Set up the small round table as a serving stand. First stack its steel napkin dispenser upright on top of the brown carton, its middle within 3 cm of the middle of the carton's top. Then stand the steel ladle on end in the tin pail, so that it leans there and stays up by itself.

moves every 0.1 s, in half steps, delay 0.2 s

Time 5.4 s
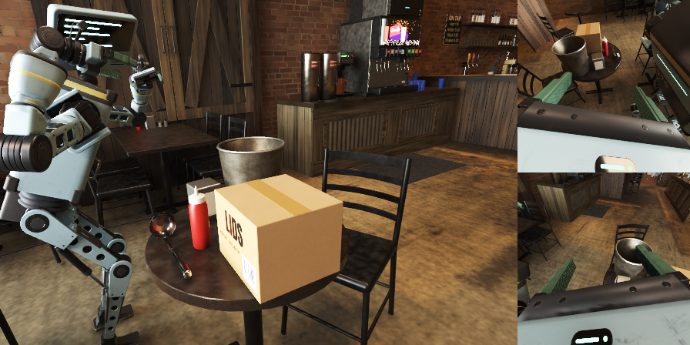C518 R390494512565533568576473441110e352540433 L366509626540543419409528470110e314552697

hold
R507506497
R518514491500502504500
R534526484497504508500
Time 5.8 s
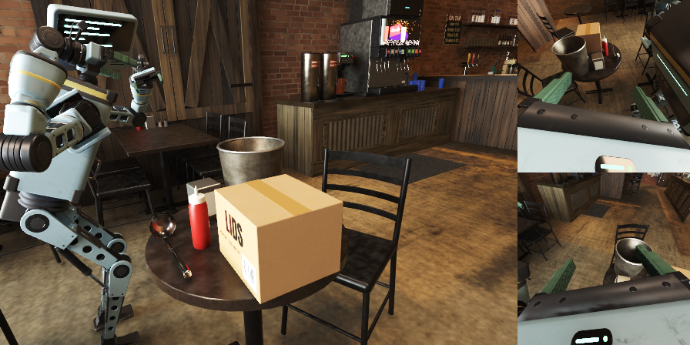C518 R391495512565533568576473441110e351540433 L366509626540543419409528470110e314552697

R551542478497504512500
R565558473496506515500
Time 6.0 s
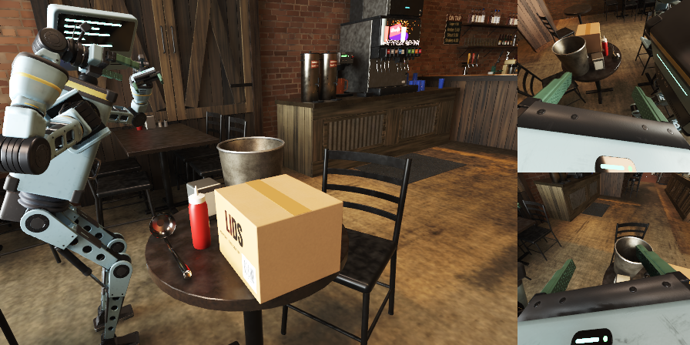C518 R396498510565537567576475440110e349541433 L366509626540543419409529470110e314552697

R571570473494508516500
R570580475494508516500e475514503
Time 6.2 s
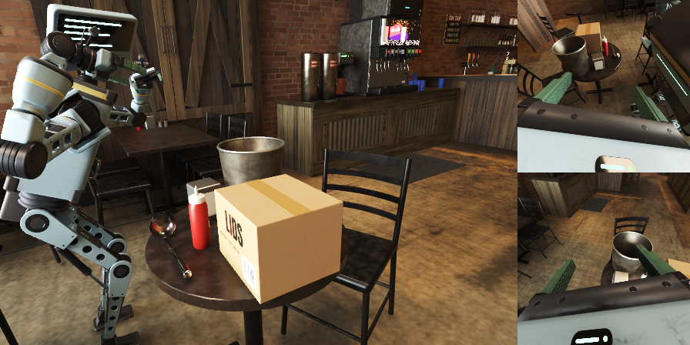C518 R401503508564540565576478439110e346544433 L366509626540543419409528470110e314552697

R568584481496508515500e479512503
R565588487496510515500e480508501
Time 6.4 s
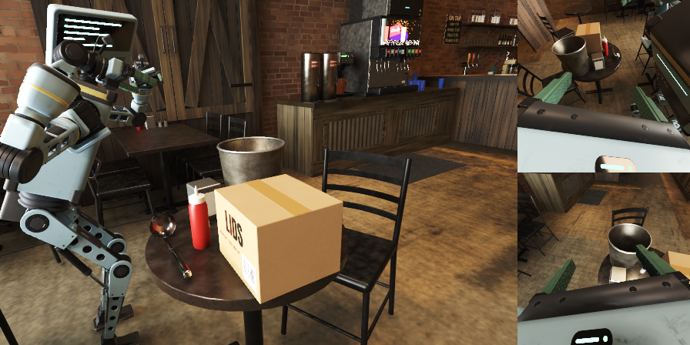C518 R411514505563547563576483437110e343545433 L366509626540543419409529470110e314552697

R558592492496510515500e485502501
R555596498495510513500e488498499
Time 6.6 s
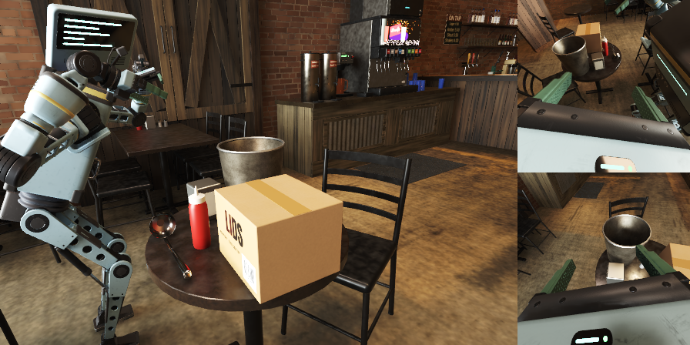C518 R418524503562551560574487435110e341546433 L366509626540543419409529470110e314552697

R552598502495510513500e495492498
R546600504495510513500e498490496
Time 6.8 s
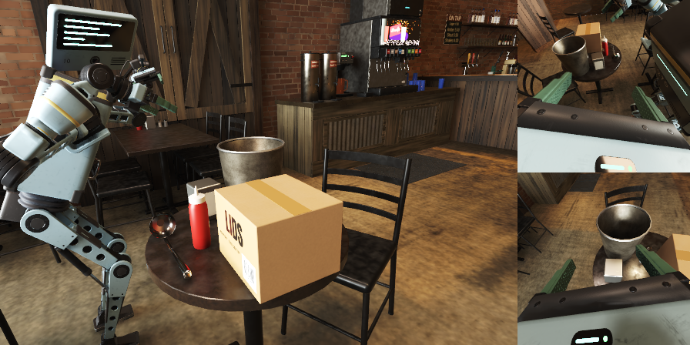C518 R423531503561554558573489433110e340546433 L366509626540543419409529470110e314552697

R543600506496510511500e506488499
R538604510496512511500e513486498
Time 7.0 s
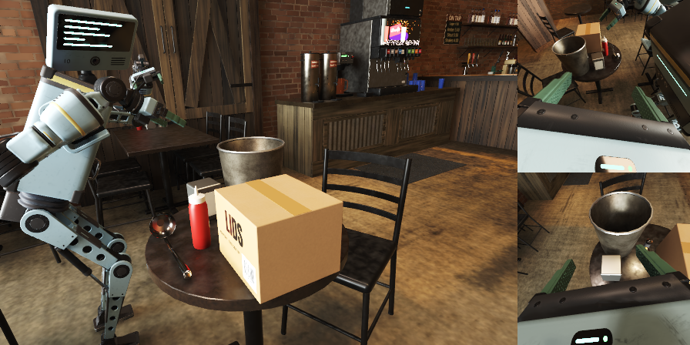C518 R428542504560558555571492430110e340545433 L366509626540543419409529470110e314552697

R536602514494512512500e525480497
R530604517495510513500e535484499
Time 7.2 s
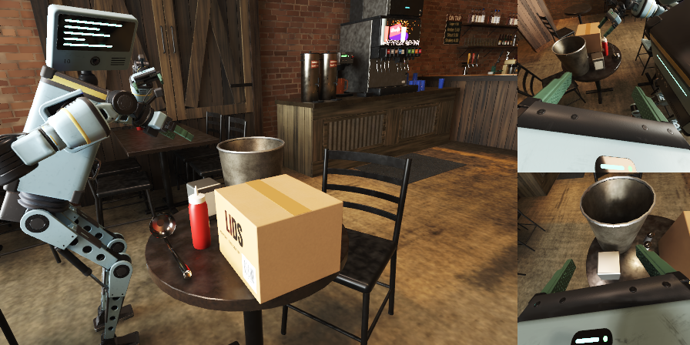C518 R434556505560562551568495427110e341544433 L366509626540543419409529470110e314552697

R528604517497512512500e540490501
R525596519496512511500e545492501
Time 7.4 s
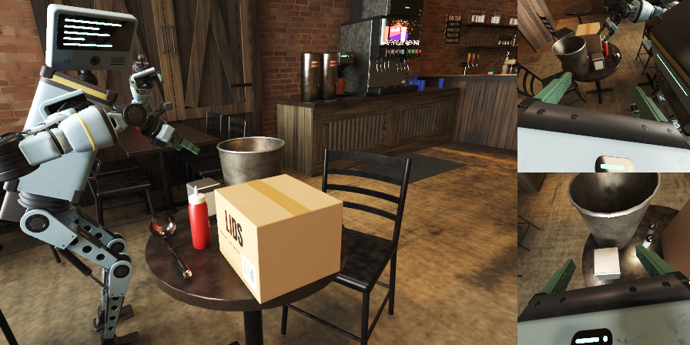C518 R437567507558565548565497424110e345542433 L366509626540543419409528470110e314552697

R520592519495510509500e552494506
R516572515496508506500
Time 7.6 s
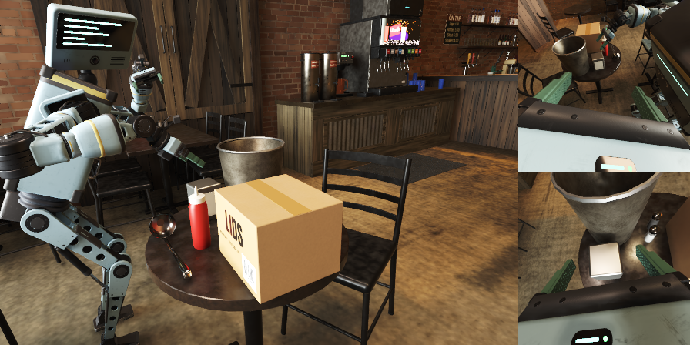C518 R439576509558568546563499422110e350541433 L366509626540543419409529470110e314552697

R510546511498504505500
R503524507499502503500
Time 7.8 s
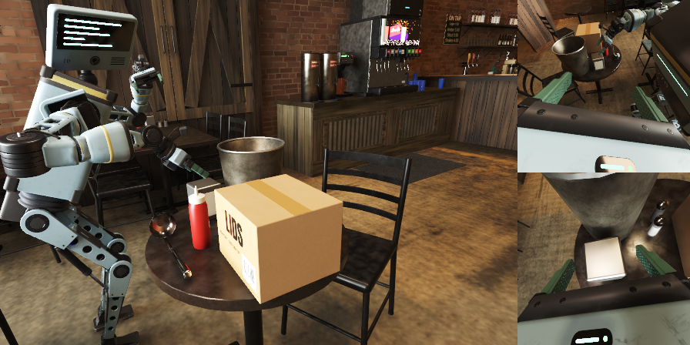C518 R441585511557570543560499420110e355541433 L367509626540543419409528470110e314552697

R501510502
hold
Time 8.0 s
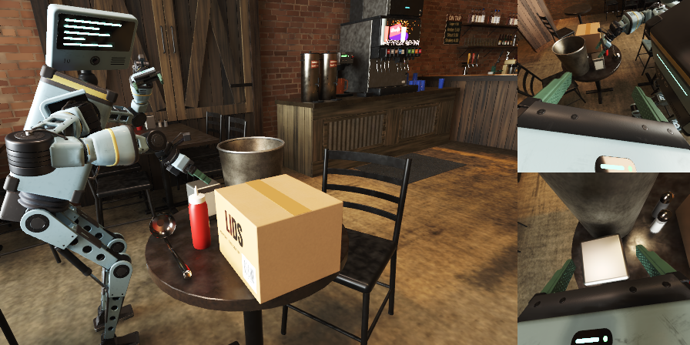C518 R442587511557571542560500420110e357540434 L366509626540543419409528470110e314552697

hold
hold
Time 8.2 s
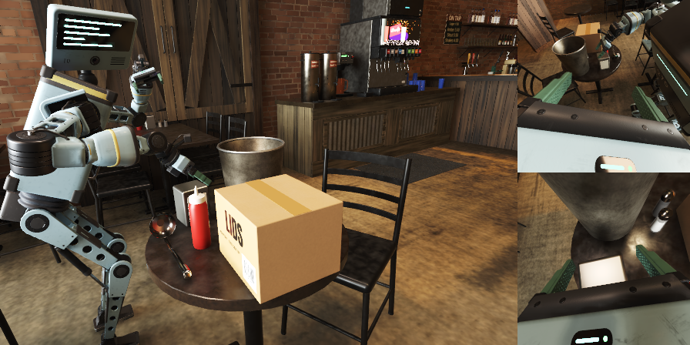C518 R442587511557571542560500420110e357540434 L366509626540543419409529470110e314552697

R494496496
R486494494503500501500
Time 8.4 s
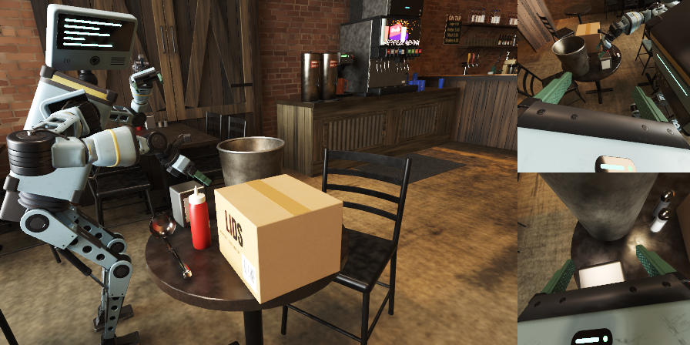C518 R442587511557571542560500420110e357540434 L366509626540543419409529470110e314552697

R474494488504500500500
R465494483504498500500
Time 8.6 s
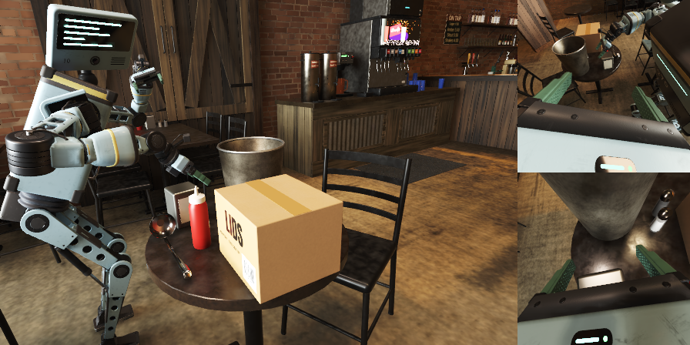C518 R440587511557570543559500420110e355540433 L366509626540543419409528470110e314552697

R457498481e440504495
R455502480498498501500e441502497
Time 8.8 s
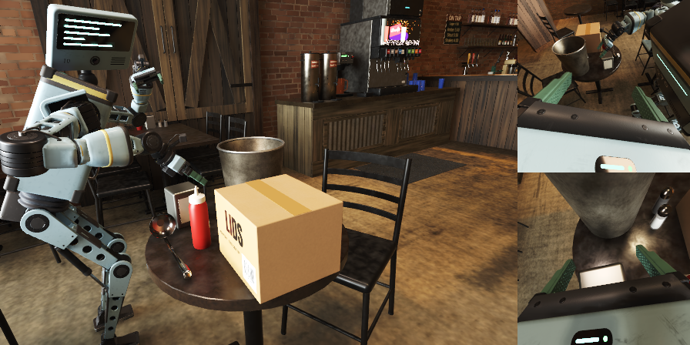C518 R437586509557570544560502420110e349540433 L366509626540543419409528470110e314552697

R463506482e453500500
R472508487496500500500e468500502
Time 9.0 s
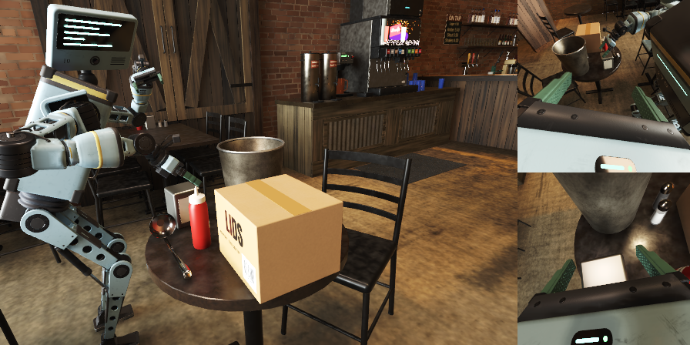C518 R430586506556570544561501420110e342541432 L366509626540543419409529470110e314552697

R486506494
R495500498
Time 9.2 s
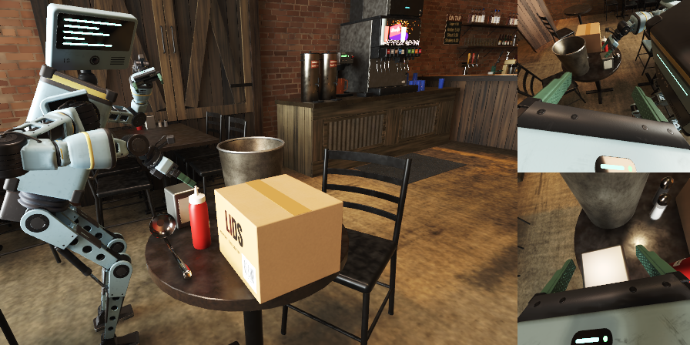C518 R428587505557571543560500420110e338541433 L366509626540543419409528470110e314552697

hold
hold
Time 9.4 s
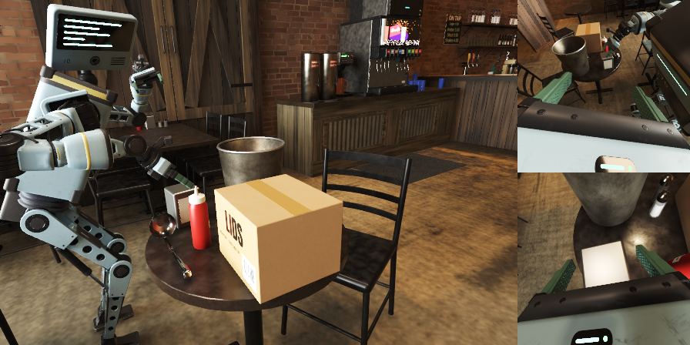C518 R428587505557571543560500420110e338541433 L366509626540543419409528470110e314552697

R499500498
R495500498
R490500498
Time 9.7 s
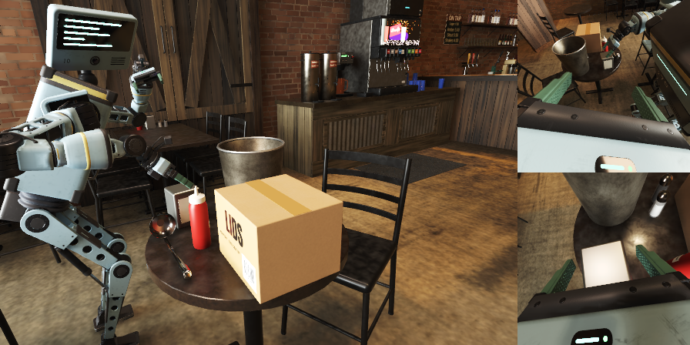C518 R427587505557571543560500420110e337540433 L366509626540543419409529470110e314552697

R488500497
R488500497
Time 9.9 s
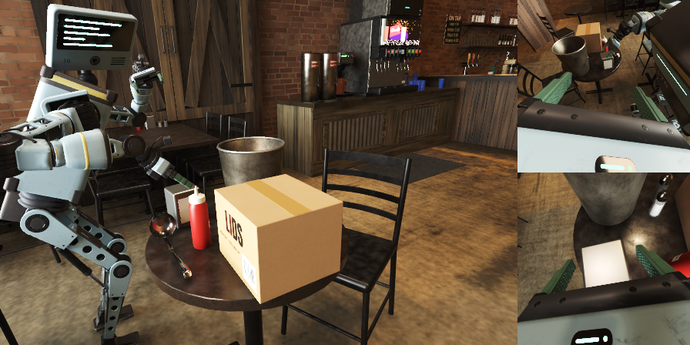C518 R426587505557571543560500420110e336540433 L366509626540543419409528470110e314552697

R489500496
R491502495
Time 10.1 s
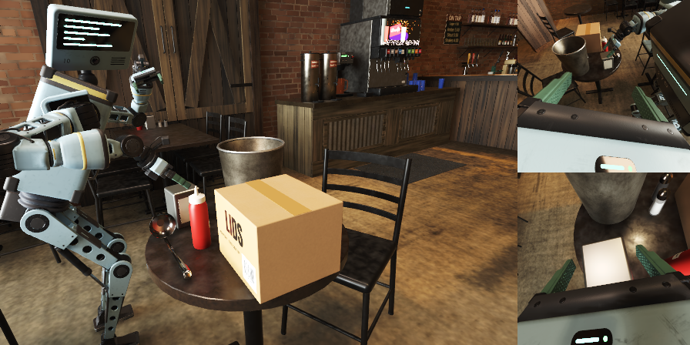C518 R425587504557571543560500420110e334540433 L366509626540543419409529470110e314552697

hold
R497502499
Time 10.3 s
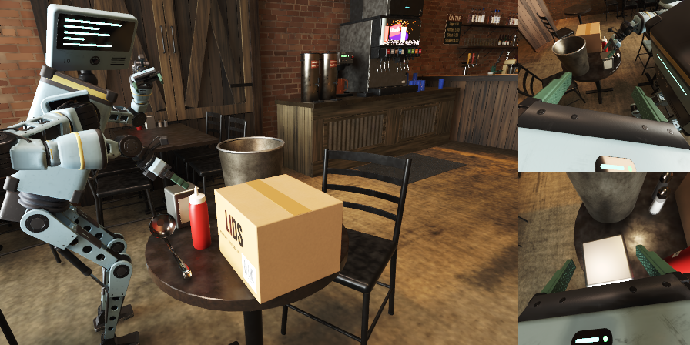C518 R424587504557571543560500420110e333540433 L366509626540543419409528470110e314552697

hold
hold
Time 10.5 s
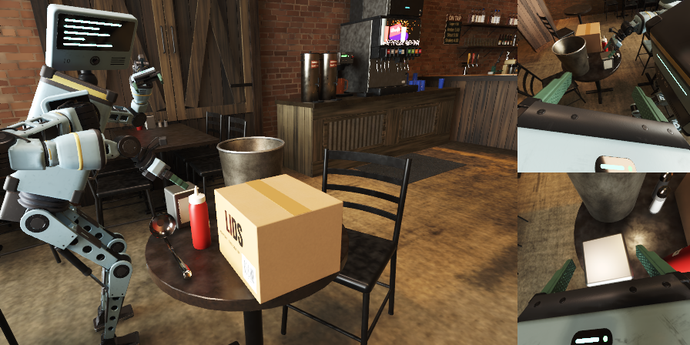C518 R424587504557571543560500420110e333540433 L366509626540543419409528470110e314552697

hold
R502504499
R503510501
R504518505
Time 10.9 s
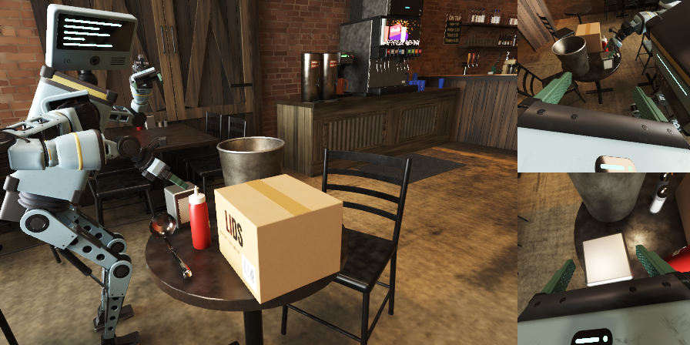C518 R424588504557571543560500420110e333540433 L366509626540543419409529470110e314552697

R508526507
R511536510
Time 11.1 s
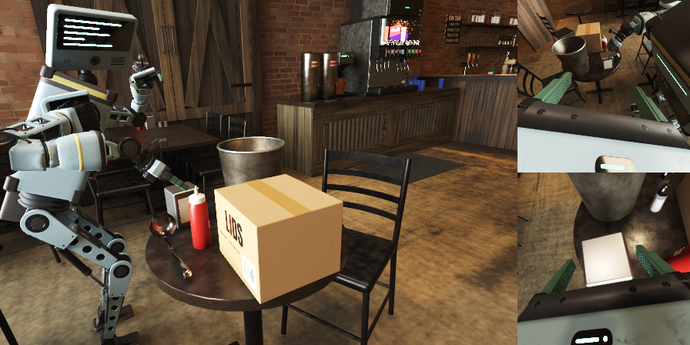C518 R425590504557571543560500420110e334540433 L366509626540543419409529470110e314552697

R514542511e528522502
R514544511e526526503
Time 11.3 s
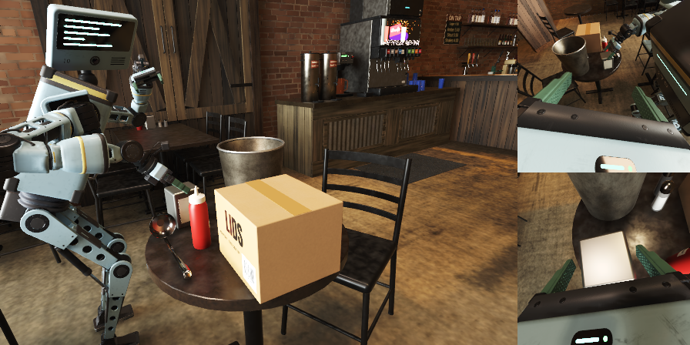C518 R426593505557571543560500420110e336542433 L366509626540543419409529470110e314552697

R511540510
R510530506
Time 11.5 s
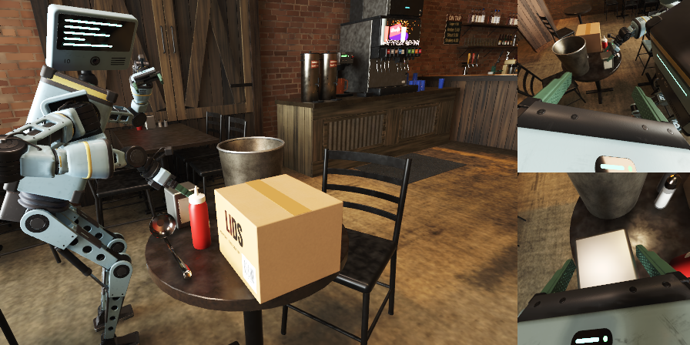C518 R427598506557570543560500420110e339545433 L366509626540543419409528470110e314552697

R506520504
hold
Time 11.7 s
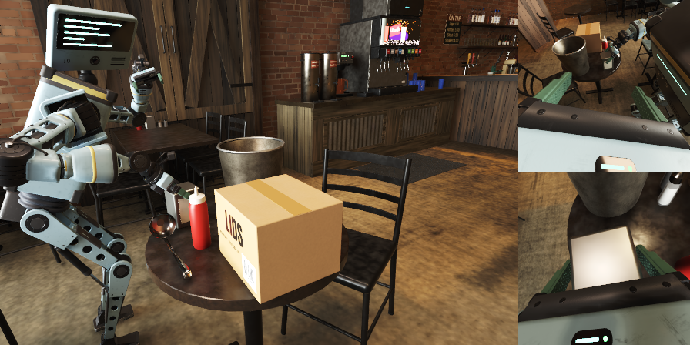C518 R429602507557570543560500420110e342546433 L366509626540543419409528470110e314552697

hold
hold
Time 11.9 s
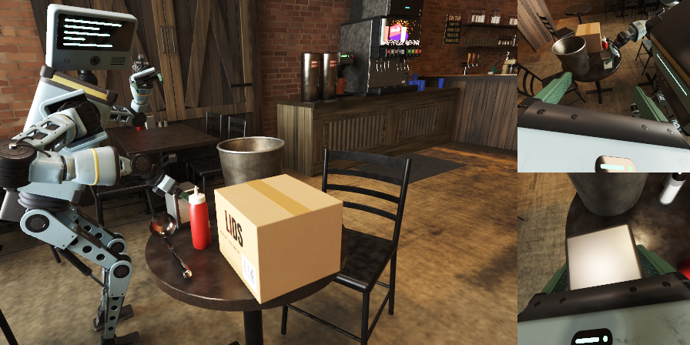C518 R429603507557570543560500420110e342547433 L366509626540543419409528470110e314552697

R500500500500500500460
R500500500500500500460
R500500500500500500460
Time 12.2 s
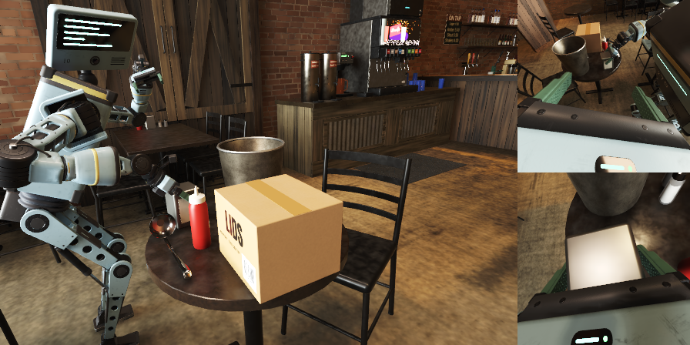C518 R429603507557570543560500420109e342547433 L366509626540543419409528470110e314552697

R500500500500500500460
R500500500498500501490
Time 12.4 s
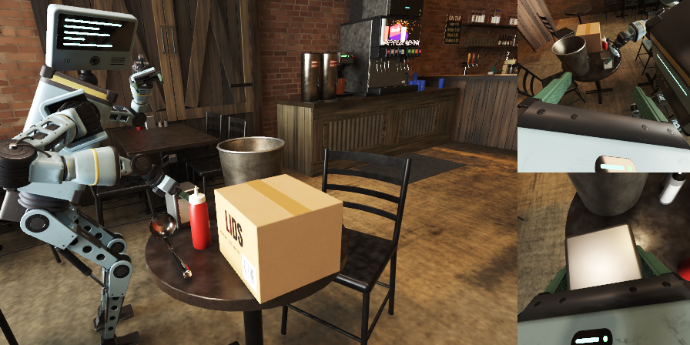C518 R429603507557570543560500420095e342547433 L366509626540543419409528470110e314552697

R500500500498500501490
R498500501500498500490
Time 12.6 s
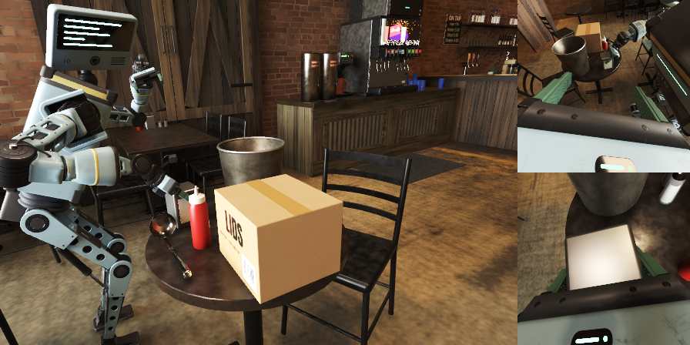C518 R429603507556571543560500420095e342546433 L366509626540543419409528470110e314552697

hold
R500500500
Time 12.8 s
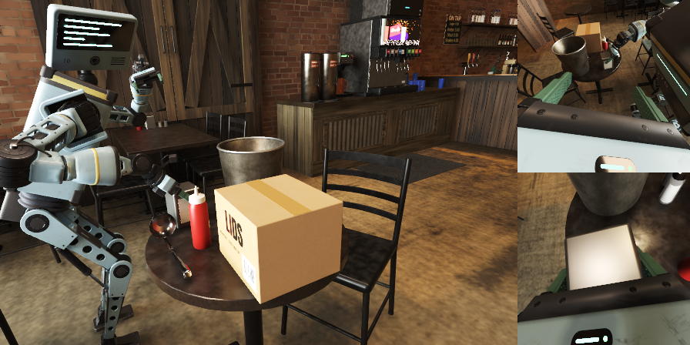C518 R429603507556570543561500420095e342546433 L366509626540543419409528470110e314552697

hold
hold
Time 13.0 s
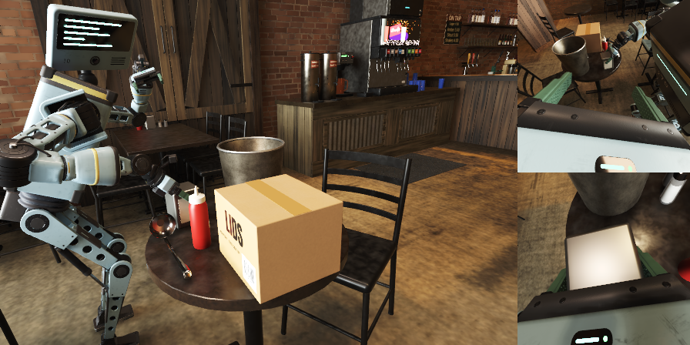C518 R429603507556571543561500421095e342546433 L366509626540543419409529470110e314552697

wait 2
R503492501500502500500
R507482501500504500500
R520462504500508500500
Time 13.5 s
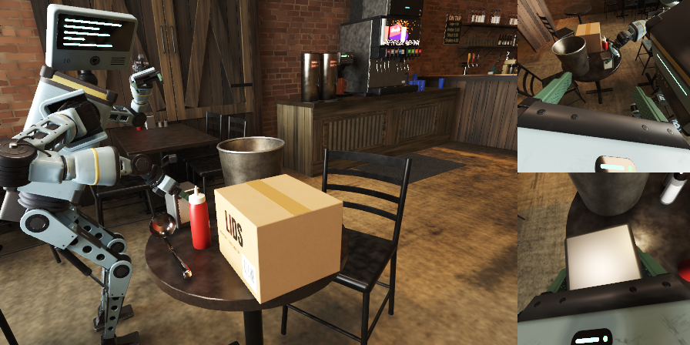C518 R429603507556571543560500420095e342546433 L366509626540543419409528470110e314552697

R532444507500512500500
R546428504499518498500
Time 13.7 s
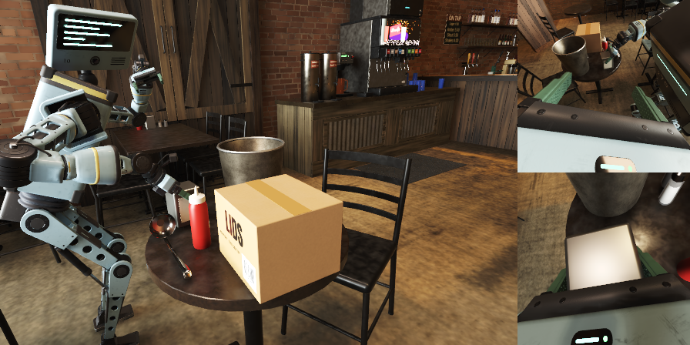C518 R430601507557571542559500419095e344546433 L367509626540543419409528470110e314552697

R555418498499524498500e550506507
R555414489501526497500e546506507
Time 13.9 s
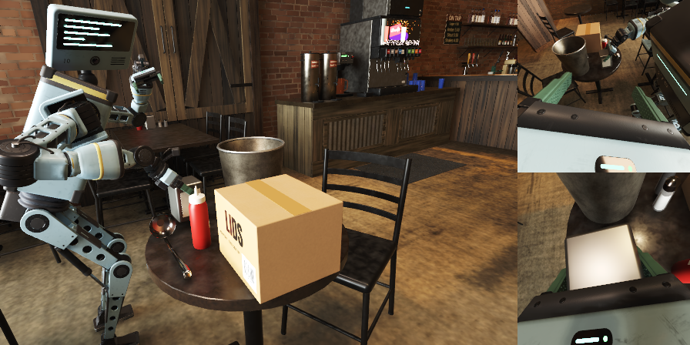C518 R434594508559571539555500416095e348546433 L366509626540543419409529470110e314552697

R550412478501528497500e543494506
R543414464500528500500e532492502
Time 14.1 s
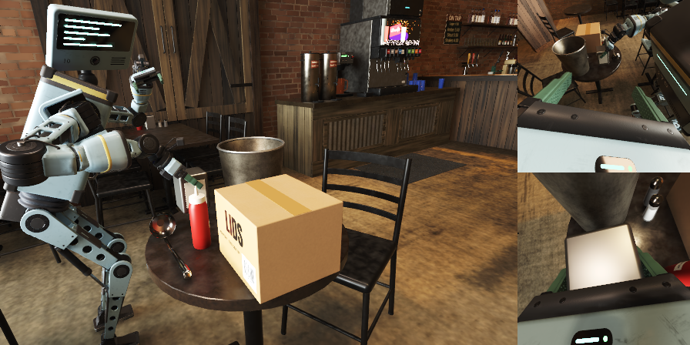C518 R442582507563571531544500410095e354547434 L367509626540543419409528470110e314552697

R540412454500528500500e528492502
R538416446501528497500e524492504
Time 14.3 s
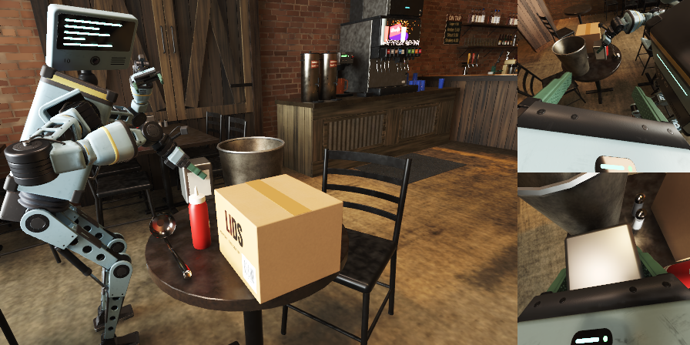C518 R446573503566571524534500406095e358546435 L367509626540543419409528470110e314552697

R539422439501526497500e525490506
R543428437499526498500e526488503
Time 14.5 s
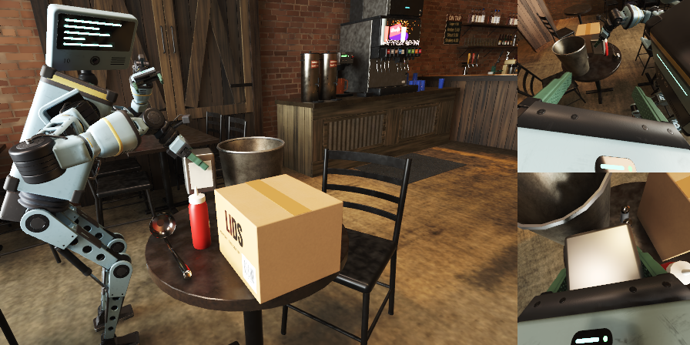C518 R450566499568571519527500404095e360545435 L367509626540543419409528470110e314552697

R548432437500526500500e534484506
R556438437500526500500e539478508
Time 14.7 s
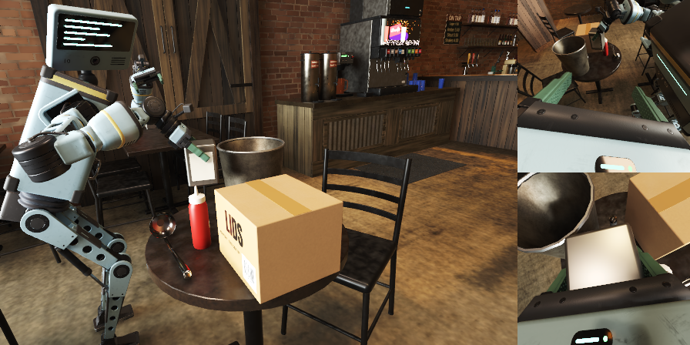C518 R455556490570571510515500401095e363543436 L366509626540543419409528470110e314552697

R563446437499524498500e540476510
R570456438499524498500e547474515
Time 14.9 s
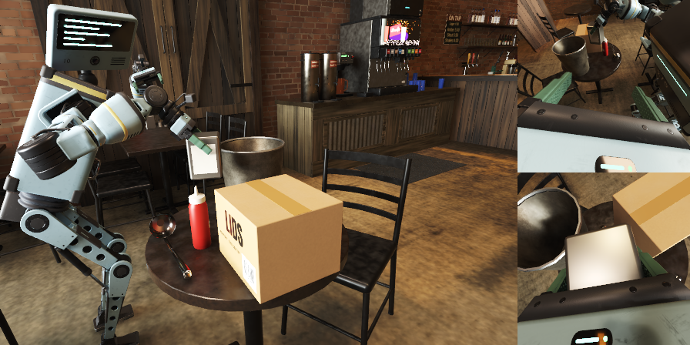C518 R461550483570571504505500400095e368541436 L367509626540543419409528470110e314552697

R574466438499524498500e548474517
R576476437497524499500
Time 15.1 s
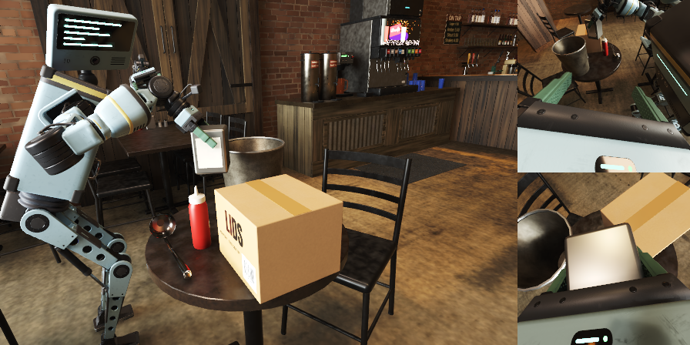C518 R467546477571571499498500400095e373538438 L367509626540543419409528470110e314552697

R576486437498522501500
R577494434499522498500
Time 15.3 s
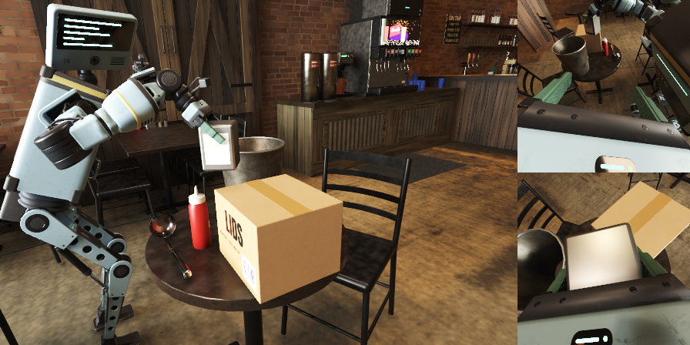C518 R475542470570571493489500401095e378535440 L367509626540543419409528470110e314552697

R575502431499520498500
R572510428497520499500
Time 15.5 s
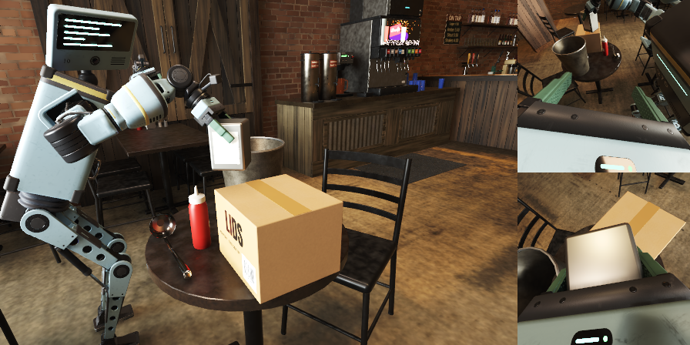C518 R484541463569571487481500402095e383532442 L367509626540543419409528470110e314552697

R569514427497520499500
R565520427499518498500
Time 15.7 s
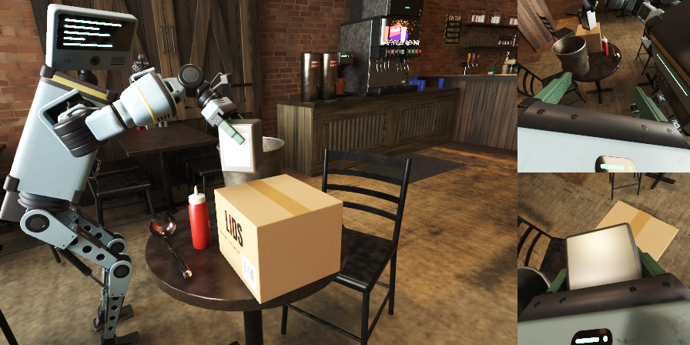C518 R492542455568571481473501404095e388529445 L367509626540543419409528470110e314552697

R558524430499516498500
R541526443497514499500
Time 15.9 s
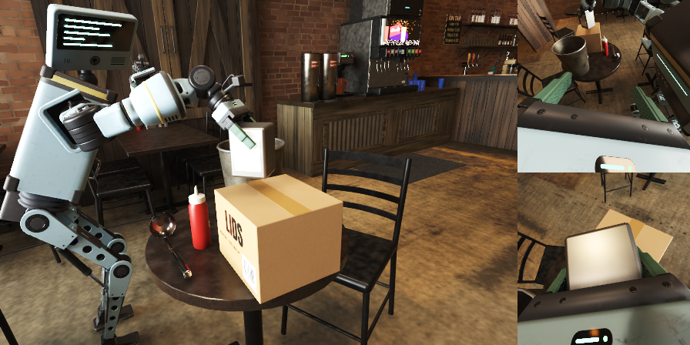C518 R502545445566571475464501407095e392527449 L367509626540543419409528470110e314552697

R530526457497510499500
R517524476
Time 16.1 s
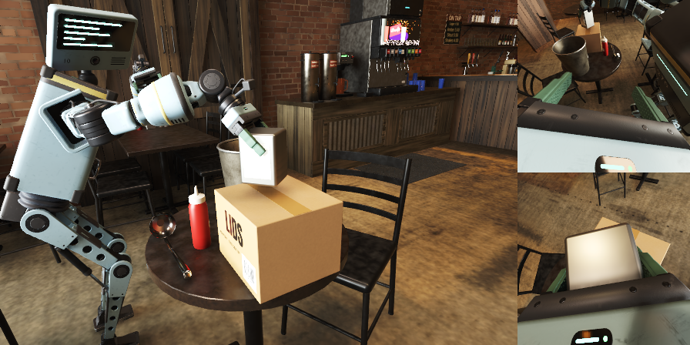C518 R507548438564571471459501409095e396526452 L367509625540543419409528470110e314552697

R506522490498502501500
R499516498
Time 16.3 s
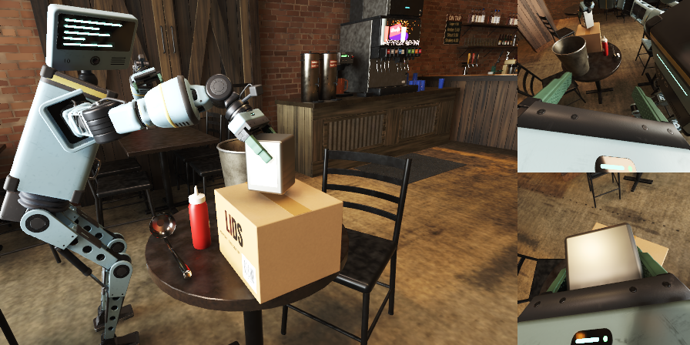C518 R509550436564571470457501410095e398526453 L367509626540543419409528470110e314552697

R500510500
hold
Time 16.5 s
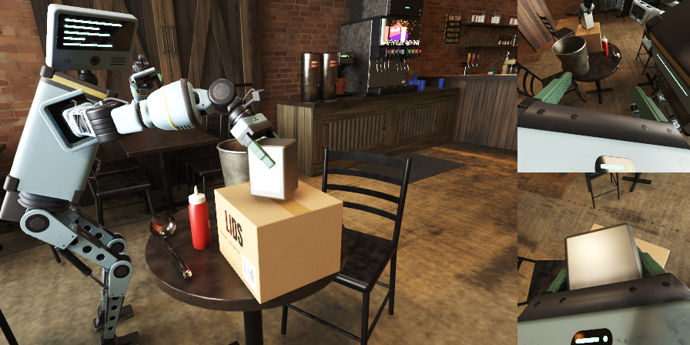C518 R509552435564571469457500410095e398526454 L367509625540543419409528470110e314552697

R499500503
hold
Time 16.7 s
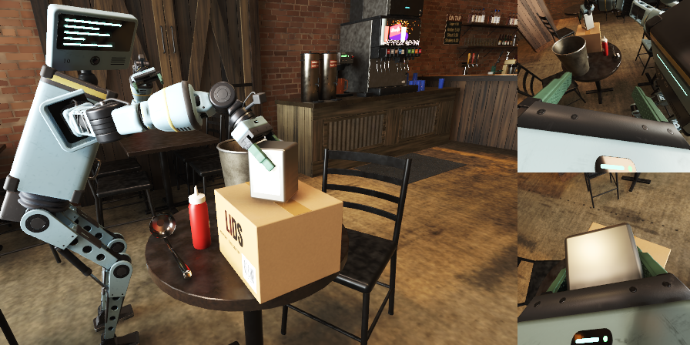C518 R509553435564571470457500410095e399526454 L367509626540543419409529470110e314552697

hold
R500502500500500500515
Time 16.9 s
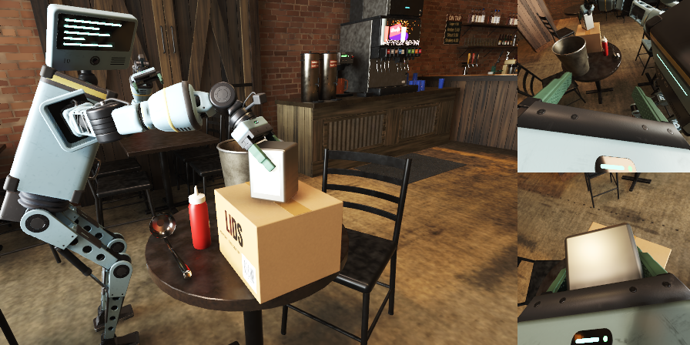C518 R509553435564571470457500410095e399526454 L366509626540543419409528470110e314552697

hold
hold
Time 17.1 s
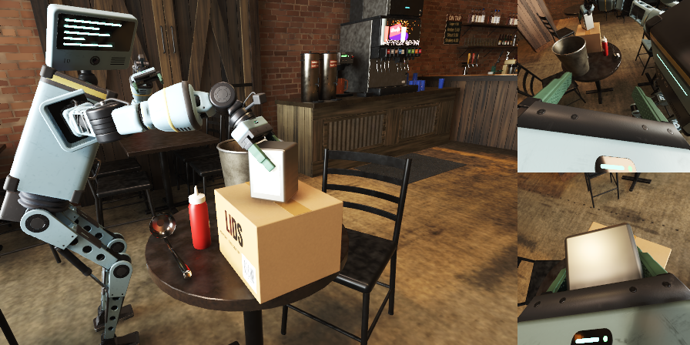C518 R509553435564571470457500410096e399526454 L366509626540543419409528470110e314552697

R499500498
R499498498
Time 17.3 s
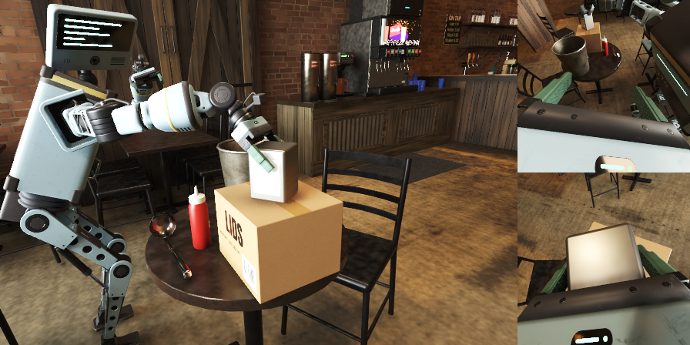C518 R509553435564571470457500410110e399526454 L366509626540543419409528470110e314552697

R495490503
R489480505
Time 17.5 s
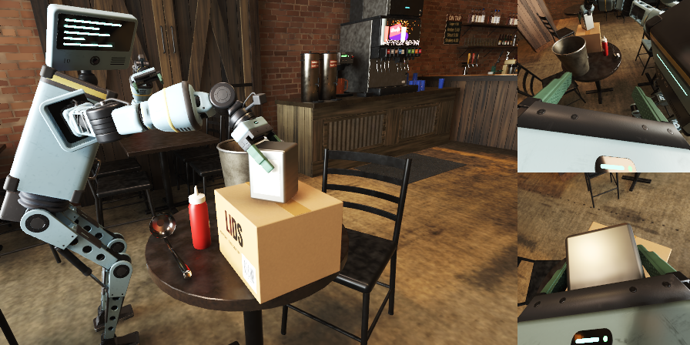C518 R509553435564571470457500410110e398526454 L366509626540543419409528470110e314552697

R480466510
R472452511
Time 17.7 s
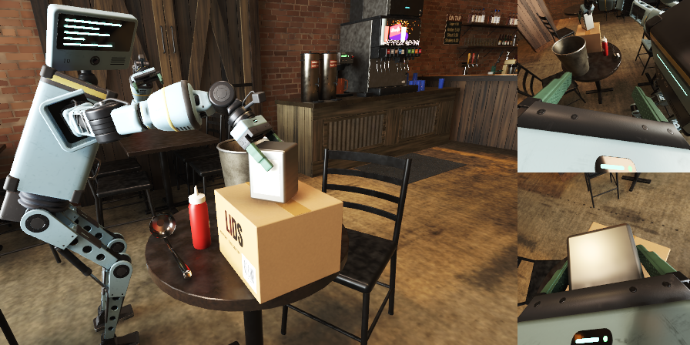C518 R508551436564571470457500410110e398526453 L366509626540543419409528470110e314552697

R465442515
R458440514500502500500
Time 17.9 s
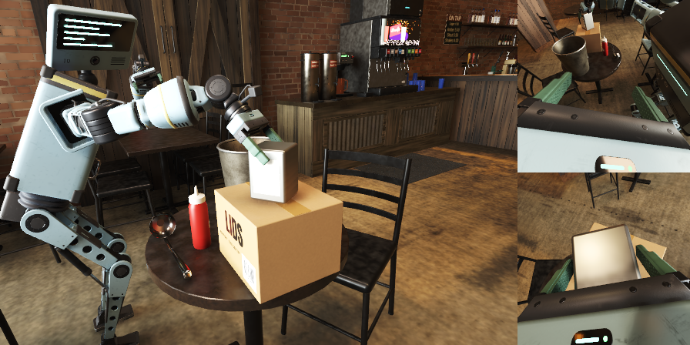C518 R505546437564571470457500410110e396526451 L366509626540543419409528470110e314552697

R446448504504508503500
R435464494505512506460
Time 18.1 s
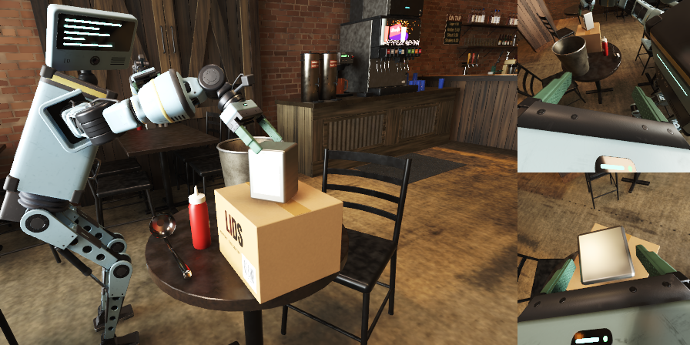C518 R499538439563571469456500410110e393526449 L366509626540543419409528470110e314552697

R422494482507518510460
R415520470510522511460
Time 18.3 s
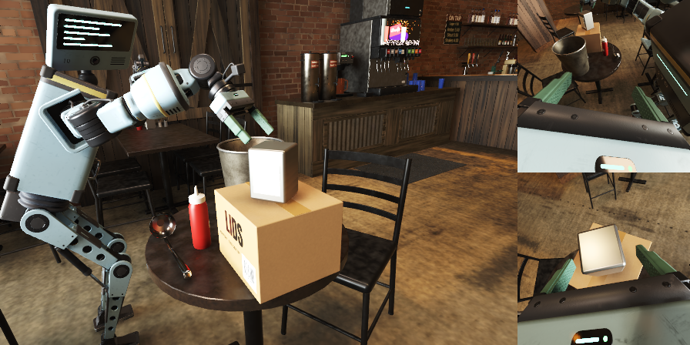C518 R493535438561572468453501412106e391527447 L366509626540543419409528470110e314552697

R419550466511522513460e456536472 Le500500500
R428570466511520513468
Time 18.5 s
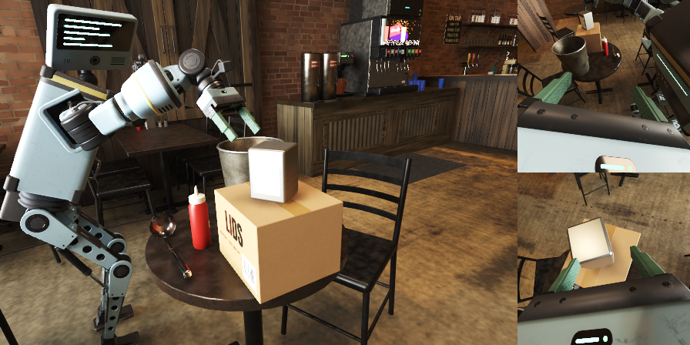C518 R482538434554577465444502417070e386529444 L366509626540543419409528470110e314552697

R436588469511520510500
R445594469509518509500
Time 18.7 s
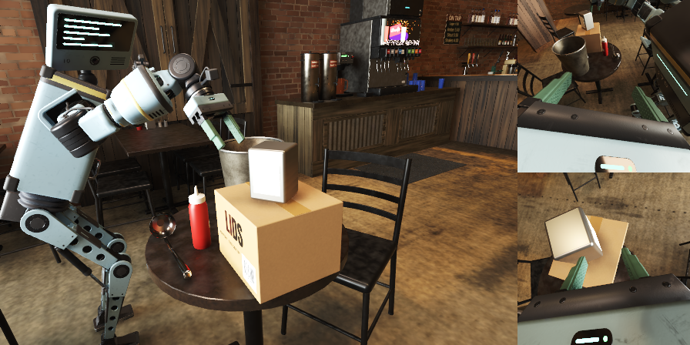C518 R474546431548580465438503422045e381534441 L366509626540543419409528470110e314552697

R450596469509518509500
R452596470509516509500e458528487
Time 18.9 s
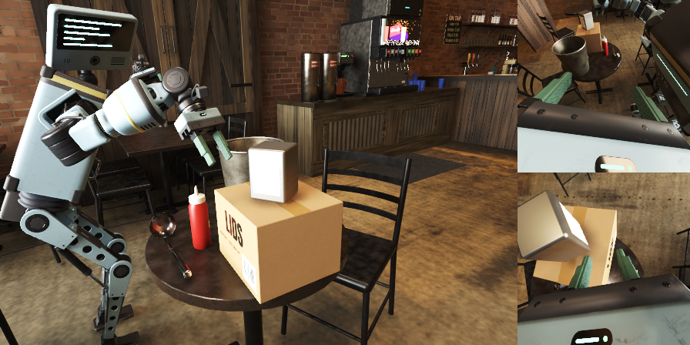C518 R469557428543583464433503426045e375537439 L366509626540543419409528470110e314552697

R455596471509516509500e464528490
R456598472509516509500e465524492
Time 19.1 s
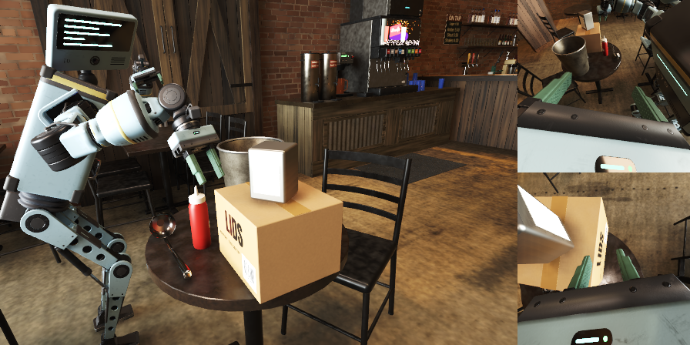C518 R465565425539585464429503430045e370540437 L366509626540543419409529470110e314552697

R457598476508516507500e468520493
R457596481506516508500e473518495
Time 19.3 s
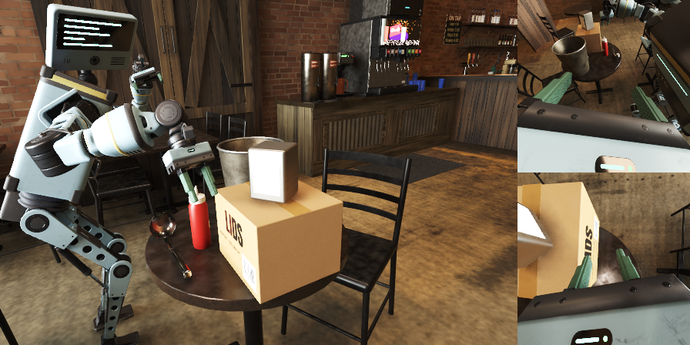C518 R459579422533588465424503436045e366543436 L366509626540543419409529470110e314552697

R458598487506516508500e479516497
R460600490506514508500e479518499
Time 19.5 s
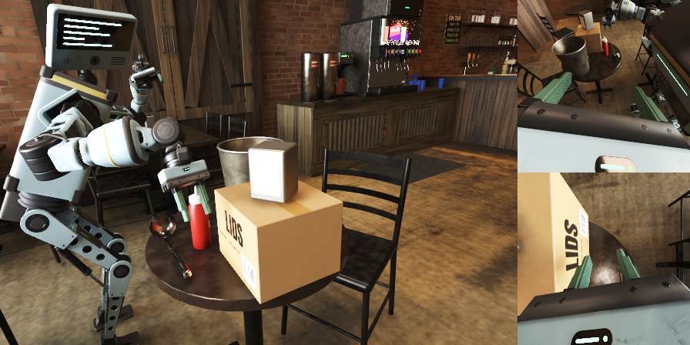C518 R455587420529589465421502439045e363545436 L366509626540543419409529470110e314552697

R464592495505512506500
R470580497505512506500
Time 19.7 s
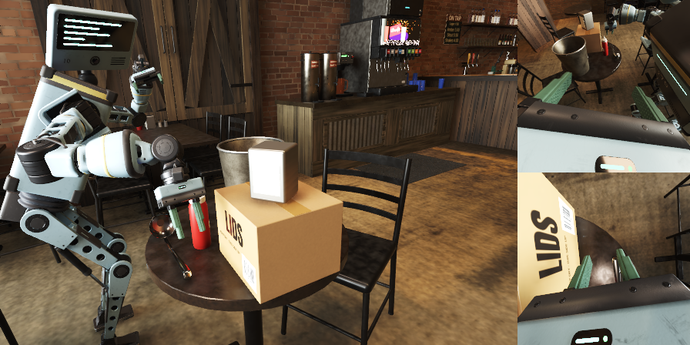C518 R450601419523591466417501445045e361547436 L366509626540543419409529470110e314552697

R478558500504510505500
R485538501e494510501
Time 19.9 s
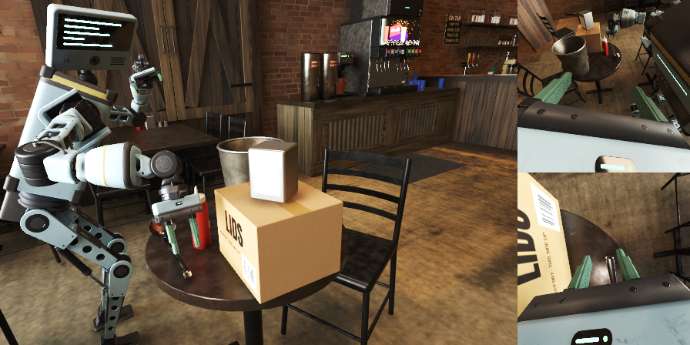C518 R447609419520592467414500449045e360547435 L366509626540543419409528470110e314552697

R493518499501502502500
hold
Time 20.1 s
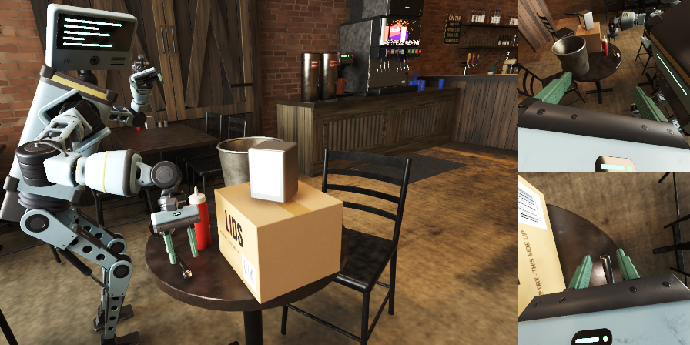C518 R446612419519593467413500450045e359548436 L366509626540543419409528470110e314552697

R501500502
hold
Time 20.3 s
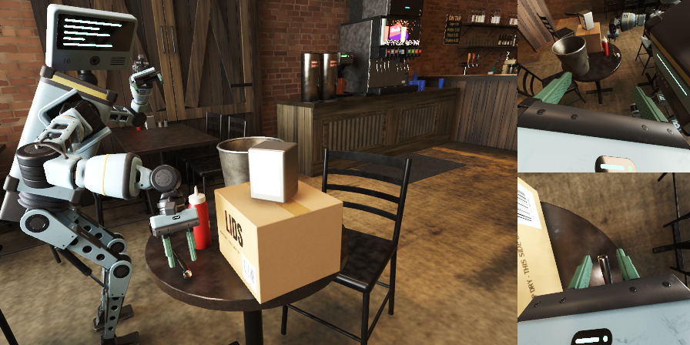C518 R446612419518593467413500450045e360549436 L366509626540543419409529470110e314552697

hold
R502508499
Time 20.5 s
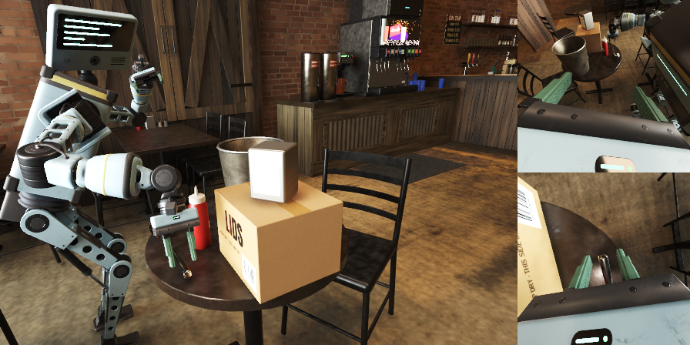C518 R446612420518593467413500450045e360549436 L366509626540543419409529470110e314552697

R503516501
R504526503500498500500
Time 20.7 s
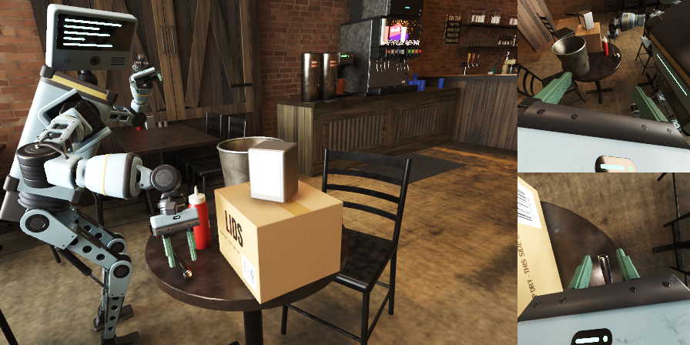C518 R446613419518593467413500450045e360548436 L366509626540543419409529470110e314552697

R505534502
R504536500
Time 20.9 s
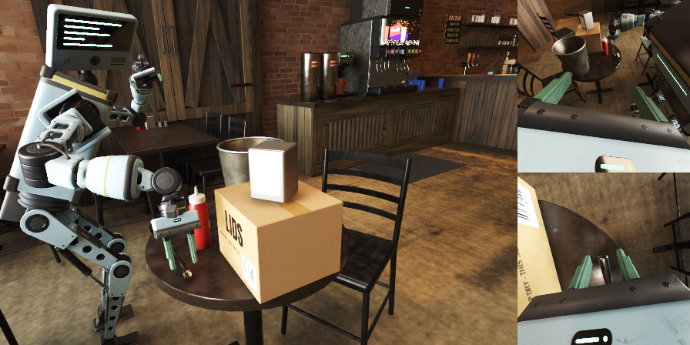C518 R446616420518593468413500450045e361548436 L366509626540543419409528470110e314552697

R502532499e512488501
R501524497e509486500
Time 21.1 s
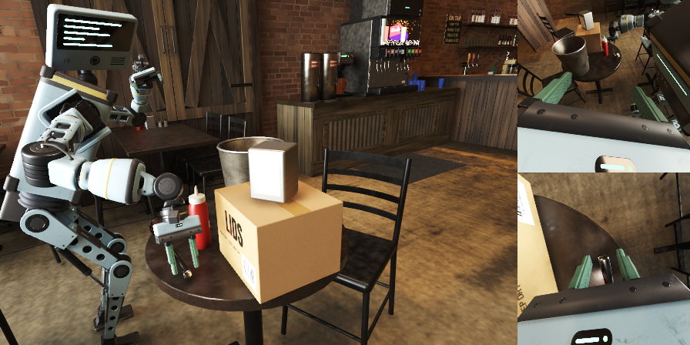C518 R447620420518593468414500450045e362548436 L366509626540543419409528470110e314552697

R501516497
hold
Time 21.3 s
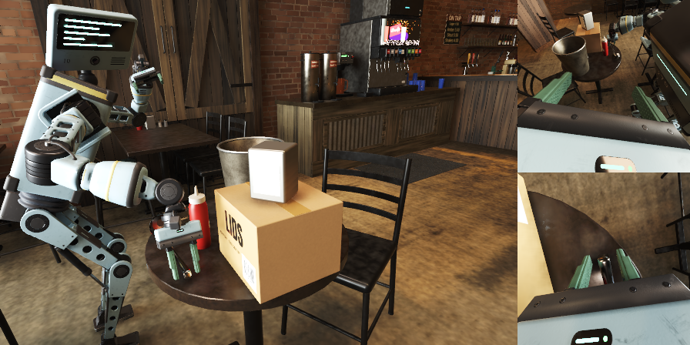C518 R447623419518593468414500450045e364547436 L366509626540543419409528470110e314552697

hold
R500500500499500498460
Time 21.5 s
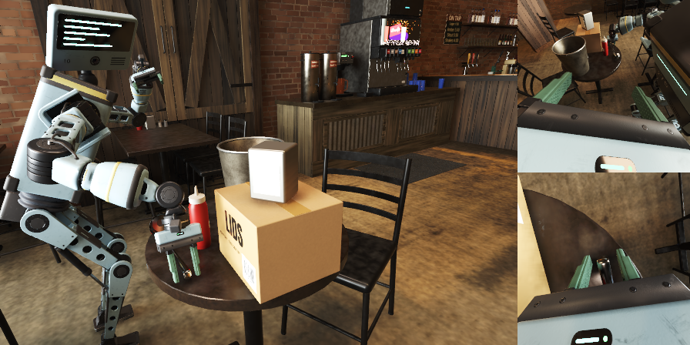C518 R447624419518593468414500450045e364546436 L366509626540543419409528470110e314552697

R500500500499500498460
R500500500500500500460
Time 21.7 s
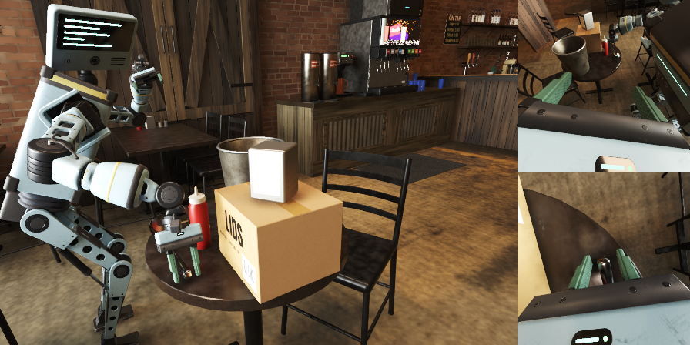C518 R447624419519593467413500450045e364547436 L366509626540543419409529470110e314552697

hold
hold
hold
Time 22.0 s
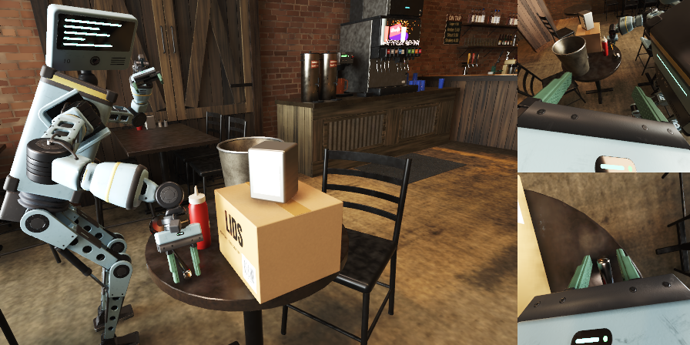C518 R447624419519593467413500450045e364547436 L366509626540543419409529470110e314552697

R500500500500500500466
hold
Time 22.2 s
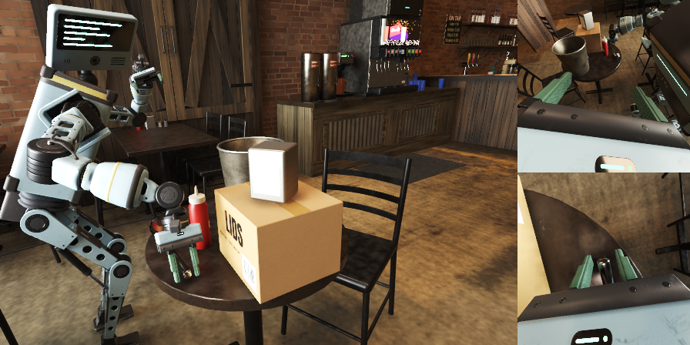C518 R447624419519593467413500450027e364547436 L366509626540543419409528470110e314552697

hold
hold
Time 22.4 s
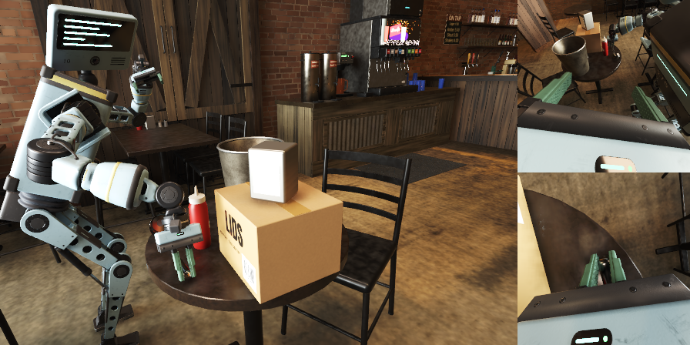C518 R447624419519593467414500450020e364547436 L366509626540543419409528470110e314552697

R500488500499500498500
R500470500496500497500
R502448499492500497500
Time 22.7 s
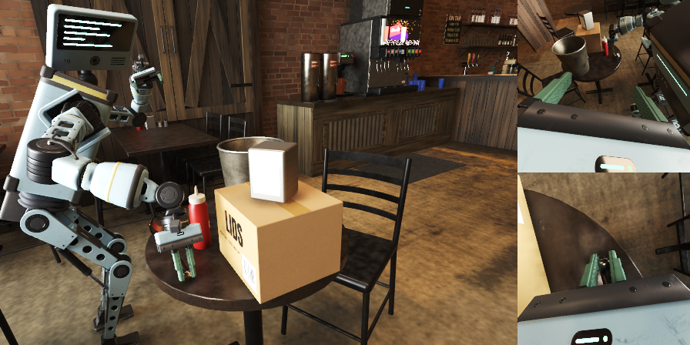C518 R447624419519593467414500450020e364546436 L366509626540543419409528470110e314552697

R502428499488500494500e475498494
R502412499488500493500e475500494
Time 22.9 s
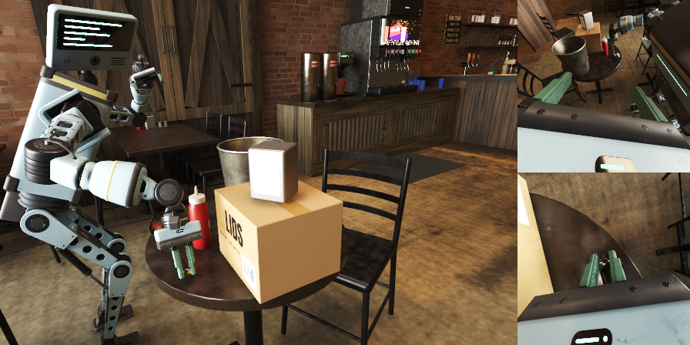C518 R447619419520591465414500450020e362546436 L366509626540543419409528470110e314552697

R502402499487500491500e480494494
R500402500485500492500e482494495
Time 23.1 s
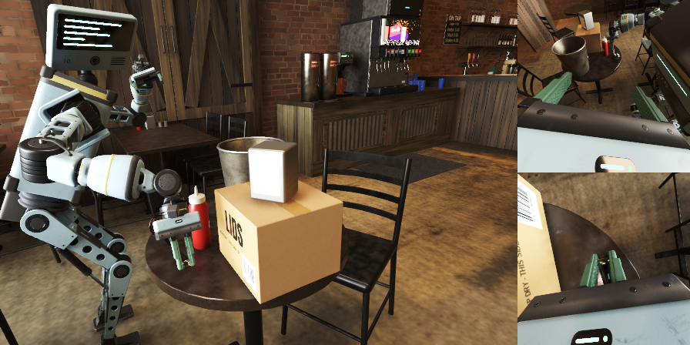C518 R447607419524588460414500449020e359546435 L366509626540543419409529470110e314552697

R499400503482500491500e485494496
R500398504482500491500e492492497
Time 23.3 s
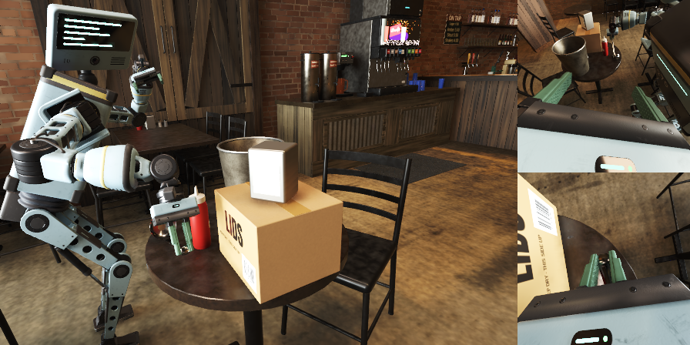C518 R447599419526586456414500449020e356545434 L366509626540543419409528470110e314552697

R498400505481502489500e492492497
R497400508481500487500e495492498
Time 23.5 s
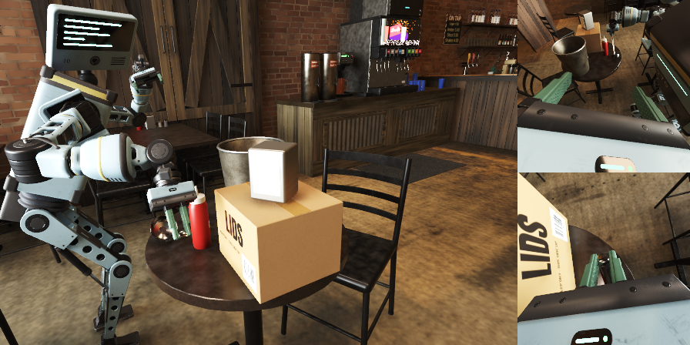C518 R447585419530580448414500449020e355544434 L366509626540543419409529470110e314552697

R496398511481498487500e495492498
R494398514484494490500e495492498
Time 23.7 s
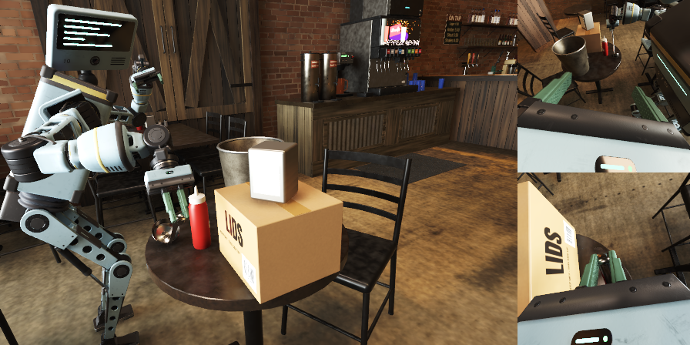C518 R447577420533576444414500449020e354543434 L366509626540543419409528470110e314552697

R490400516487490491500e492492497
R484402521492484493500e488496497
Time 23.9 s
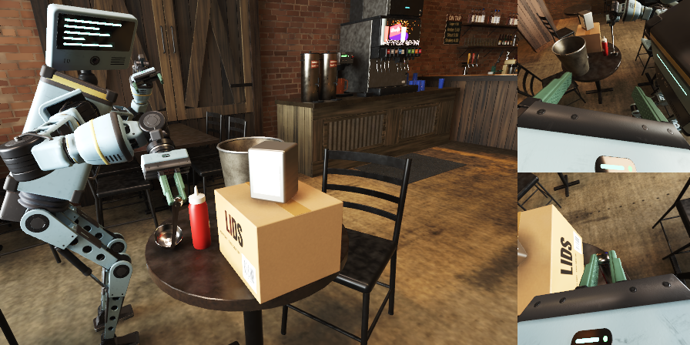C518 R446562421539568438415500447020e353543433 L366509626540543419409528470110e314552697

R479402526497476495500e484502499
R478404533500470496500e489506501
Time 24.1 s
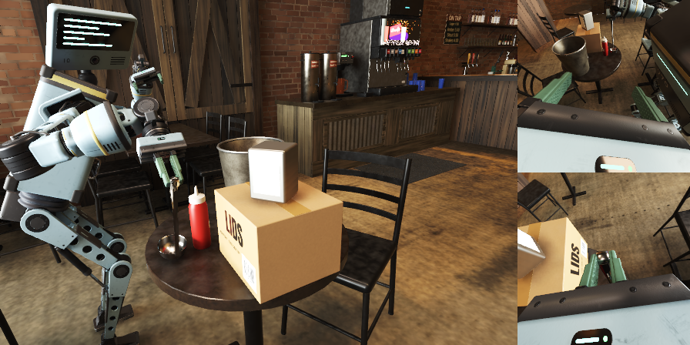C518 R444554423543565437417500444020e352542433 L367510626540543419409528470110e314552697

R479410539501468497500e496504500
R484416545501466497500e506502499
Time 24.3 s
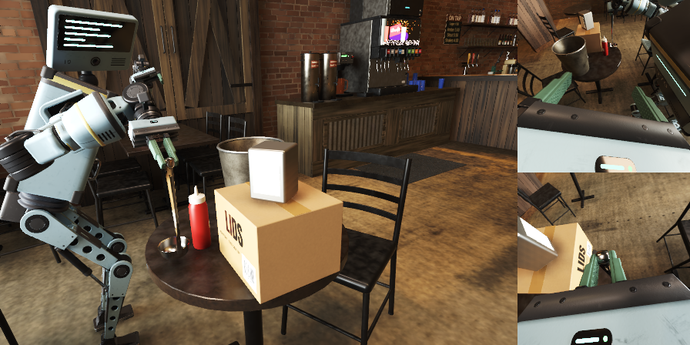C518 R442543426550564442423502436020e350543433 L366509625540543419409529470110e314552697

R491416551500464496500e516494501
R498418556500462496500e520482499
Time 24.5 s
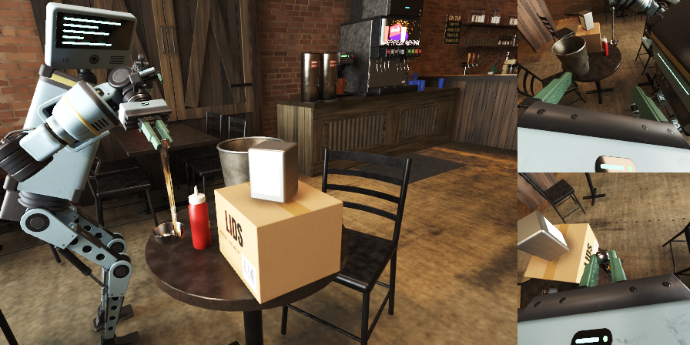C518 R439533430558564449432502427020e351542433 L366509626540543419409529470110e314552697

R507420561502462495500e524468500
R515432568500464496500e542476504
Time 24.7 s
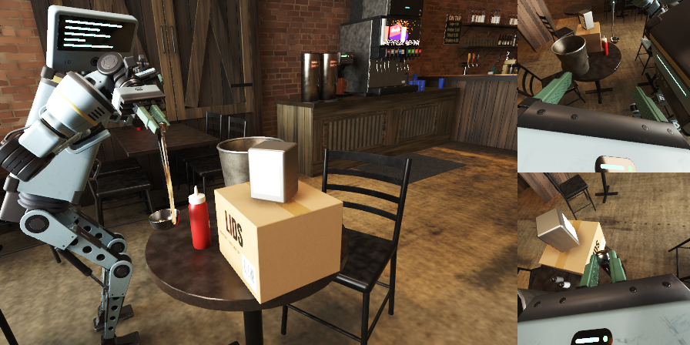C518 R438522438567562460447503416020e353540433 L366509625541543419409529470110e314552697

R522432574499464494500
R531438578500464496500
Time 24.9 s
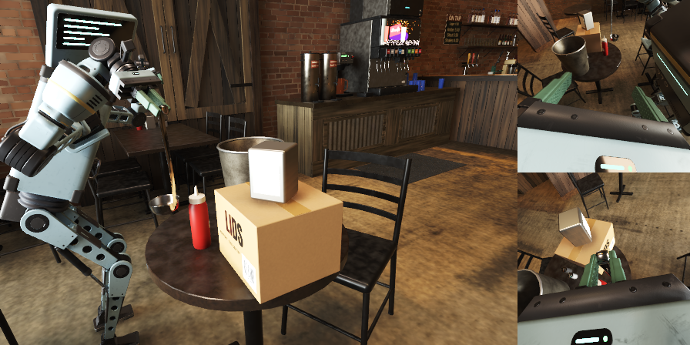C518 R439516443572562468456504410019e358538434 L366509626540543419409528470110e314552697

R537438582500464496500
R542442584500464496500
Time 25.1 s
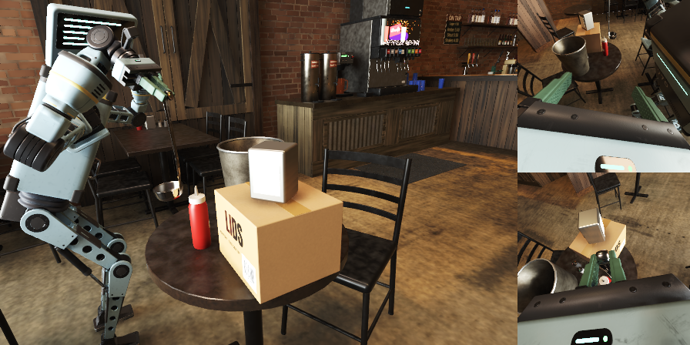C518 R442509452576560478469504405019e365534435 L367509626540543419409528470110e314552697

R547444588502466495500
R550446589503466496500
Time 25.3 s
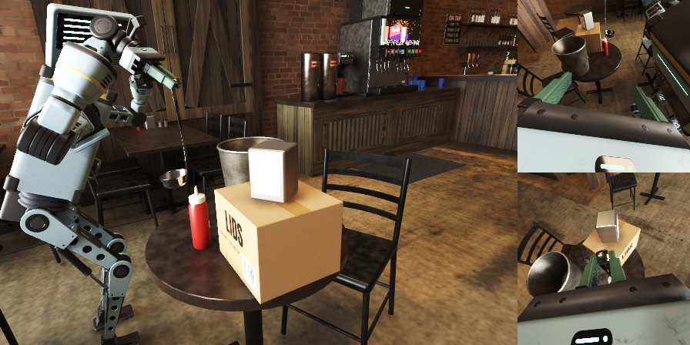C518 R447500463580559491486504401019e372531437 L366509626540543419409528470110e314552697

R550448589500466496500
R551452589500468496500
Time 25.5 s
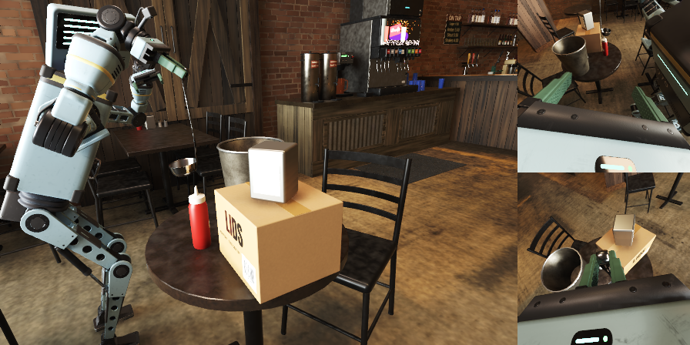C518 R451495470581558499495505400019e381527441 L366509626540543419409528470110e314552697

R551454589500468496500
R552458590500468496500
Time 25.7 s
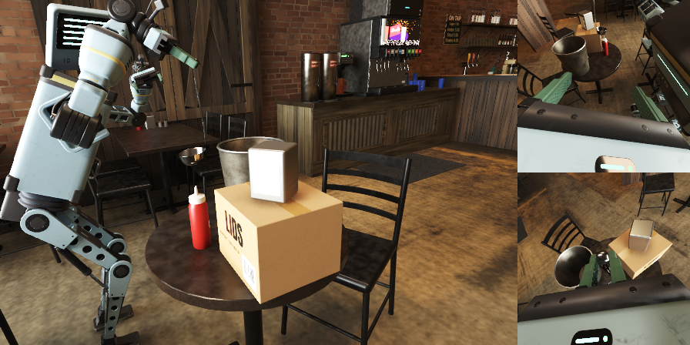C518 R457490480582557510509505400019e388523446 L366509626540543419409528470110e314552697

R553462592500468496500
R553468592500468496500e547468551
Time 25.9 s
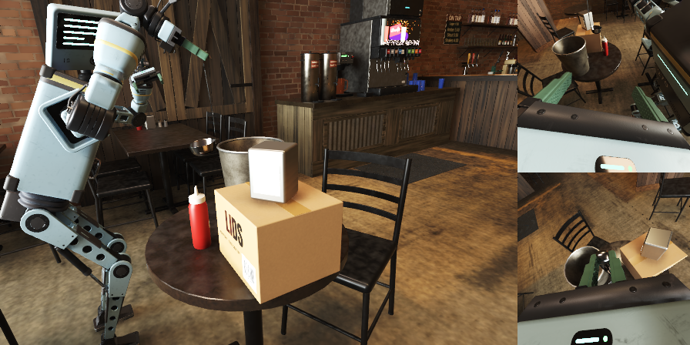C518 R463485490580556520521505402019e395520452 L366509626540543419409529470110e314552697

R554474594500466496500
R553480592500466496500
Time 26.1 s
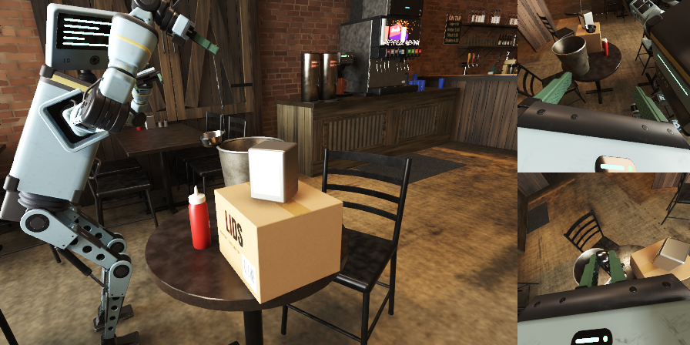C518 R469481500578555530533504406019e401516457 L366509626540543419409529470110e314552697

R553490597501466497500
R552500595501466497500
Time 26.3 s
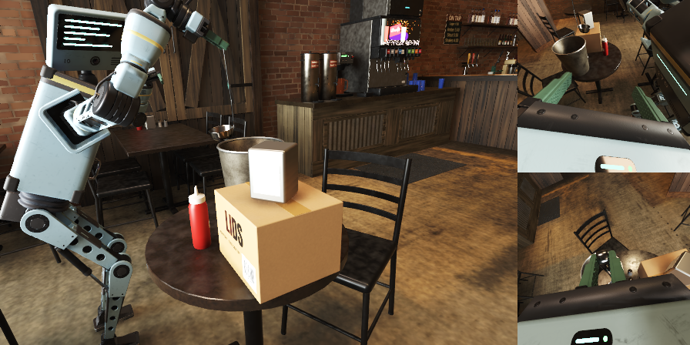C518 R475478510574554540545503411019e406514464 L366509626540543419409529470110e314552697

R555508596500464496500
R554518594500466496500
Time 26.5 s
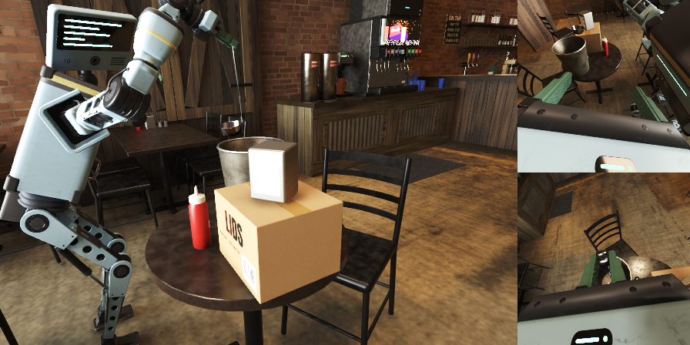C518 R482477523567553552559503420019e410512470 L366509626540543419409529470110e314552697

R550524591501468497500
R545526585501470497500
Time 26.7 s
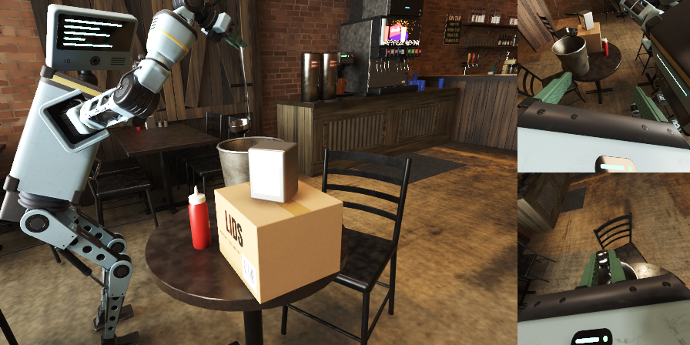C518 R488479534561552560570502428019e414511477 L366509626540543419409529470110e314552697

R539526572501472497500
R529520551501480497500
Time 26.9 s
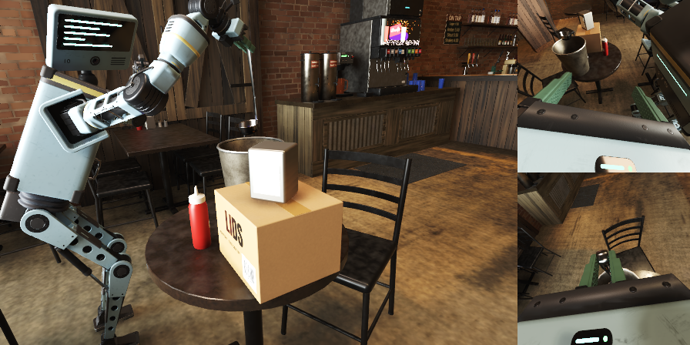C518 R494481543554551567578501437019e418511485 L367509626540543419409528470110e314552697

R517512532499488498500
R507504514
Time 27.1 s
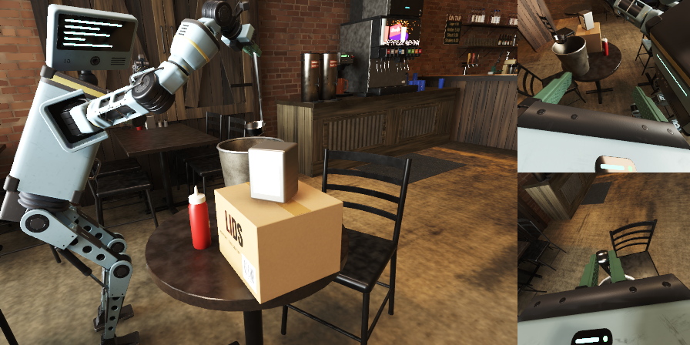C518 R497484550548550572583500444019e420511490 L367509626540543419409528470110e314552697

hold
R499500498
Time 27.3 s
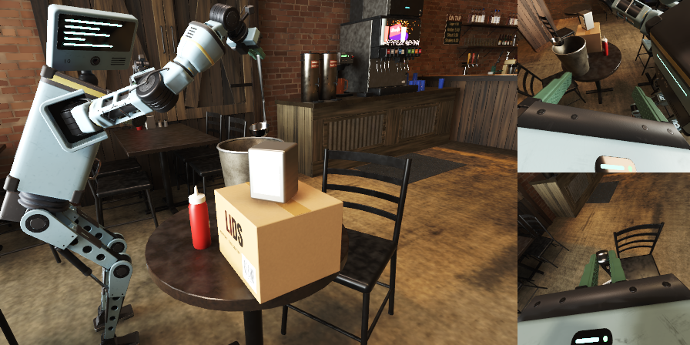C518 R498484551547550573584500446019e420510493 L367509626540543419409528470110e314552697

hold
hold
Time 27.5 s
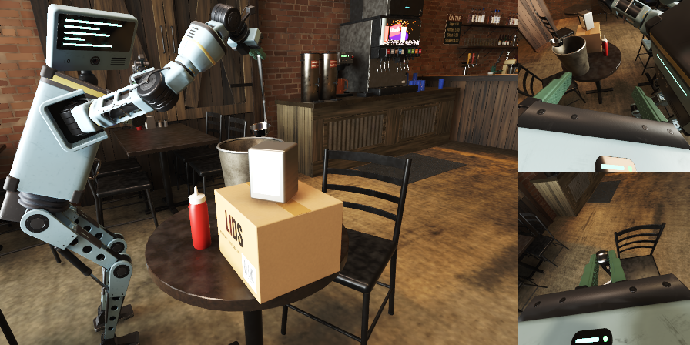C518 R498484551547550573584500446019e420510492 L366509626540543419409529470110e314552697

hold
R496514495
R493532490
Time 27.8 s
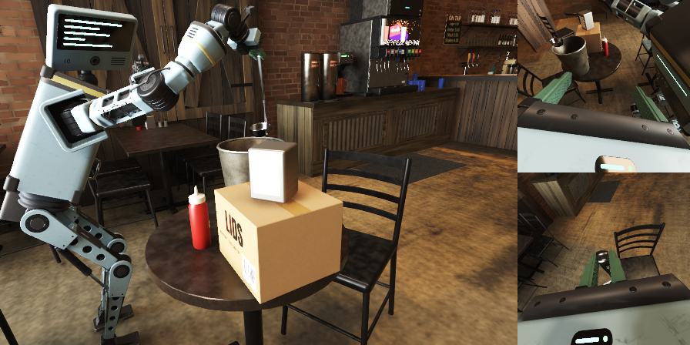C518 R498484551547550573584500446019e420510492 L366509626540543419409528470110e314552697

R491556482
R489576477
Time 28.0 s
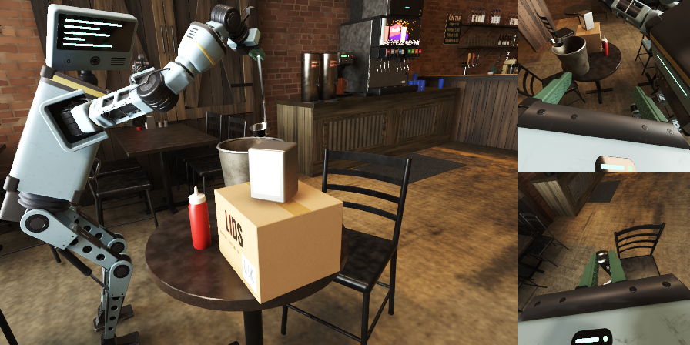C518 R498487551547550572584500446019e420513489 L366509626540543419409528470110e314552697

R484588472
R482592471
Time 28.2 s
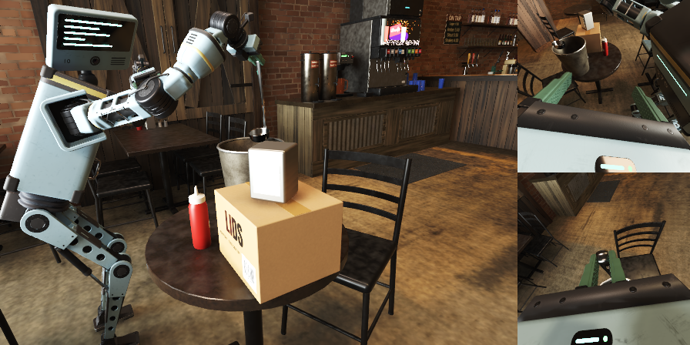C518 R497494549547550572584500445019e419520483 L366509626540543419409528470110e314552697

R484594472
R485594474e464530439
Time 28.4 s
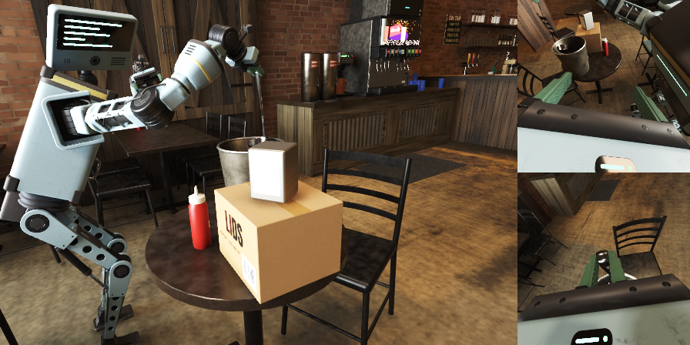C518 R495504546548550572584500445019e416526475 L367509626540543419409528470110e314552697

R489594481
R491598486
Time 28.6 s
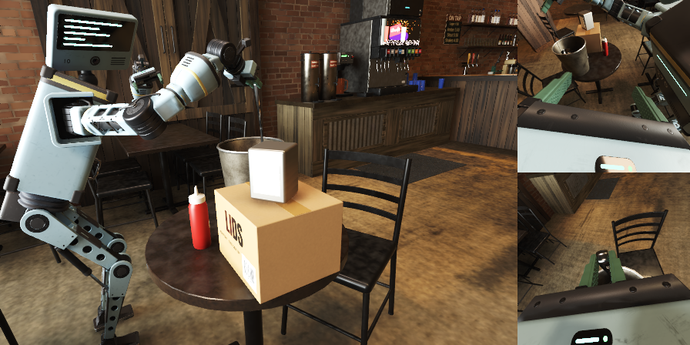C518 R494514543547550573584500445019e411530468 L366509626540543419409528470110e314552697

R495598494
R498596496
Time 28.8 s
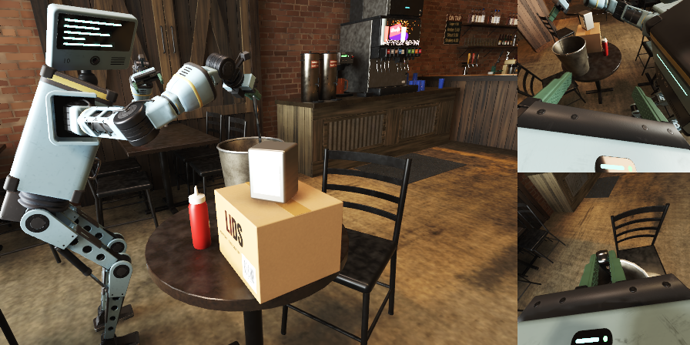C518 R493525542547550573584500446019e408533463 L366509626540543419409529470110e314552697

R499584498
R497572499
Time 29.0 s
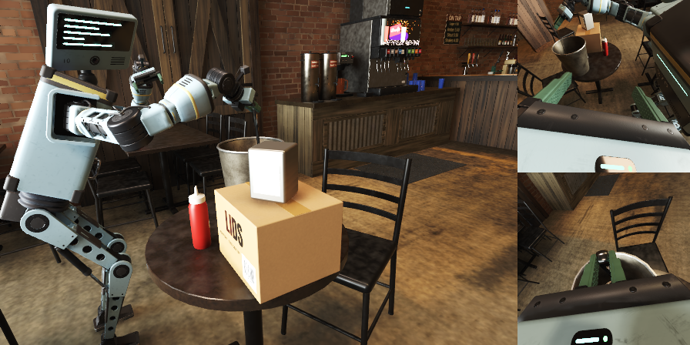C518 R492538541547550573584500446019e406535461 L366509626540543419409528470110e314552697

R497550499
R499536498
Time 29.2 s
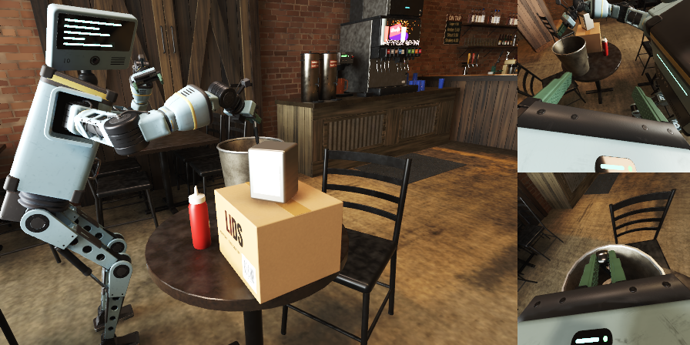C518 R492545541547550573584500446019e404537459 L367509626540543419409528470110e314552697

R500522500
R501518502
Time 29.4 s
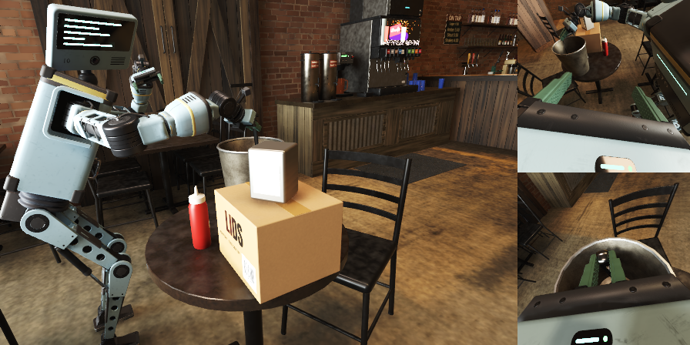C518 R492550541547550573584500446019e404537459 L366509626540543419409528470110e314552697

R509520514493498503500
R520524528486498509500
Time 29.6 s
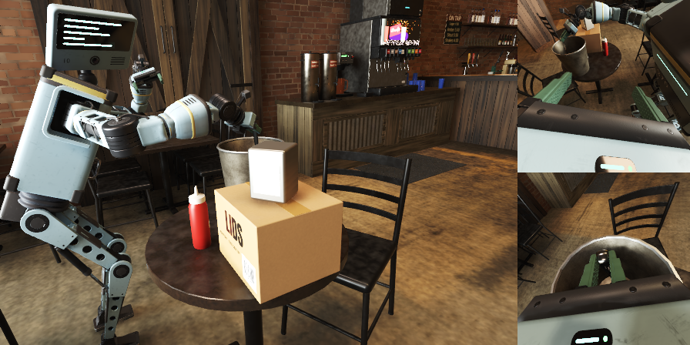C518 R492550541547549573584500445020e404537459 L366509626540543419409529470110e314552697

R530526543480500514500
R534530552476500516500
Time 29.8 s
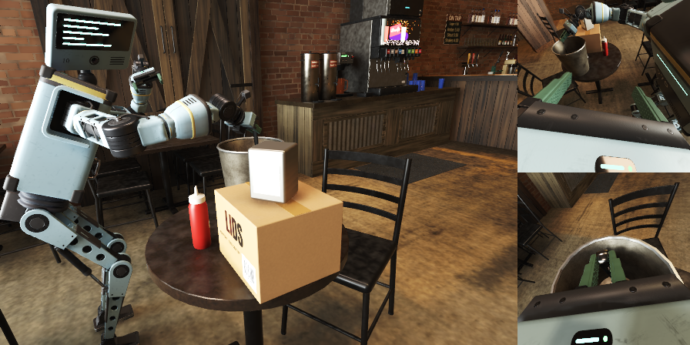C518 R493550543546552572584500446020e407538463 L366509626541543419409529470110e314552697

R536534556475500517500
R535534554476502516500
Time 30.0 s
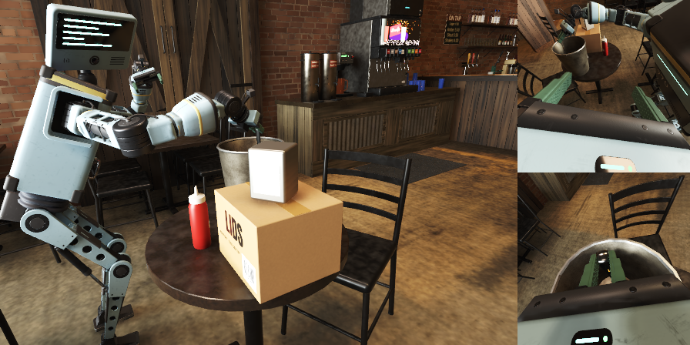C518 R497552548543559568584500446020e413539471 L366509626540543419409529470110e314552697

R528532544479502512500
R519530531483500510500
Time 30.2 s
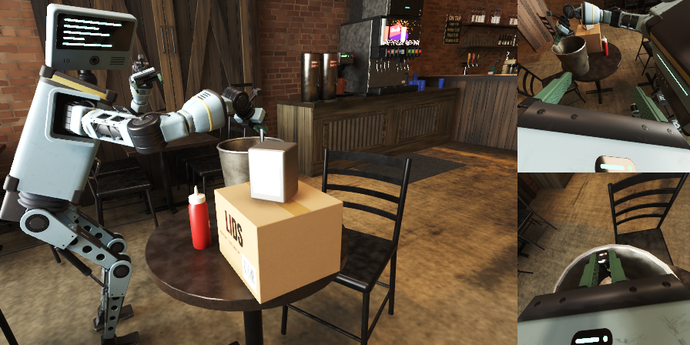C518 R501553554540567563584500446020e418538482 L366509626540543419409529470110e314552697

R511524515488500508500
hold
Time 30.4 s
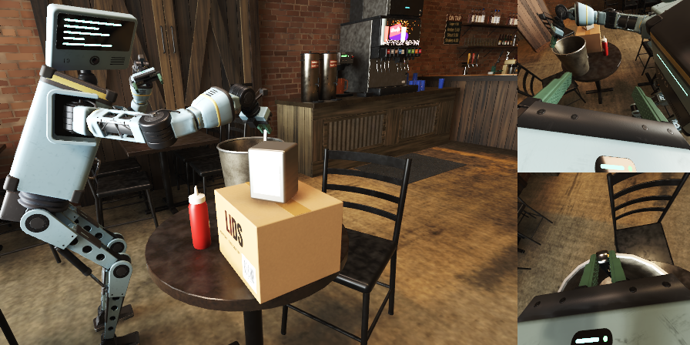C518 R504555560537573558584500446020e421537488 L366509626540543419409529470110e314552697

R500516496
hold
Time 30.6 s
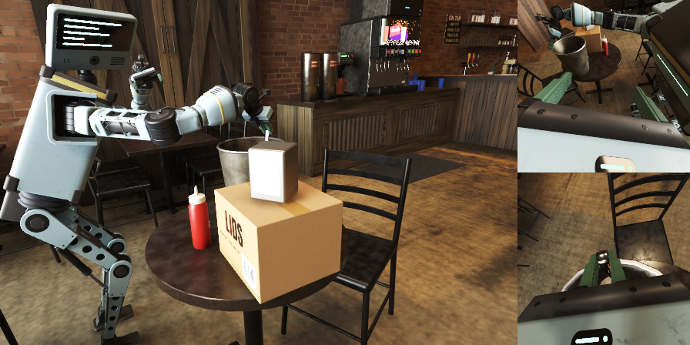C518 R505556561536574557584500446019e422536490 L366509626540543419409529470110e314552697

R500516496497500504525
hold
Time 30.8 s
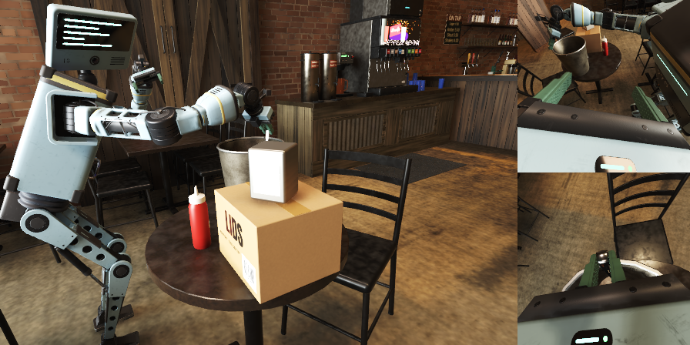C518 R504555561537574557584500446019e422536490 L366509626540543419409529470110e314552697

hold
hold
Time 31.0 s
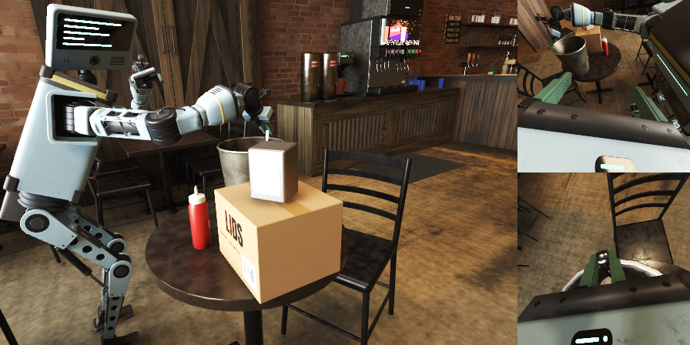C518 R504557560536575556584500446031e422537490 L366509626540543419409529470110e314552697

hold
R497492499
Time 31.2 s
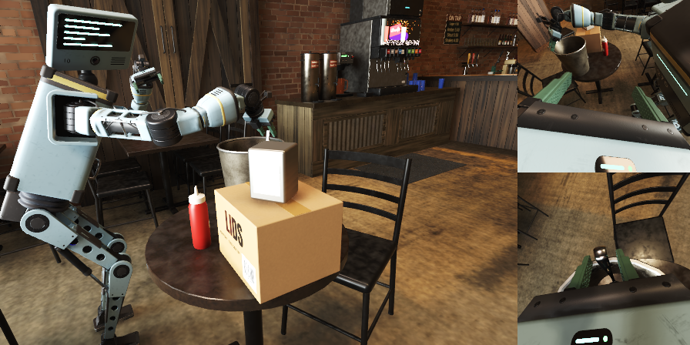C518 R505558560535575556584500446044e422537490 L366509625540543419409529470110e314552697

R497482495
R493464486
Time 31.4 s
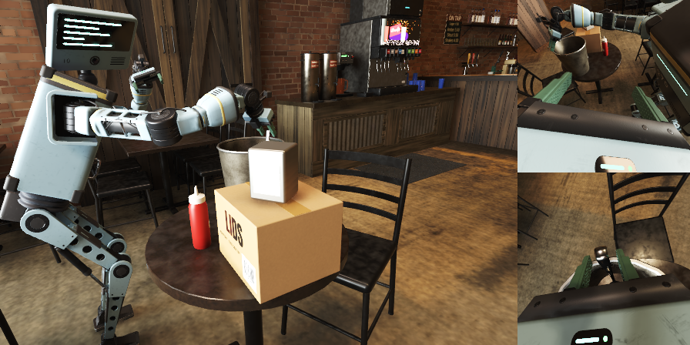C518 R504557560535575556584500446044e422537490 L366509626540543419409529470110e314552697

R487448477
R480432467
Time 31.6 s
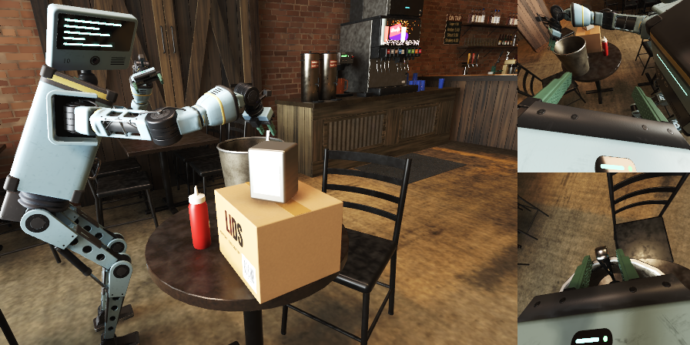C518 R504555559535575556584500446044e422535489 L367509626540543419409528470110e314552697

R477426460
R473426458
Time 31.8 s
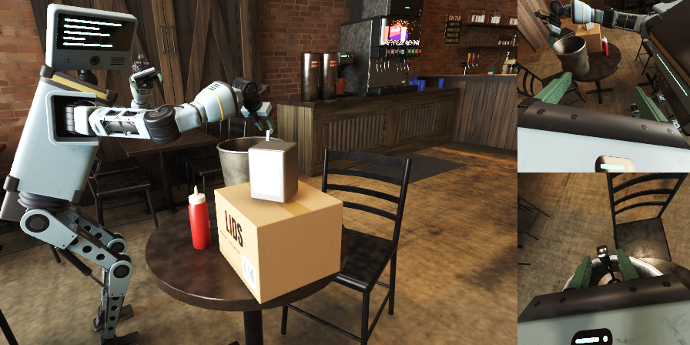C518 R501546555536575556584500446044e421533486 L366509626540543419409528470110e314552697

R474434459500500500500e488472470
R480448467e489478477
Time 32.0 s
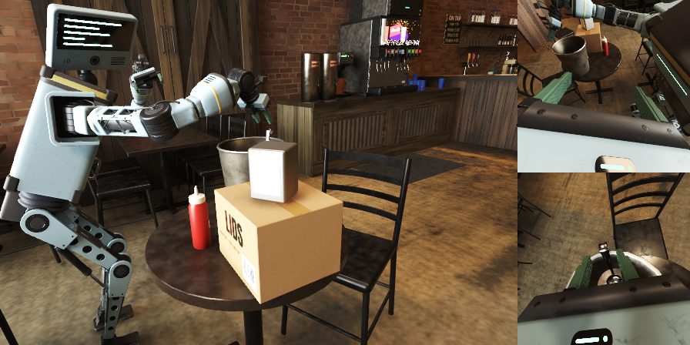C518 R499540552536575556584500446044e420530483 L366509626540543419409529470110e314552697

R489468481e495484489
R497486493
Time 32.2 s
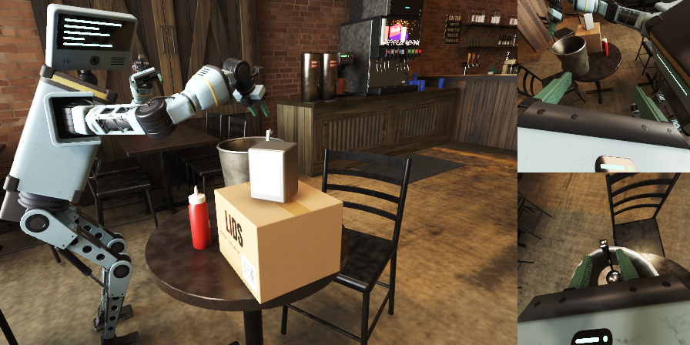C518 R496532547536575556584500446044e418527480 L366509626540543419409529470110e314552697

hold
R500500500
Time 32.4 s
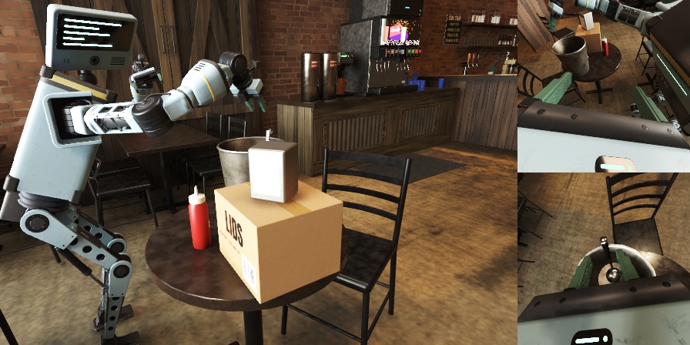C518 R495530546536575556584500446044e418526480 L366509626540543419409529470110e314552697

hold
hold
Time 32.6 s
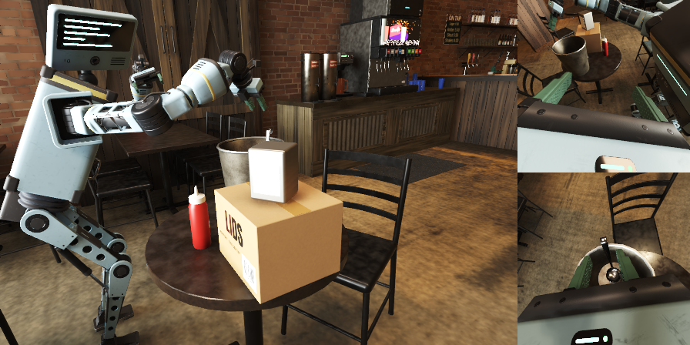C518 R495530545536575556584500446044e418526480 L366509626540543419409528470110e314552697

R500500500
hold
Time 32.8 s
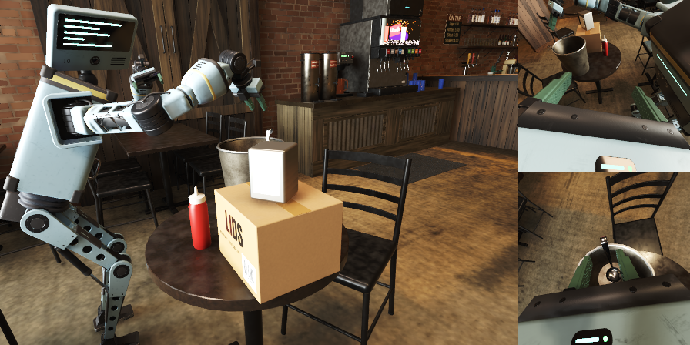C518 R495530545536575556584500446044e418526480 L366509626540543419409529470110e314552697

hold
hold
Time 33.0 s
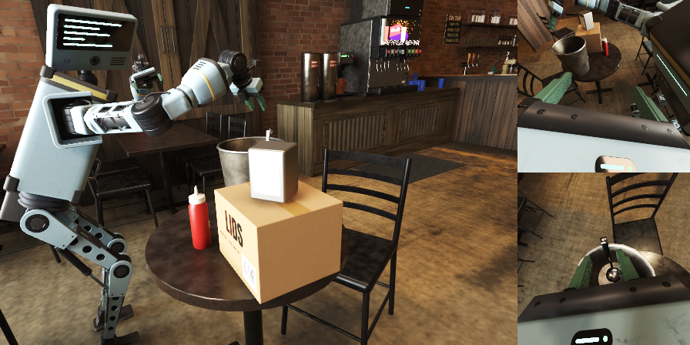C518 R495530545536575556584500446044e418526480 L366509626540543419409529470110e314552697

hold
hold
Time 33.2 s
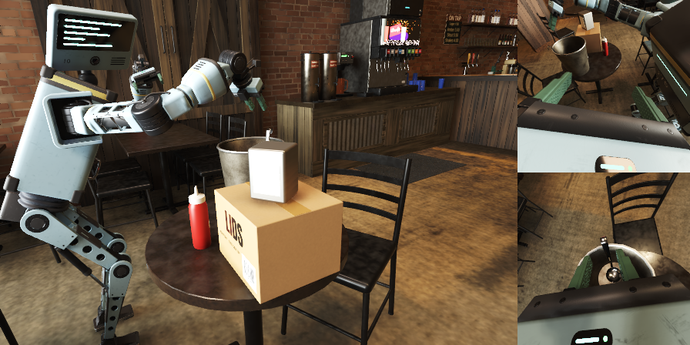C518 R495530545536575556584500446044e418526480 L366509626540543419409529470110e314552697

done
